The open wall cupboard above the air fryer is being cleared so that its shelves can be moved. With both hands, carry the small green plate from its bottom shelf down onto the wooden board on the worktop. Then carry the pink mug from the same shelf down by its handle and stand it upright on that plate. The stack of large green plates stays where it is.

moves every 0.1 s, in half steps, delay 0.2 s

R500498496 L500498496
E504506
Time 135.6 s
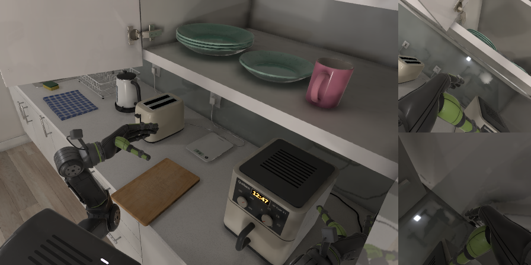C534 R601630359528509596596498473096t515488623i521606624m504606625r487607622l472604602e534696303 L470615407599513498495524403096t515512623i521394624m504394625r487393622l472396602e430690394

E512518
E517525
E514521
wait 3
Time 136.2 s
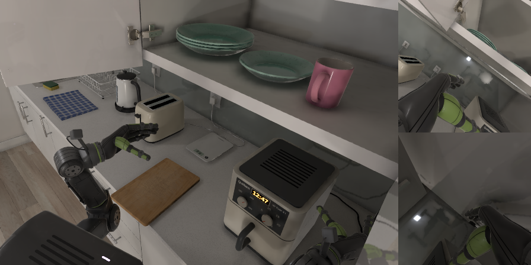C534 R601630359527509596596498473096t515488623i521606624m504606625r487607622l472604602e534696303 L470616407599513498495523403096t515512623i521394624m504394625r487393622l472396602e430690394

hold
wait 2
R474494516498510501500t500505501i500495501m500494500r500494500l500496502e495498504 L499482503507502501500t500495501i500505501m500506500r500506500l500504502e479490507
R446488535496522502500t500512501i500488501m500488500r500488500l500491505e493494510 L499466507512504503500t500489501i500512501m500512500r500512500l500509505e460480514
R421478549495530498500t500512501i500486501m500488500r500488500e497482517 L497456512518504505500t500487501i500514501m500512500r500512500e466468517
R410472549491532495500t500512500i500489500m500488500r500488500l501494503e505464522 L497450512520506506500t500487500i500511500m500512500r500512500l501506503
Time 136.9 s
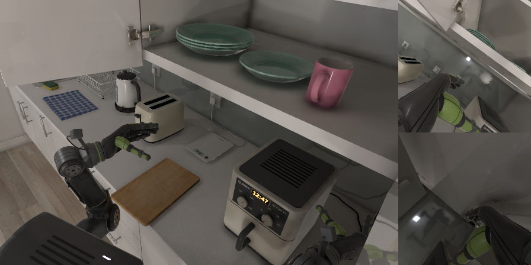C534 R600630360530510595595498470096t515489623i521604625m504605625r487605622l472603603e534696303 L470614407599514498494525403096t515511623i521396625m504395625r487395622l472397603e429689395

R404464541488532492500t500512500i500489500m500488500r500488500l501492503e518446525 L502444514522508505500t500488500i500511500m500512500r500512500l501509503
R407454527484530490500t500512500i500489500m500488500r500488500l501490502e526428528 L504438514524508505500t500488500i500511500m500512500r500512500l501510502
R412444505476522487500t500512500i500489500m500488500r500488500l500490501e533414525 L506438513525506506500t500487500i500511500m500512500r500512500l500511501
R417436487470512483500t500511500i500488500m500488500r500488500l500488500e543406513 L505436515525506506500t500489500i500512500m500512500r500512500l500513500
R431434468468504482500t500510500i500488500m500488500r500488500l500488500e552404499 L505434515524508505500t500491500i500512500m500512500r500512500l500512500
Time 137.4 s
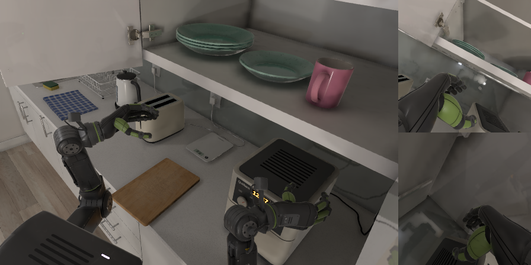C534 R577622372556515581583489445060t515509624i521584626m504584625r488584622l473589609e536685309 L470601412598520494486542410059t515491624i521417626m504416625r488415622l473412609e423678400

R446438454468496482500t500509500i500494500m500495500r500495500l500488500e558410483 L507434515524508505500t500491500i500506500m500505500r500505500l500511500
R458438446468488482500t500504500i500495500m500495500r500495500l500495500 L511434515524506505500t500498500i500505500m500505500r500505500l500505500
R467440442469484481500t500503500m500497500l500496500e520460491 L513432518524506505500t500497500m500503500r500503500l500503500
R472442442469482481500m500499500e503478501 L514432520524506505500t500498499i500503499m500501499
R475444443471482480500t501511497i500493498m500497499e501478502 L515430519524506505500t501489497i500507498m500503499
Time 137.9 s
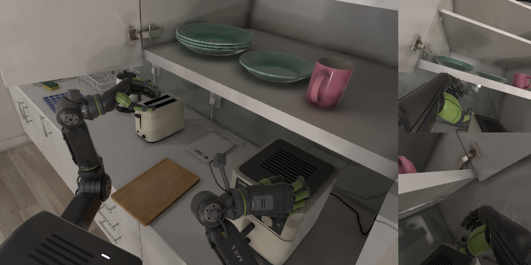C534 R560606364562526574577460449032t515523625i521570626m504571625r488571622l473572609e549661308 L472585417596527493477560423031t515476625i521430626m504429625r488429622l473429609e424662404

R474444448472482482500t500504499i500498499m500498499e496472506 L518432516524506505500t500497500i500502500m500501500
R479444453472482482500t500499500i500501500m500499500e492470510 L519432513524506505500t500492499i500504500m500503500
R478444462472482482500 L518436511525506506500t501488497i500505499m500504499
R479444468472482482500t500497501e483458512 L518438510525506506500t500504501i500497500m500499500
R480442474472480482500e476454515 L516440506524506505500m500498501
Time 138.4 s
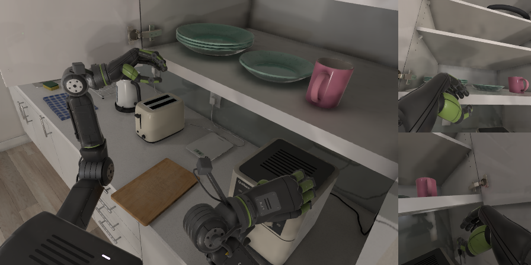C534 R553594352556536575574439473021t515530623i521564624m504567625r488568622l473570609e549654309 L476569423594533493470573438021t516471623i521436625m504433625r488432622l473430609e428644404

R479444483473480484500e475450513 L515446504524506505500i500494501
R481446493473480484500 L516450502524506505500
R481444502473480484500e496436491 L517450499524506505500
R483444512472480486500e507430477 L518454496524508505500
R485444520472480486500e509424467 L515456493524508505500
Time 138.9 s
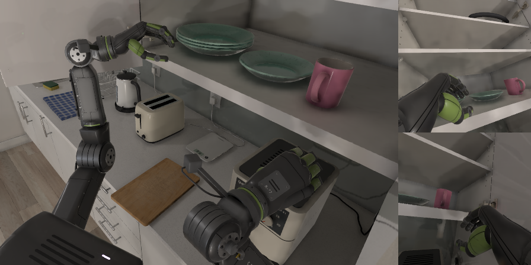C534 R547578346549548573564423508027t515526624i521567625m504567625r488568622l473570609e544640312 L481553426591541495461583460026t515473624i521433625m504433626r488432622l473430609e431625399

R485444535471480489500e504424465 L515466493524506505500
R487442550471480489500e495422465 L516474493524506505500
R488444567473478488500e488422464 L518486496524506505500
R491446578475478487500e479424463 L519496498524506505500
R496452589480476485500e471430469 L521506497524506505500
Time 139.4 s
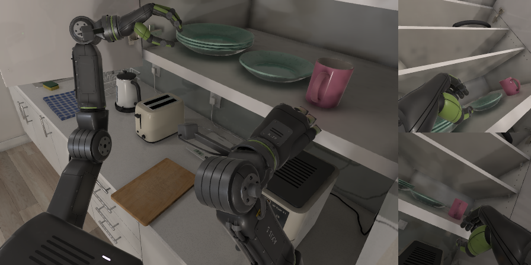C534 R542564354542562566550423541027t515526624i521567625m504567625r488568622l473570609e545619304 L486543426589546498454587483026t515474624i521433625m504433626r488432622l473430609e432608391

R499458595486476484500e463440477 L523514496525506506500
R505468599495478480500e459454488 L523524498525506506500
R508474600503478477500e455466498 L523530496524506505500
R513486597508480474500e460482509 L521534497521506504500
R514492590513484475500e465492516 L518534496517504503500
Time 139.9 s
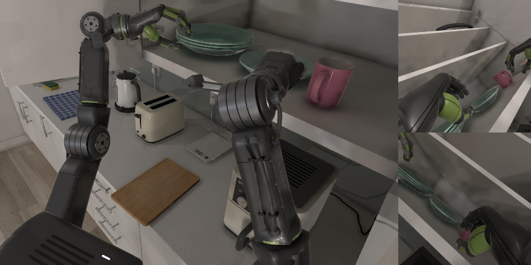C534 R540552378539568562528427563027t515526624i521567625m504567625r488568622l473570609e535600296 L491546426586550503450586505026t515474624i521433625m504433626r488432622l473430609e433604387

R514498575514488478500e473500519 L518534496515504504500
R512500556514492483500e480506518 L515530495513504505500
R509502531510496489500e489506514 L508516494508502503500
R503500507e496504506
hold
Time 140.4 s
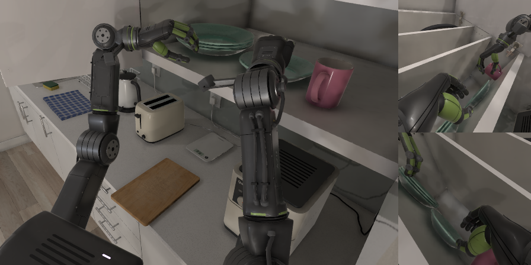C534 R543550401542554572503419559026t515526624i521567625m504567625r488568622l473570609e526598299 L496556427585553508447582521026t515474624i521433625m504433626r488432622l473430609e437612392

hold
hold
hold
R500500496 L500498496
hold
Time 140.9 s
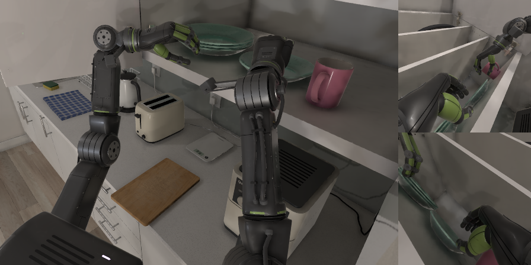C534 R544550403543552574501418557026t515526624i521567625m504567625r488568622l473570609e526598300 L497557427585553509447582522026t515474624i521433625m504433626r488432622l473430609e437613392

L501496493
hold
hold
hold
R518510492500498500500
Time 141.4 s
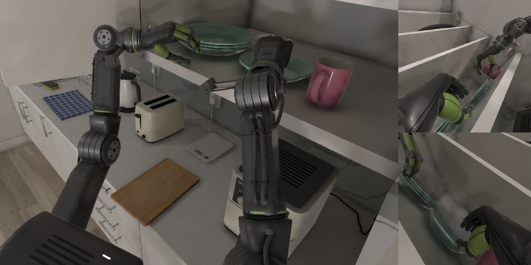C534 R544550403543552574501418557026t515526624i521567625m504567625r488568622l473570609e526598299 L497557427585553509447582522026t515474624i521433625m504433626r488432622l473430609e438613392

R537520490500496500500e545514488
R549528498501496502500e543514487 L502498495
R545530506e525512497
R532528516500498500500e505510506
R517522523e487506515
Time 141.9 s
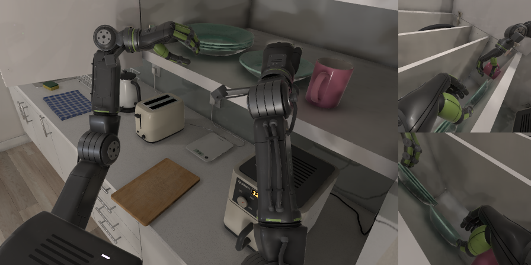C534 R549553403542552574501418557027t515526624i521567625m504567625r488568622l473570609e534600297 L497557427585553509447582522026t515474624i521433625m504433626r488432622l473430609e438613392

R508516523e478504519
R508512514
R506506504
hold
hold
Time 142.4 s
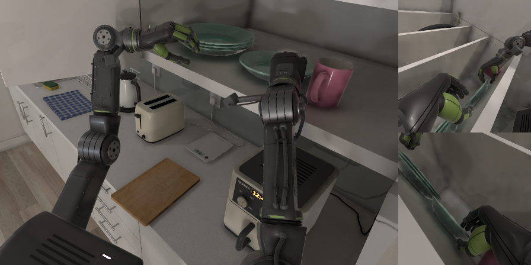C534 R556560409541552575500418557026t515526624i521567625m504567625r488568622l473570609e532602300 L496557427585553509447582522026t515474624i521433625m504433626r488432622l473430609e437613392

Rt500504500i500496500m500495500r500495500l500495500
hold
Ri500495500m500495500r500494500l500495500 L498498496
Rt500503500i500495500m500495500r500494500l500495500
Rt500503500i500495500m500495500r500495500l500495500
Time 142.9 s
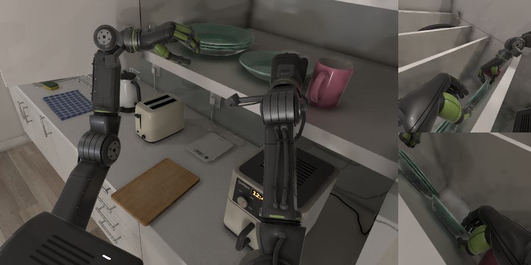C534 R556560409541553575500418557019t515530624i521564625m504564625r488564622l473566609e532602300 L497557427585553509447582522026t515474624i521433625m504433626r488432622l473430609e438613392

Rt499503500i500495500m500495500r500494500l500495500
Rt499503500i500495500m500495500r500494500l500495500
Rt500504500i500495500m500495500r500494500l500495500
R500498496t500504500i500495500m500495500r500495500l500495500
Rt501505498i500497499m500499499r500498499l500495500
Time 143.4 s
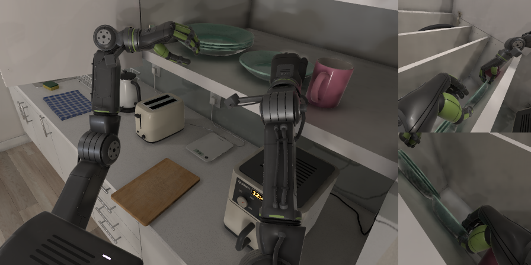C534 R556560409541552575500418557008t515534624i521557626m504557625r487556622l472558609e532602300 L497557427585553509447582522026t515474624i521433625m504433626r488432622l473430609e437613392

Rt502520492i499491495m500496497r501495498
Rt504532484i499485492m501493495r501493497
R498498495t505535481i499484491m501491495r501493497
R488498492501494502500t505535482i498484492l500499500
R477498493501488502500r501493497
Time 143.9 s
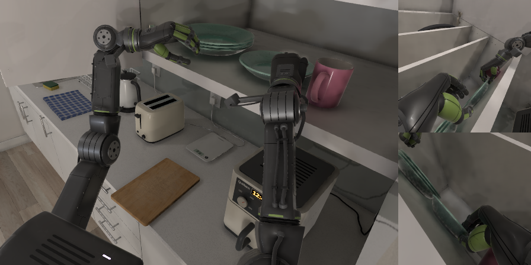C534 R556560410541553575500418558000t515537623i522551624m504553624r487554622l472552609e531602301 L497557427585553509447582522026t515474624i521433625m504433626r488432622l473430609e437613392

R470496492500482500500e512498492
R463496490501478502500t505533482i501482491e512496488
R460496489501476502500e513498490
R462498489501476502500e511504495
R464496488501474502500e510504498
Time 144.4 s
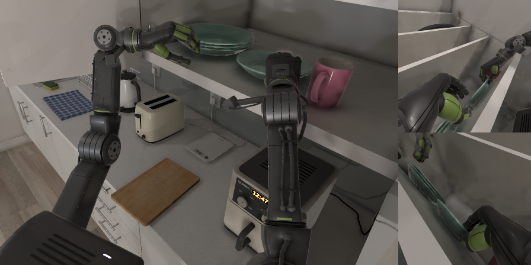C534 R550560410532553579493418557000t515539623i518552624m505552624r487551621l472551609e534602298 L497557427585553509447582522026t515474624i521433625m504433626r488432622l473430609e437613392

R466498487501474502500i500480490r501497499e510506498
R471498485503474501500e513506499
R473498484500472500500e507510501
R478498479500472500500t501531483i498478488m500493497r500499500e507512506
R480498476501472502500m500494498r500498499
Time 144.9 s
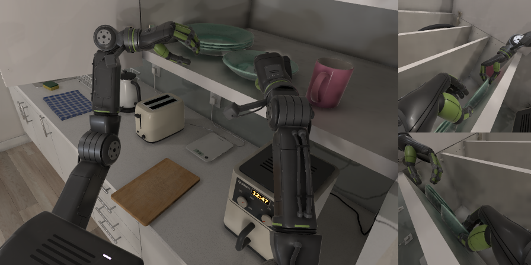C534 R540560408513553584481418554000t518540623i521554625m505551623r488549620l472551609e538603296 L497557427585553509447582522026t515474624i521433625m504433626r488432622l473430609e437613392

R487500471501474502500
R492496467500474500500
R499498468500478500500t499530484i499476488
R501498469500480500500
R503498472500482500500
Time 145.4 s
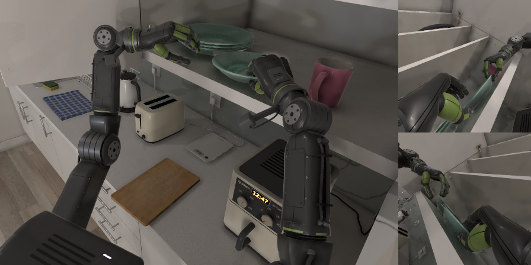C534 R536560403494553585470418549000t519541623i520554625m505550624r488547620l472551609e541605297 L497557427585553509447582522026t515474624i521433625m504433626r488432622l473430609e437613392

R504498474501486502500
R501500482501492502500t498529484r500498499
hold
hold
hold
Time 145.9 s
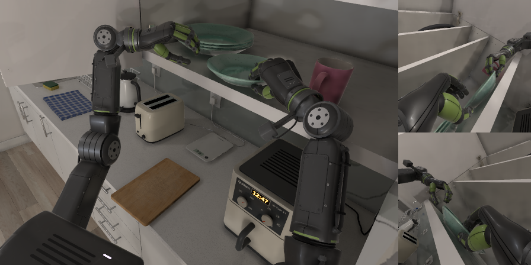C534 R536560397481552583463418543000t518541623i520554625m505551624r488547620l472551609e543607296 L497557427585553509447582522026t515474624i521433625m504433626r488432622l473430609e437613392

hold
Rt497529485i499476487m500495497r501497499
R499498494
R497498493
hold
R499498494
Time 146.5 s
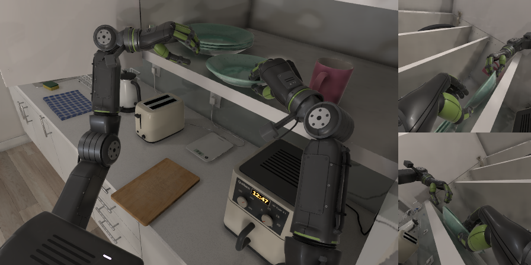C534 R536560397480552583462418543000t518540623i520554625m505551624r488547620l472551609e543607296 L497557427585553509447582522026t515474624i521433625m504433626r488432622l473430609e437613392

hold
Rt496529485i499476487r500497498
L511498500
L527500507
L540504511502500499500
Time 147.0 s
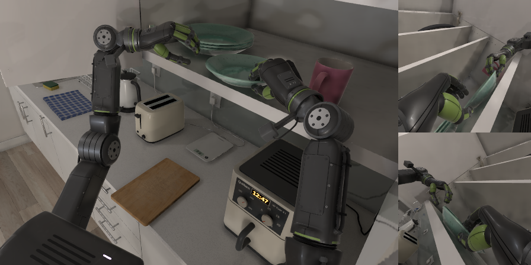C534 R536560397480552583462418543000t517540623i520554625m505551624r488547620l472551609e543607296 L497557427585553509447582522026t515474624i521433625m504433626r488432622l473430609e437613392

L545508508
L545512506
Rt495529485m499496498r501496498 L538514502
L528514498499500498500
L523512496
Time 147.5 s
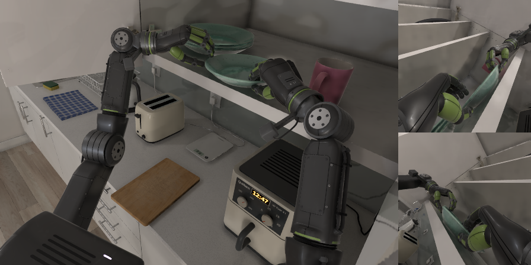C534 R536560397480552583462418543000t517540623i521554625m505551624r488547620l472551609e543607296 L507559430585552509447582523026t515474624i521433625m504433626r488432622l473430609e441611390

L516510497
hold
Rt494529485r501495497 L502500495t500501500
Lt500495500i500504500m500505500r500505500l500505500
Lt500496500
Lt500496500i500504500m500506500r500505500l500505500
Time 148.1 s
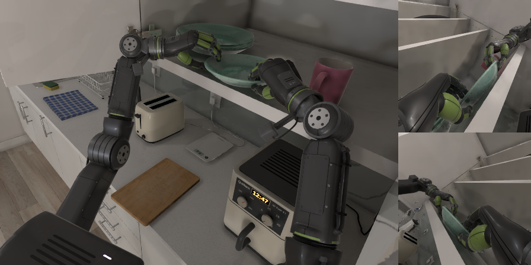C534 R536560397480552583462418543000t517540623i521554625m503551624r488547620l472551609e543607296 L512562431585552509448582522024t515472624i521433625m504433626r488432622l473430609e444614391

Lt500497500i500504500m500506500r500505500l500505500
Lt500497500i500504500m500506499r500505500l500505500
Lt500497500i500505500m500506499r500505500l500505500
Rt493529485m501497499 Lt500502500i500505500m500505500r500505500l500505500
Lt500502500i500505500m500504500r500505500l500505500
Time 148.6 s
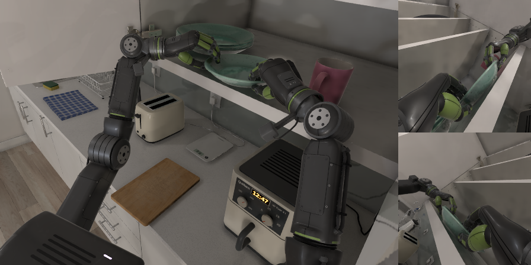C534 R536560397480552583462418543000t517540623i521554625m503551624r488547620l472551609e543607296 L512562431585552509448582522012t515467624i521439625m504442625r488440622l472438609e444614391

Li500505500m500504500r500505500l500505500
Li500505500m500503500r500505500l500504500
Lt500496499i500502499m500501500
Lt501482495i499508497m500503498
Lt503469487i499514493m500507496r501505498l500504500
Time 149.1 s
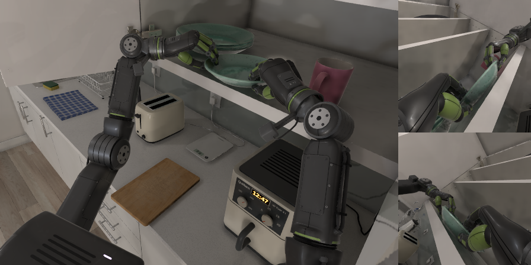C534 R536560397480552583462418543000t516540623i521554625m504551624r488547620l472551609e543607296 L512562431585552509448582522006t515469624i521447626m504448625r487447622l472446609e444614391

Rr501494496 Lt505462481i499517491m501510495r501507497
R498496495 L499496494t505464482m501510495r501508496
R497486493 L499486492i498515492l501502500
R493476490 L495474489
R485468482 L487464482
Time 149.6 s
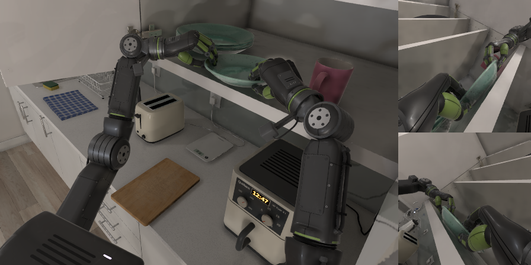C534 R536560397480552583463418543000t516540623i521554625m504551624r488547620l472551609e543607296 L512562431585552509448582522000t515464624i520451624m505450625r487448623l472450609e444614391

R480464474 L480462476
R476466471e485476487 L478466470
R479476472e503486483 L481476471
R487488482 L490486483
L499496494
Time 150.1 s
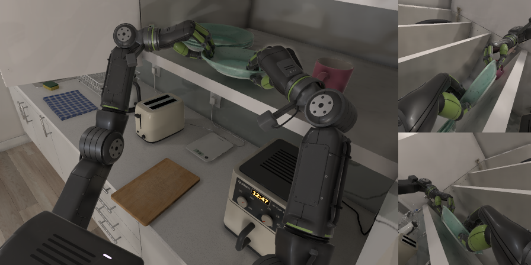C534 R532552394480552583463418543000t516540623i521554625m504551624r488546619l472551609e536600295 L508555427585552508448582523000t515464624i522451624m504450625r487448622l473451609e441606387

hold
hold
R476496495501496497500i498475486 L474494492500496500500
R454494496501492497500 L448492491500492500500
R434492499502488499500 L423492489500488500500
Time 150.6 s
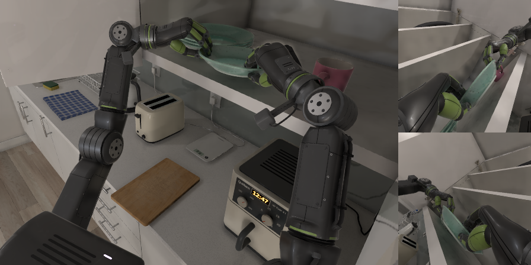C534 R531551392480553583463418543000t516540623i521554625m504551624r488546619l472551609e537599294 L507553426585552508447582522000t515464624i522451624m504450625r487448622l473451609e441606387

R423492500502486499500e480492505 L408492486500486500500
R419494495500484500500e480488500 L402494478499484498500
R419496490500482500500e483492506 L401496470499482498500
R421498485502478499500e487500510 L401498461500480500500
R424500482502476499500e488504512 L403500456500478500500
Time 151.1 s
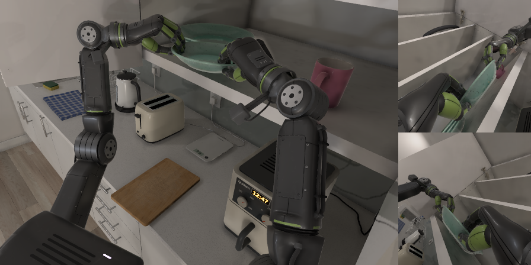C534 R514550393472553580458418539000t516539623i521554625m504551624r488546619l472551609e533597294 L487552424584552518446582517000t515464624i522451624m504450625r487448622l473451609e434614394

R427504478502476499500e492508512 L405504451500476500500
R428508476501476502500e497508508 L406508448498476501500
R429522479501476502500e508512507 L409522449498476501500
R433540487502476499500e518524511 L415540457500478500500e438540513
R445564500502480499500e531534515 L433566478500482500500e429566517
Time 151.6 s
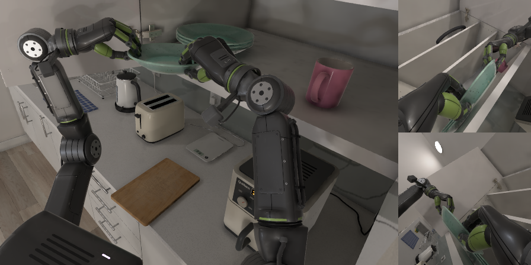C534 R493551389456553573451418529000t516539623i521554625m504551624r488546619l472551609e532598296 L460553414578552535444582505000t515464624i522451624m504450625r487448622l473451609e421619398

R460584514500486500500e535544515 L451586498498486501500
R476596524500490500500e535554519 L473596512498492501500
R487600525 L488600521499496503500
R494602525 L496600526
R495600524e526576528 L501600526e503606503
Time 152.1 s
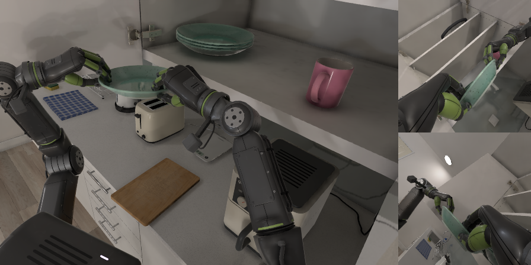C534 R479570391445553565447418522000t516539623i521554625m504550624r488546619l472551609e540607299 L443572410573551546444583496000t515464624i522451624m504450625r487448622l473451609e405638401

R496600521e518582531 L501600526e525606497
R495602522 L501602526e517608490
R494602520 L500602524e509608481
R493602519 L499604522500500500500
R494604516m500498499r502494497 L500604520e523604468
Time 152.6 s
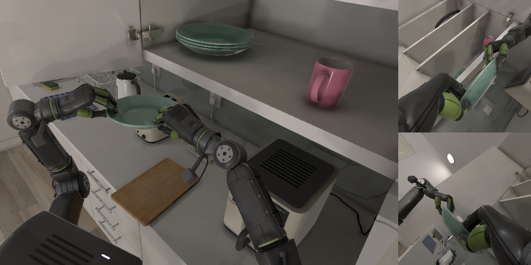C534 R478597399445552565447418521000t516539623i521554625m504550624r488546619l472551609e548627305 L442600418572552547443582496000t515464624i522451624m504450625r487448622l473451609e406666401

R493604514 L501604517e513602457
R492606512 L500604515
R489606509r500497498 L498604514
R489606509500500500500e492576506 L498606516500502500500
R487606510500502500500e491564504 L499606518500504500500e509578437
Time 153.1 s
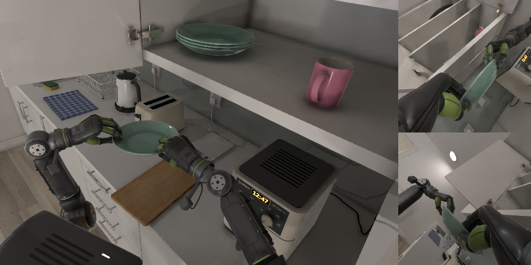C534 R477626404445552565447418521000t516539623i521554625m504550624r489546619l472551609e551647307 L441628424572552547443582496000t515464624i522451624m504450625r487448622l473451609e411692392

R487604510501504497500e486562504 L498606521498506501500e500570436
R485604511501504497500e480568505 L496604521500506500500
R483604510501504497500 L496604521499506498500t505464481m501510494r502508496
R483606510500504500500 L499604522499506498500
R484606509500504500500e464576499 L498606521500506500500
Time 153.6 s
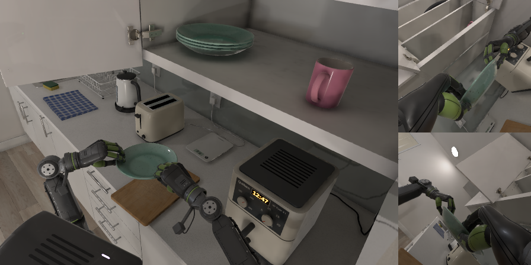C534 R475654408447552567448418523000t516539623i521554625m504550624r488546619l472551609e549665307 L439657429573552544443582498000t515464624i522452624m504450625r487448622l473451609e415711377

R485604507501504497500e465568496 L498604516500506500500
R486598504501502497500e460568494 L501598513
R488588503502502499500e457564493 L501588508
R491574500e465546496 L503576503500502500500
R495558498 L504560500
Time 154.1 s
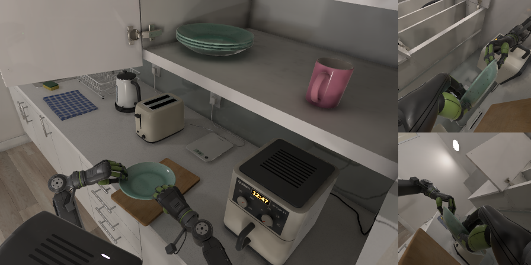C534 R473682411451552570449418526000t516539623i521554625m504550624r488546618l472551609e541685305 L438684434575552540443582501000t515464624i522452623m505450625r487448622l473451609e417720366

R495532498 L506534499
R495510498
R494498496
hold
R495498498 L504500498
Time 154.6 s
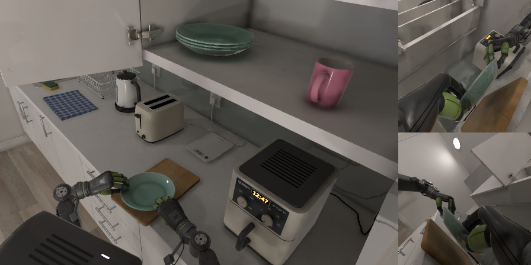C534 R472695412452552570450418526000t516539623i521554625m504550624r488546618l472551609e536694303 L438697435576552539442582502000t515464624i522452623m505450625r487448622l473451609e418722361

R492506506 L502508505
R489514514 L499516513
R488520517e471498518 L498522516
R487522515e473496519 L498524516
R492520510 L500524511
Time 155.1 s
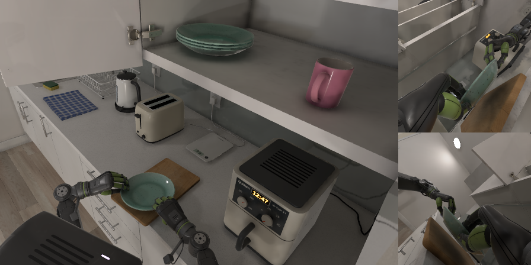C534 R471698414452552570450418526000t516539623i521554625m504550624r488546618l472551609e534695304 L437700437575552539442582502000t515464624i522452623m505450625r487448622l473451609e417722362

R492520506 L503522507
R494516501 L503518503
R493514499 L504516500
R495510498 L504512498
R495508498t495523490i498480490m500499500r501498499 L505512498t504472489i498511495m500508496r501507497
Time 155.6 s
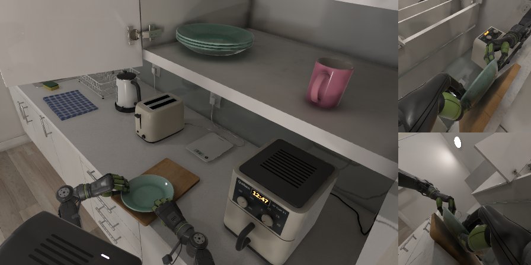C534 R470704417452552570450418526000t516539623i521554625m504550624r488546618l472551609e529696306 L436706440576552539442582502000t515464624i522452623m505450625r487448622l473451609e416722362

Rt497508497i499493497m500499500r500499500 Lt501490497i499504499m500503499r500502499
Rt500499500i500501500m500501500r500501500l500501500 Lt500501500i501499500m500499500r500499500l500499500
Rt500497500i500504500m500503500r499503500l500504500 Lt501502500i501496500m500497500r500497500l500496500
Rt500496500i500505500m500506500r500504500l500506500 Lt501504499i501494500m500495499r500495500l499495500
Rt499489500i500513500m500513500r500514501l500516500 Lt501511500i501482502m500483500r500487499l500484501
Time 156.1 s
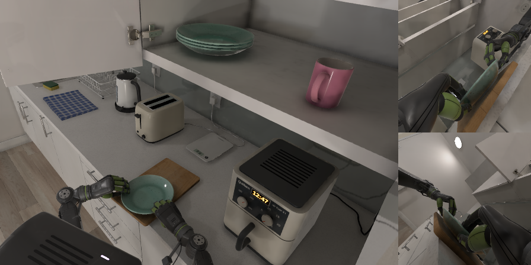C534 R470706417451552570449418526002t517536624i521555625m504551624r488547619l472552609e527697306 L436708440576552540443582502002t514467624i522451624m505449625r487446623l473451609e416722362

Rt498488500i500511500m500513501r500513502 Li500485501m500486500r501490499l500482500
Rt498492500i500507500m500510501r500511502 Lt500509501i499490501m499490501r501491499l501487500
Rt499499500r499509502l501505500 Lt500508501i499497500r500496500l500494499
L499502498t501509501
Rt500501501
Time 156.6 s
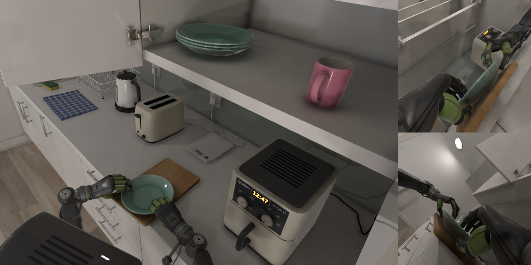C534 R470705417451552570449418525027t515525624i521567625m504566625r488562621l472568609e527696307 L437708440576552540443582502023t515471623i521434625m505433625r488433621l473432610e417722362

Rr500502500 Lt501510502
Lt500511502
Lt500512502
Lt501512502
Lt501513502
Lt501513502
R502498499 Lt501514502
hold
R500496500 Lt501515502
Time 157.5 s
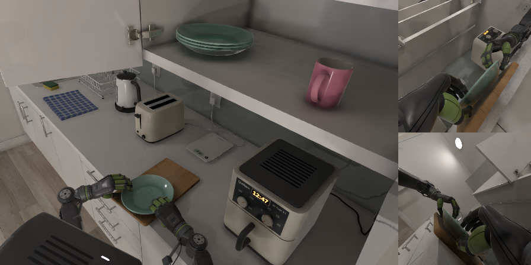C534 R470706417451552570449418525026t515526625i521567625m504567625r487568621l473570609e526696307 L437708440576552540443582502024t515472623i521433625m504433625r487432622l472431609e417722362

hold
Lt501516502
hold
R505494491 L491502495t500517502
R513486481 L479492488
R521476469 L464482479e464502488
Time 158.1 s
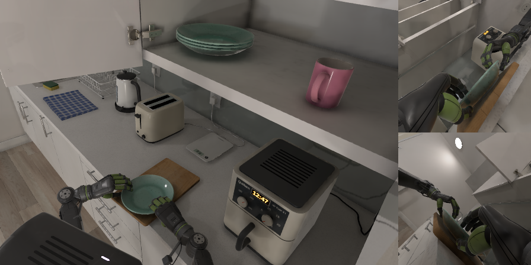C534 R470705417451552570449418525026t515526625i521567625m504567625r487568621l473570609e526696307 L437707440576552540443582502025t515473624i521433625m504433625r487432622l472431609e417722362

R527468457 L452472471e454500486
R528458450503498501500 L442462473496500500500e452494495
R525448449507494501500 L434454486494498501500t501496500e436484505
R518444452514490502500 L430452501490498502500t500487499e424474512
R507438457521486504500e509514481 L431452512486498504500t500486498e429464523
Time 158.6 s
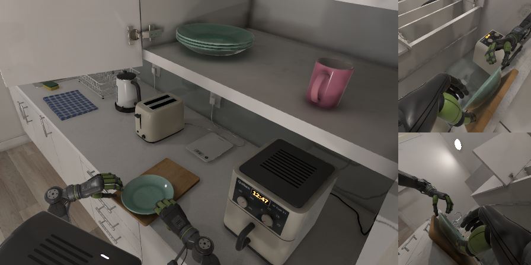C534 R475699409451551570449418525026t515526625i521567625m504567625r487568621l473570609e538696300 L427702436576552539443582501041t515489626i521433625m504433625r487432622l472431609e408722360

R500442465522486505500 L431452518485496505500
R496448471521486504500 L431452522485496505500t500496499
R496456477520488504500 L433452521485496505500
R496462482515490504500 L435452521485494505500
R498474486511494504500 L441456520487494506500
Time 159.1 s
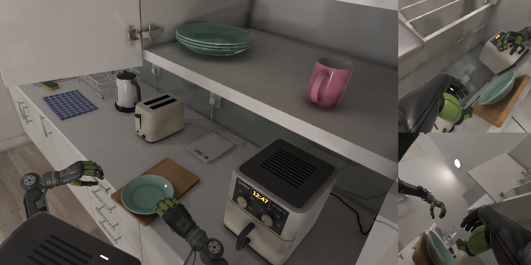C534 R477685400443540572450414507026t515526625i521567625m504567625r487568621l473570609e542698295 L410691438573558535441580491027t515475624i521433625m504433625r487432622l472431609e390712366

R499486492 L449462519489496505500
L456468515491496504500
L464474512493496503500
L475482507495498502500
hold
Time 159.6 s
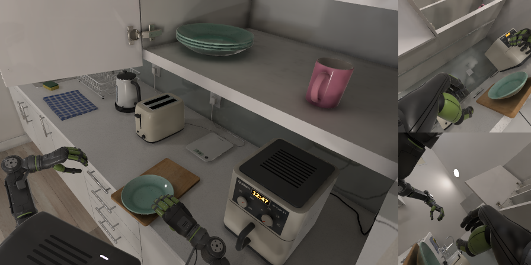C534 R476678397438531572452413495026t515526625i521567625m504567625r487568621l473570609e541699295 L393679445569566529438575478026t515474624i521433625m504433625r487432622l472431609e379698373

L499494498
hold
hold
hold
R500496496 L500496496
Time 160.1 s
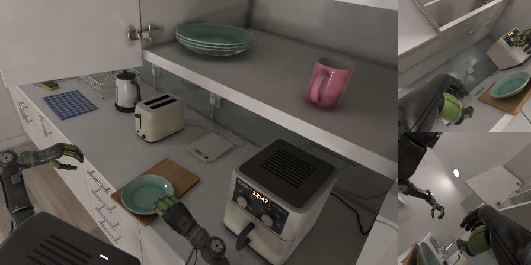C534 R476678397438531572452413495026t515526625i521567625m504567625r487568621l473570609e541699295 L389677446568567528437574475026t515474624i521433625m504433625r487432622l472431609e377695374

R500486496e502486504 L500488496e497488499
R501472497e502468504 L500472496e497472499
R501456497e500456504 L501456497e498456501
R501448497e500452504 L501446497e499452503
R500446496e500454504 L501446497e497452503
R498454496e497458503 L500454496e499456503
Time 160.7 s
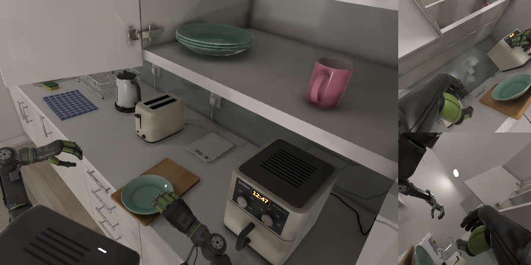C534 R476674397438531572452413495026t515526625i521567625m504567625r487568621l473570609e541694295 L389673446568567528438574475026t515474624i521433625m504433625r487432622l472431609e377690374

R498460496e495460502 L500460496e500458500
R498472496e494464501 L500470496e501464497
R500486496e494482501
hold
hold
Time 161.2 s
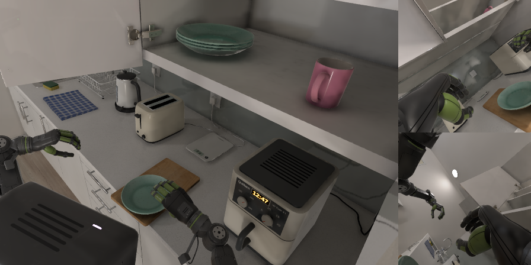C534 R476661397438531572452413495026t515526625i521567625m504567625r487568621l473570609e541682295 L390661446568567528437574475026t515474624i521433625m504433625r487432622l472431609e377679374

hold
hold
L525490493494504496500t500503500i500496500m500497500r500497500l500497500
L552482490490508493500
L576476488486510489500
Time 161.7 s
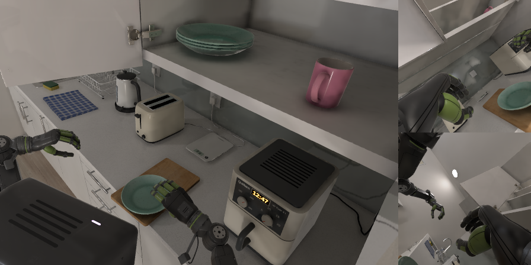C534 R476662397438531572452413495026t515526625i521567625m504567625r487568621l473570609e541682295 L389661446568567528438574475026t515474624i521433625m504433625r487432622l472431609e377678374

L589474484481514487500
L595470481477514488500
L598466480475514489500
L598462480475514489500
L596460479474514490500
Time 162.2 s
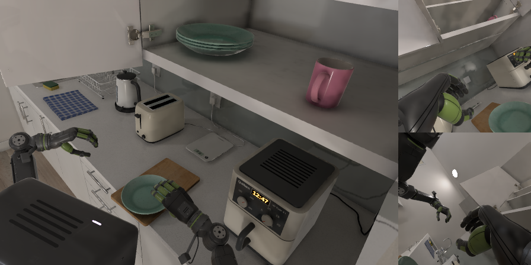C534 R476661397438531572452413496026t515526625i521567625m504567625r487568621l473570609e541682295 L410655443576564511441575470033t515477624i521429625m504430625r487429622l472428609e383682376

L595456477472512491500
L594454475469510494500
L591450474468510497500
L589444473469510499500
L585438470467508500500
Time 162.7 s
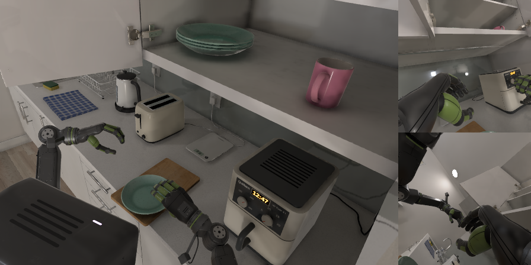C534 R476661397438531572452413496026t515526625i521567625m504567625r487568621l473570609e541682295 L436645437581557486443570457033t515477624i521429625m504430625r487429622l472428609e390683380

L580434468466504502500
L572428465465500505500
L564422462464498507500
L553414461464494507500
L544410461467492508500e477424528
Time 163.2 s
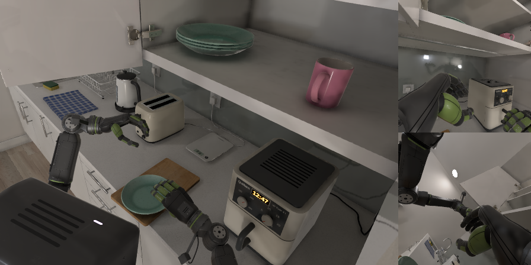C534 R476661397438531572452413496026t515526625i521567625m504567625r487568621l473570609e541682295 L459629429578550464439553441033t515477624i521429625m504430625r487429622l472428609e393675387

L538406457467488508500
L537406455468484508500
L539410454470480507500
L543416454475480507500e520428524
R501498497 L550418451476476504500e549438531
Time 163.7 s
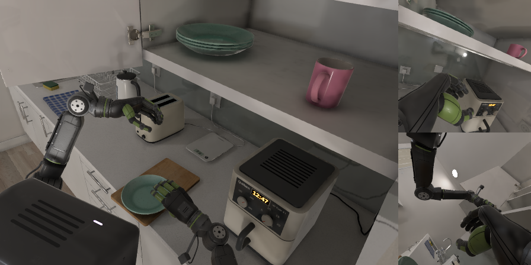C534 R476661397438531572452413495026t515526625i521567625m504567625r487568621l473570609e541682295 L472605418578544455441526424033t515477624i521429625m504430625r487429622l472428609e388654394

L558420448477474502500e569440532
L561424446480472500500
L565426444482470499500
L569432443486468498500
L572436441489466496500
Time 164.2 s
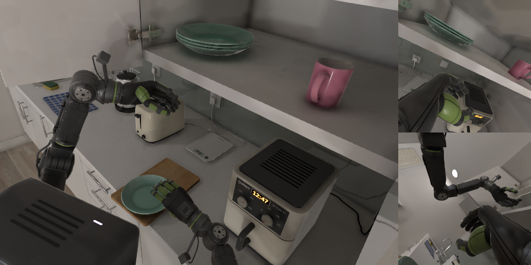C534 R476661397438531572452413495026t515526625i521567625m504567625r487568621l473570609e541682295 L486584406585538464459505409033t515477624i521429625m504430625r487429622l472428609e401636402

L574440440490464493500
L577444441492464493500
L579450442497462493500
L580454444499462494500e592416456
L583454445499462494500e584414443
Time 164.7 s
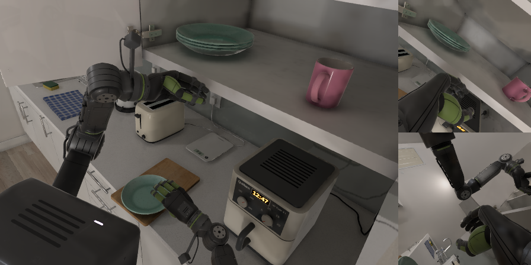C534 R476661397438531572452413495026t515526625i521567625m504567625r487568621l473570609e541682295 L507568393594532488489496401033t515477624i521429625m504430625r487429622l472428609e427614401

L584456447499462492500e585420431
L586456448499462492500e591430420
L590458451499464494500e585430407
L590466457502466495500e564432399
L586470466501470493500e556442396
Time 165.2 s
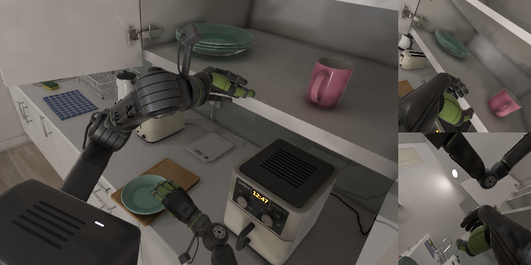C534 R476661397438531572452413495026t515526625i521567625m504567625r487568621l473570609e541682295 L529556381594527522524494403033t515477624i521429625m504430625r487429622l472428609e451592384

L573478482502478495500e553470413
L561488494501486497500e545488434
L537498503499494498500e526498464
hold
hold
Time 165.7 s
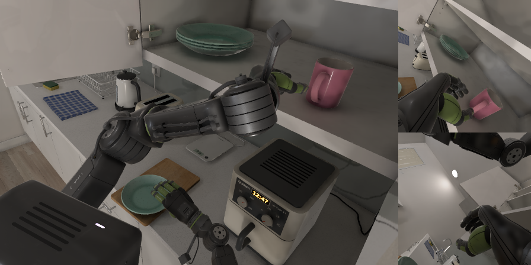C534 R477661396438531572452413495026t515526625i521567625m504567625r487568621l473570609e541682296 L551550375587523544547494412033t515477624i521429625m504430625r487429622l472428609e467580360

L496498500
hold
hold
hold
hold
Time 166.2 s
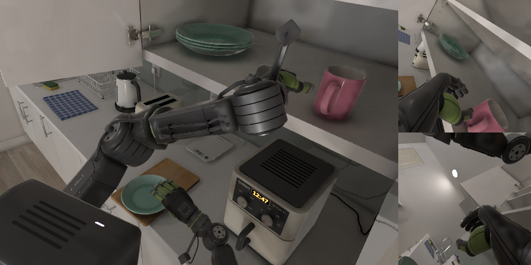C534 R476661397438531572452413495026t515526625i521567625m504567625r487568621l473570609e541682296 L553550375587523545547493412033t515477624i521429625m504430625r487429622l472428609e467579358

L486496484500502500500e489490500
L477496469501504502500e478482499
L480498452500504500500e484480490
L494504439500504500500e491482475
L512506444502504499500e500482465
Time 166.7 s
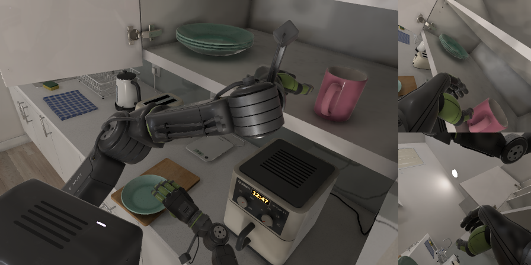C534 R477661397438531572452413495026t515526625i521567625m504567625r487568621l473570609e541682296 L552550373587523544546493412033t515477624i521429625m504430625r487429622l472428609e465577358

L519506459e504488465
L512502479e505494478
Le503498492
L498498501
hold
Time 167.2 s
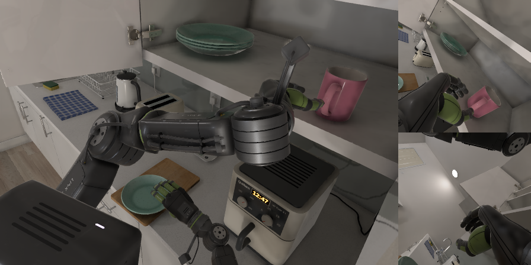C534 R477661396438531572452413495026t515526625i521567625m504567625r487568621l473570609e541682296 L553551361588522542544494410033t515477624i521429625m504430625r487429622l472428609e464573351

hold
hold
L496498495
hold
L497496497
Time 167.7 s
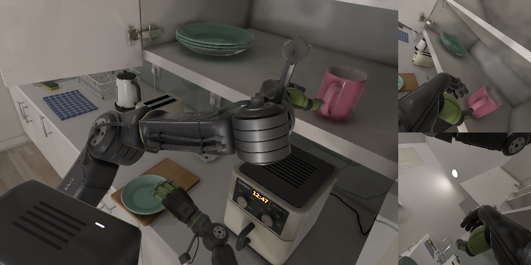C534 R476661396438531572452413495026t515526625i521567625m504567625r487568621l473570609e541682296 L553551361588522541544494410033t515477624i521429625m504430625r487429622l472428609e464573351

hold
hold
hold
L518504505e509502491
L536508512e518504481
L544508515e526510480
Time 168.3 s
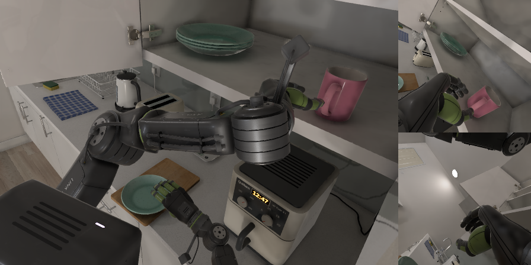C534 R477661396438531572452413495026t515526625i521567625m504567625r487568621l473570609e541682296 L553551361588522541544494410033t515477624i521429625m504430625r487429622l472428609e464573351

L541508519e528514485
L532508523
L519508527499502498500
L495502533499508498500
L473500538500514500500
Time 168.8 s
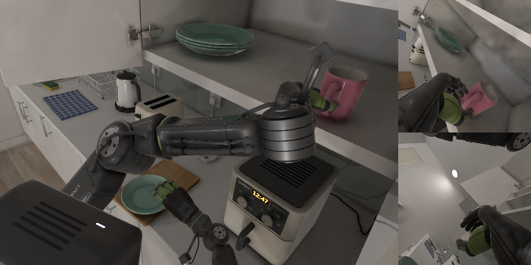C534 R477661396438531572452413495026t515526625i521567625m504567625r487568621l473570609e541682296 L564554366588523541544494410033t515477624i521429625m504430625r487429622l472428609e469576347

L463498545500518500500t500499500
L467498548500520500500
L476498550500520500500
L485498549500520500500
L494498549500518500500
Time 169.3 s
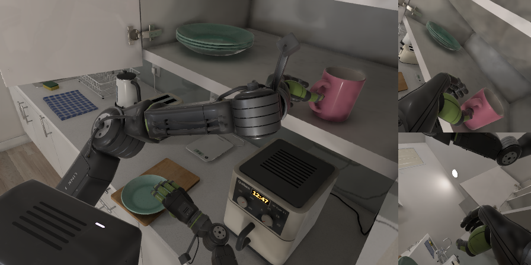C534 R477661396438531572452413495026t515526625i521567625m504567625r487568621l473570609e541682295 L560554375592522532534493406033t515478624i521429625m504430625r487429622l472428609e461577363

L500498548500518500500
L504498549501518502500
L509498549500518500500
L516498545500518500500t499499500
L520498544500516500500
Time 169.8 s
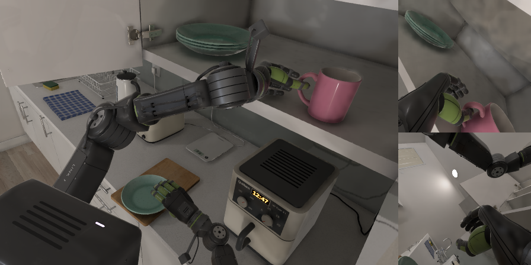C534 R476661396438531572452413495026t515526625i521567625m504567625r487568621l473570609e541682296 L558554389596522515517493402033t515477624i521429625m504430625r487429622l472428609e454583375

L521498537500514500500t499498500
L516498526500512500500t500498500i500504500m500505500r500505500l500505500
L495494509t500499500
L473494494499498498500i500504500r500505500
L457490482497488497500t501494499i500501500m500500499r500504500l501504500e472488506
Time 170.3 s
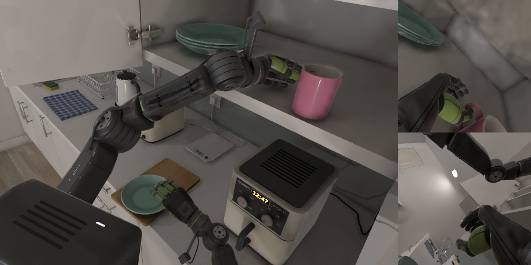C534 R476661397438531572452413495026t515526625i521567625m504567625r487568621l473570609e541682295 L563555401597523499500493400032t515478625i521430625m504431625r487430622l472429609e455588379

L454490475495480498500t502482496i499506498m500503498r500501500l501500500e476480495
L464492468492474497500t503472491i499512496m500506497e493478484
L480496470489470496500t499500501i500500501m500501501l500499500e512478473
L493498470489468496500t499501501i500500501m500500501
L498498472489468494500t498514505i500494503m500497502
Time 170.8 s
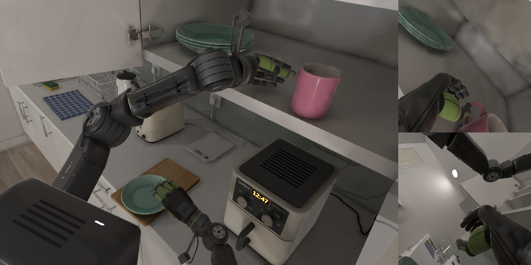C534 R476661397438531572451413495026t515526625i521567625m504567625r487568621l473570609e541682295 L554553398597521510513489401008t516461621i521439623m504437623r487435622l473433609e450584379

L500500476489468494500i500497501
L501498478490470493500
L505498482493474494500
L509500487496480495500
L507500492497488497500
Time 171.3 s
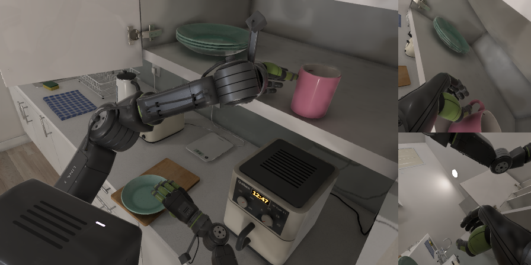C534 R477661397438531572452413495026t515526625i521567625m504567625r487568621l473570609e541682295 L553553393592518536539477411020t515470625i521435626m504435625r487435622l473433609e458579369

L502498495499496498500
hold
Lt501502500
L497498499500502500500
L490500507500512500500t500501500
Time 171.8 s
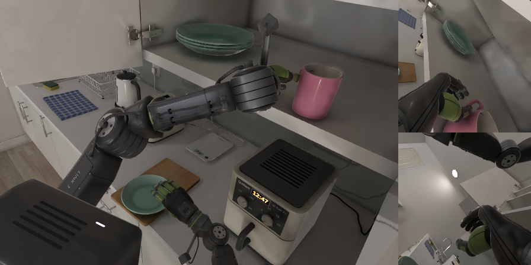C534 R477661396438531572452413495026t515526625i521567625m504567625r487568621l473570609e541682296 L554553392588517544547474416020t515470625i521435626m504435625r487435622l473433609e462579363

L482500515500524500500
L477500521500534500500e445514562
L475500522501538502500
L478500519501536502500t500499500
L483500512500530500500
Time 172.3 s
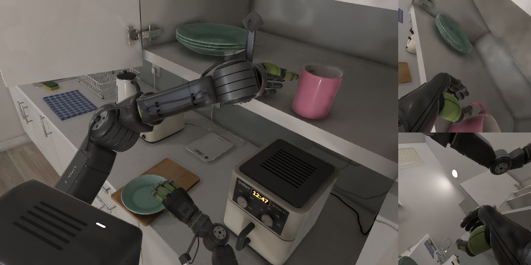C534 R477661396438531572452413495026t515526625i521567625m504567625r487568621l473570609e541682295 L552553394594517530534474409022t515472625i521435626m504435625r487435622l473433609e455581372

L493498503500518500500
hold
L501498493
hold
L501498497
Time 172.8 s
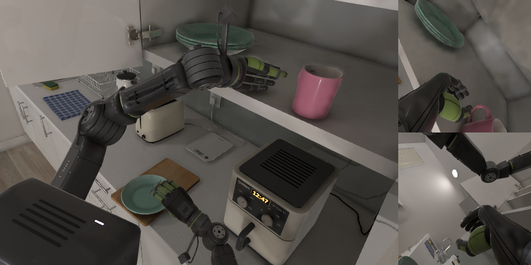C534 R476662397438531572452413496026t515526625i521567625m504567625r487568621l473570609e541682295 L548554397598517509514474404021t515471625i521435626m504435625r487435622l473433609e446585381

L514498498
L531500495500502500500
L538500496
L536498497
L530498498
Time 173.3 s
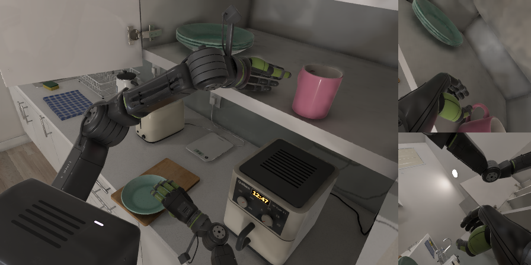C534 R476661397438531572452413495026t515526625i521567625m504567625r487568621l473570609e541682295 L551554397598517509513474404021t515471625i521435626m504435625r487435622l473433609e449585380

L525498497
L521496497
L517496499
hold
hold
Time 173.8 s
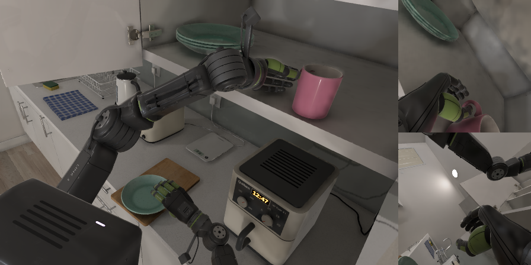C534 R476661397438531572452413495026t515526625i521567625m504567625r487568621l473570609e541682295 L560554397598517509513474404021t515471625i521435626m504435625r487435622l473433609e456585376

L498498496
Lt500494500i500506500m500505500r500506500l500505500
hold
Lt500494500i500507500m500505500r500506500l500505500
Lt500500499i500507500m500505500r500506500l500505500
Li500507500m500505500r500506500l500505500
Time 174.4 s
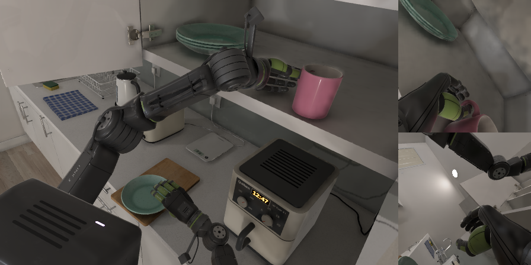C534 R476661397438531572452413495026t515526625i521567625m504567625r487568621l473570609e541682295 L561554398598517509513474404014t515468625i521439626m504439625r487439622l472437609e457585376

Li500507500m500505500r500506500l500505500
Lt501492498i500505498m500501499r500505500l500506500
Lt502479493i499509495m500503497l500505500
Lt504468487i499514493m500506496
Lt505468485i499517492m500508496r501505498
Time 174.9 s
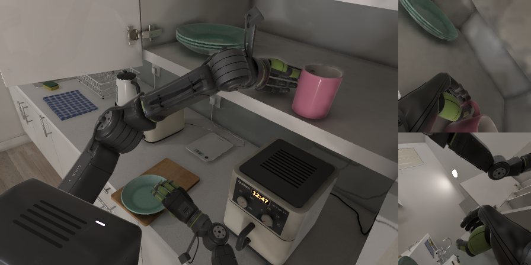C534 R476662397438531572452413496026t515526625i521567625m504567625r487568621l473570609e541682295 L561554398598517509513474404007t515468624i521447626m504445626r487448622l472444609e457585376

L498494496t505470486i499518491r501506497
L498488496i499519491m501510496r501507497l500501500
L497480493i501520491
L493476490t506470486i501519492m501509496
L490476487i498517492r501504498
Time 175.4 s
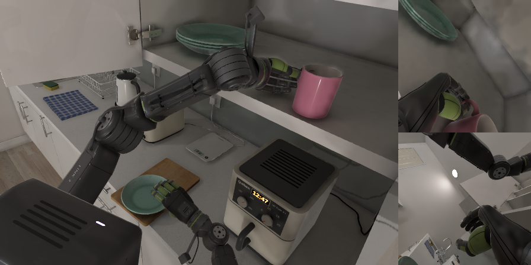C534 R476662397438531572452413495026t515526625i521567625m504567625r487568621l473570609e541682295 L561553398598518509513475404003t513463623i519446625m503444625r487449622l472448609e457585375

L486478484e495488489
L489484485
Lt508469486i496515493m501510495r502506497
hold
Lt509469485i495513493r502508496
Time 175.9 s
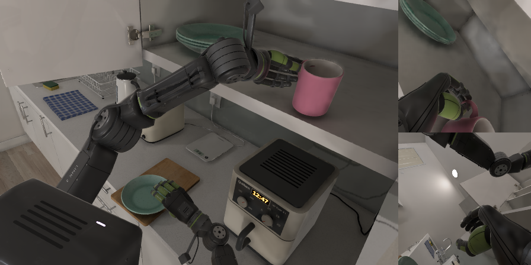C534 R476661397438531572452413495026t515526625i521567625m504567625r487568621l473570609e541682295 L559549396598518509513475404002t512464623i524449625m504443625r486448622l472448609e457582373

hold
hold
L496496495
Lt510469485i493513493m501511494
L498496495
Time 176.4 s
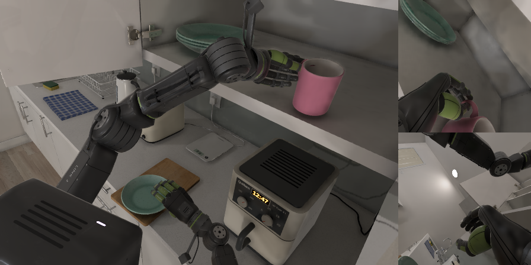C534 R477661397438531572452413495026t515526625i521567625m504567625r487568621l473570609e541682295 L559549396598518509513475404001t513463623i527451624m504443625r487449622l472448609e457582372

hold
Lt513468485i500514494m500510495r501506497
hold
L495496494
L480496480t515467484m501509496r501504498
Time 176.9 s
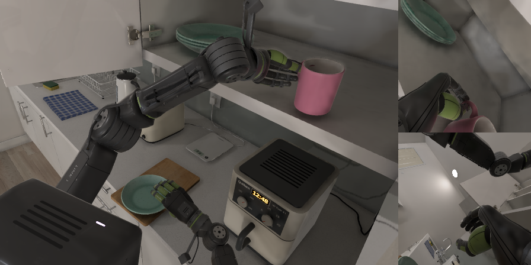C534 R476661397438531572452413495026t515526625i521567625m504567625r487568621l473570609e541682295 L559549395598518509513475404003t510464623i517448624m504444624r487450621l472448609e457582373

L463496466
L439500457497498499500
L422504458497496499500e443494525
L410510470498494501500e434496528
L402516487499492503500
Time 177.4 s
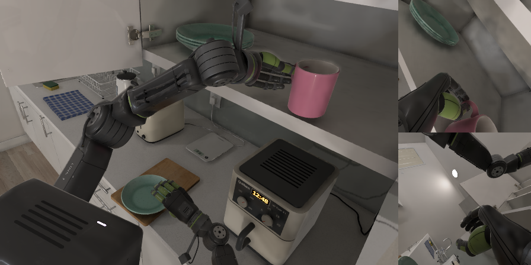C534 R477661397438531572452413495026t515526625i521567625m504567625r487568621l473570609e541682295 L552549390598517509513475404003t511464624i517447625m504445625r487450621l472448609e451581376

L402522507498490501500t515467483m501508496r501502499
L405526523498490501500
L411532536499490503500
L413536541499492503500e425532534
L415540540499494503500e420540532
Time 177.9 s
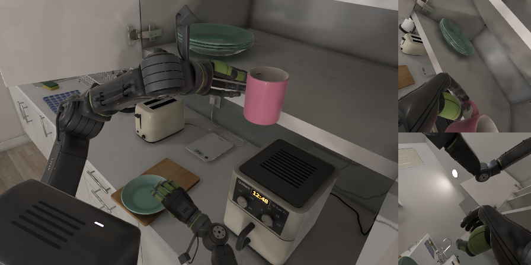C534 R476661396438531572452413495026t515526625i521567625m504567625r487568621l473570609e541682295 L529553388597517516520475405003t512464624i517447625m504445625r488451621l472448609e432583385

L417544535i503516493r500502499e419548530
L421550534499502503500e417558526
L423554533499504503500e415564521
L425560529499508503500e408574515
L426564527498510501500
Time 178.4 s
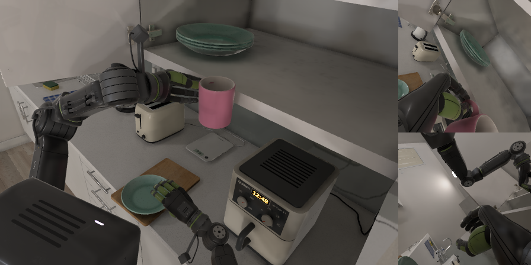C534 R476661397438531572452413495026t515526625i521567625m504567625r487568621l473570609e541682295 L503566401596519521525476406003t513463623i520447625m505444625r488450621l472448609e410595393

L428568526498514501500
L430568525499516503500
L432570524501516502500
L434572523501516502500
L437576526499516503500
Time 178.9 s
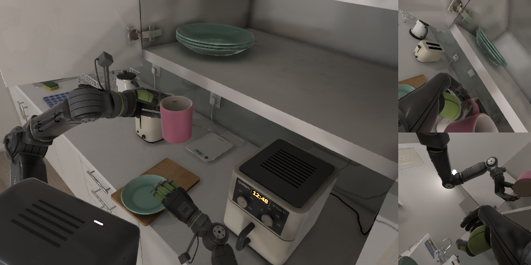C534 R476661397438531572452413496026t515526625i521567625m504567625r487568621l473570609e541682295 L483584409597521511516476404003t514463623i521447625m505444625r487450621l472448609e385617393

L441576531499516503500
L447578533500516500500t514468484i499517492m500510496
L450578536500514500500e447550436
L455580540501514502500
L460580542501514502500
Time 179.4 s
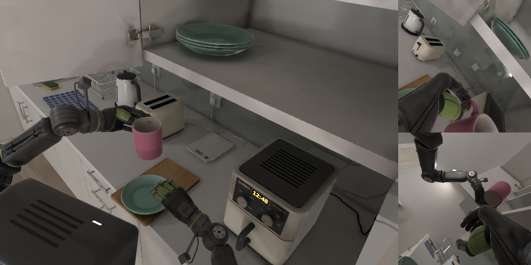C534 R476661397438531572452413495026t515526625i521567625m504567625r487568621l473570609e541682295 L467606417597522496501478403003t514463623i521447625m504444625r487450621l472448609e362636377

L464582547499512503500
L469582547501510502500i499518492r500501500
L476582548501508502500
L481584550501506502500
L486584552e506510508
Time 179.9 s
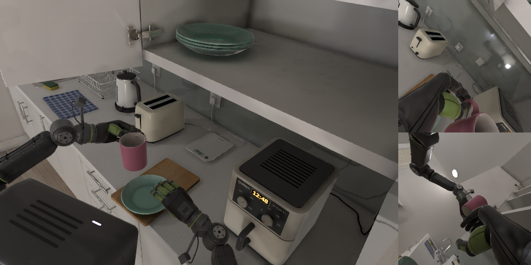C534 R476661397438531572452413495026t515526625i521567625m504567625r487568621l473570609e541682295 L457626428596523486491478403003t514463623i521446625m504444625r487451620l472448609e354643366

L493582552501498502500e513506518
L504578553501490502500e515498524
L514578551499482503500
L523580547499478503500
L527580540499476503500
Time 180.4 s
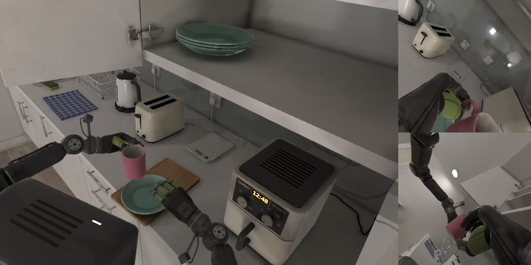C534 R476662397438531572452413496026t515526625i521567625m504567625r487568621l473570609e541682295 L453650442596524484489479403003t514463623i519446626m504444625r487451621l472448609e356644369

L523578527501480502500
L516572515500488500500
L510562507500494500500e525486531
L504552500498496501500
L504530494
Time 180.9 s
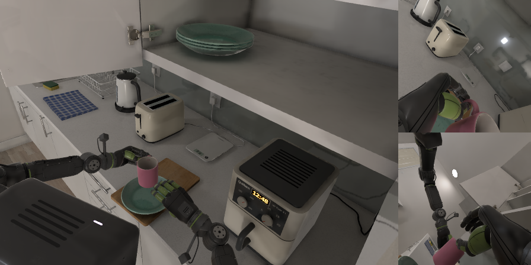C534 R477662397438531572452413496026t515526625i521567625m504567625r487568621l473570609e541682295 L458675455597526502507480402003t514463623i519446626m504444625r487451621l472448609e362638378

L502508495
hold
Li501519491r500499501
hold
hold
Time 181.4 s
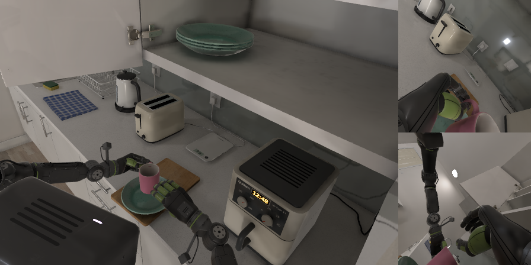C534 R476662397438531572452413495026t515526625i521567625m504567625r487568621l473570609e541682295 L459683456597526503509480403003t514463623i519446626m504444625r487451621l472448609e365637381

L505506491502500505500m500510495r500501500
L508520488503502512500
L510528484505502515500
L509530485506500517500
L506528489504502518500m502508496r500499500
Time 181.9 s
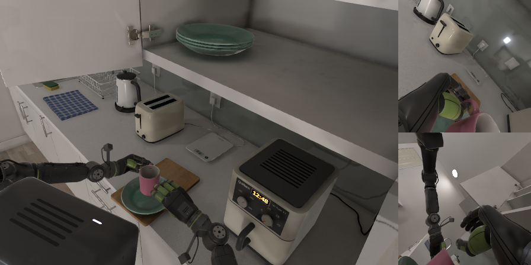C534 R476661397438531572452413495026t515526625i521567625m504567625r487568621l473570609e541682295 L459685455595530503509482402003t514463623i519446625m503444625r487451622l472448609e366637382

L503524492503502516500
L498520496503502512500
L497514499504502509500m501509495r500501500
L494512501501500506500t512468484i500518492r501504498
L493510499
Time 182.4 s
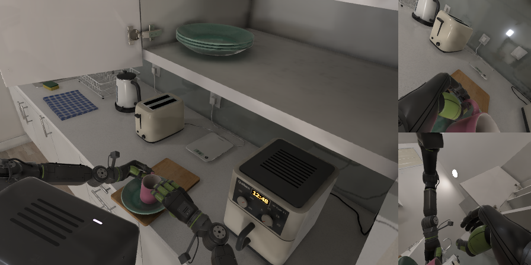C534 R476661397438531572452413495026t515526625i521567625m504567625r487568621l473570609e541682295 L460694454590542503509488401003t515463623i519446626m504444625r487450622l472448609e368637384

L495508498
L496504500501500502500t506477490i495515494m500506497
Lt501493498i496506498m500502500r500499500
L497500497t499502500i499500499m500499500r500498501l498498500
Lt500504500i500498499m500496500r500495501l497495501
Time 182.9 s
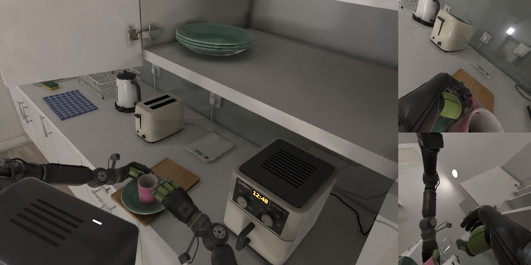C534 R476661396438531572452413495026t515526625i521567625m504567625r487568621l473570609e541682295 L459697455589545503509489401001t519461623i526445626m505445624r488454620l474449609e369637385

Lt500505499i500496499m500494500r499494501l498495500
Lt498505500i498493500m500494501r500489500l497485501
Lt497503501i498495500m500497501r500491500l497487500
Lt497502501i498498500r500492501l497490500
Lt498501501l498492499
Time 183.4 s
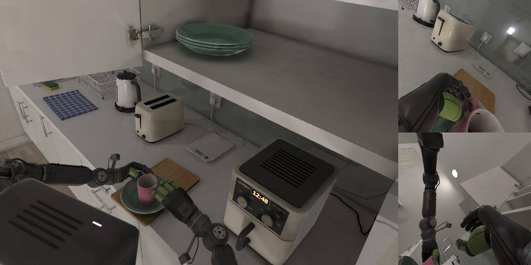C534 R476661396438531572452413495026t515526625i521567625m504567625r487568621l473570609e541682295 L458698455589546504510489401012t518467623i524440625m505440624r488446621l475444609e369637385

L500496496t498501500i499501500l497492500
Lr500499500l497493500
Ll497496500
Ll497497500
L498496496t500503501i500497500m499496501r500496500l497495500
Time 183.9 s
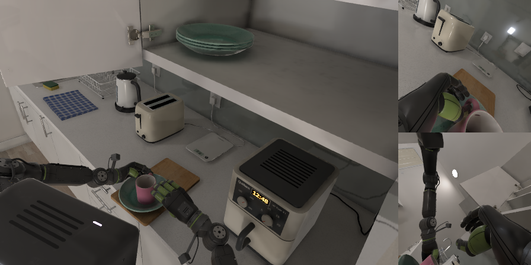C534 R476661396438531572452413495026t515526625i521567625m504567625r487568621l473570609e541682295 L458698455589546503510489401015t515468624i522438626m505439625r488439621l474433609e369637385

L489492496l497496500
L478486495t500503500m500497500l497496500
L466480493l497498500
L460474494t501504500i500496500m500496500r500496500l497495500
L463474490t501515500i500484500m500485500r500488500l499485500
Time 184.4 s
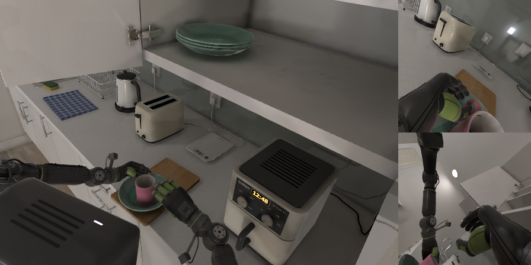C534 R476661397438531572452413495026t515526625i521567625m504567625r487568621l473570609e541682295 L455697455589546503510489401022t514472625i521435626m504435626r488434621l473429609e368637383

L469476490500500500500i500485500r500488500l501486500
L474478490497498499500r500489500l502493500e478518470
L474478490r500495500l501501500e474520468
L460472489496494500500t500501500m500499500e472518462
L442464482492492501500l500502500e464506448
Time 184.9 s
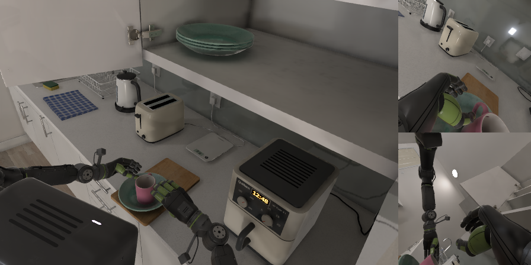C534 R476662397438531572452413496026t515526625i521567625m504567625r487568621l473570609e541682295 L445692454589546504511488401051t515486625i521420626m504420625r488420621l472415609e360638376

L430458481490490502500e463504442
L426458481488488503500e468506444
L426458481488488503500
L426460481486488504500
L431464483488488503500
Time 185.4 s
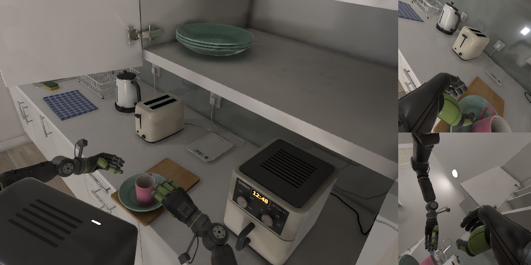C534 R476661396438531572452413495026t515526625i521567625m504567625r487568621l473570609e541682295 L428683451587548508520480404052t515487625i521420626m504420625r488420621l472417609e351640362

L439466486490488502500
L448470486492490501500
L456474489492492501500
L470482492
L489490494498498501500
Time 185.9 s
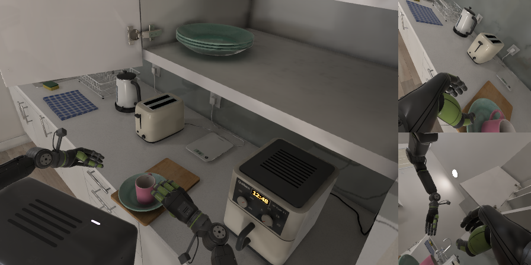C534 R476661397438531572452413495026t515526625i521567625m504567625r487568621l473570609e541682295 L410674448585551512531471409052t515487625i521420626m504420625r488420621l472417609e346639350

hold
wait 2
L501498497
hold
L502498499
hold
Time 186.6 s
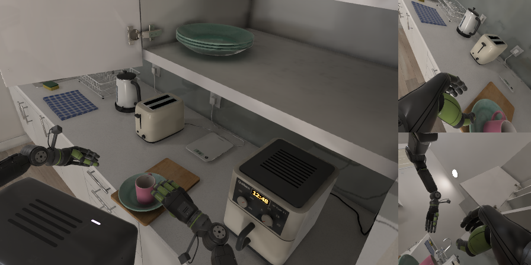C534 R476661397438531572452413495026t515526625i521567625m504567625r487568621l473570609e541682295 L408673447584552513532470410052t515487625i521419626m504420625r488420621l472417609e346639348

hold
hold
L501496497
hold
hold
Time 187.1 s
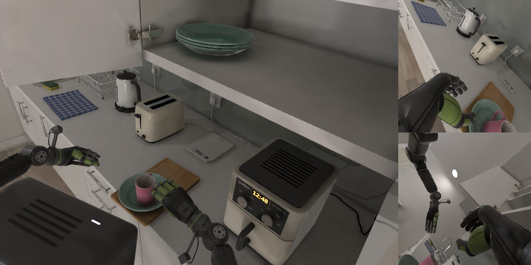C534 R476661397438531572452413495026t515526625i521567625m504567625r487568621l473570609e541682295 L408673448584552513532470410052t515487625i521420626m504420625r488420621l472417609e346639348

hold
hold
hold
hold
hold
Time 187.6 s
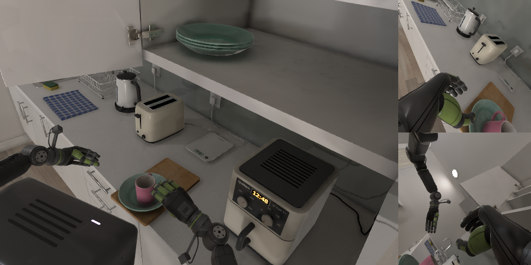C534 R476661397438531572452413495026t515526625i521567625m504567625r487568621l473570609e541682295 L408673448584552513532470410052t515487625i521420626m504420625r488420621l472417609e346639348

done
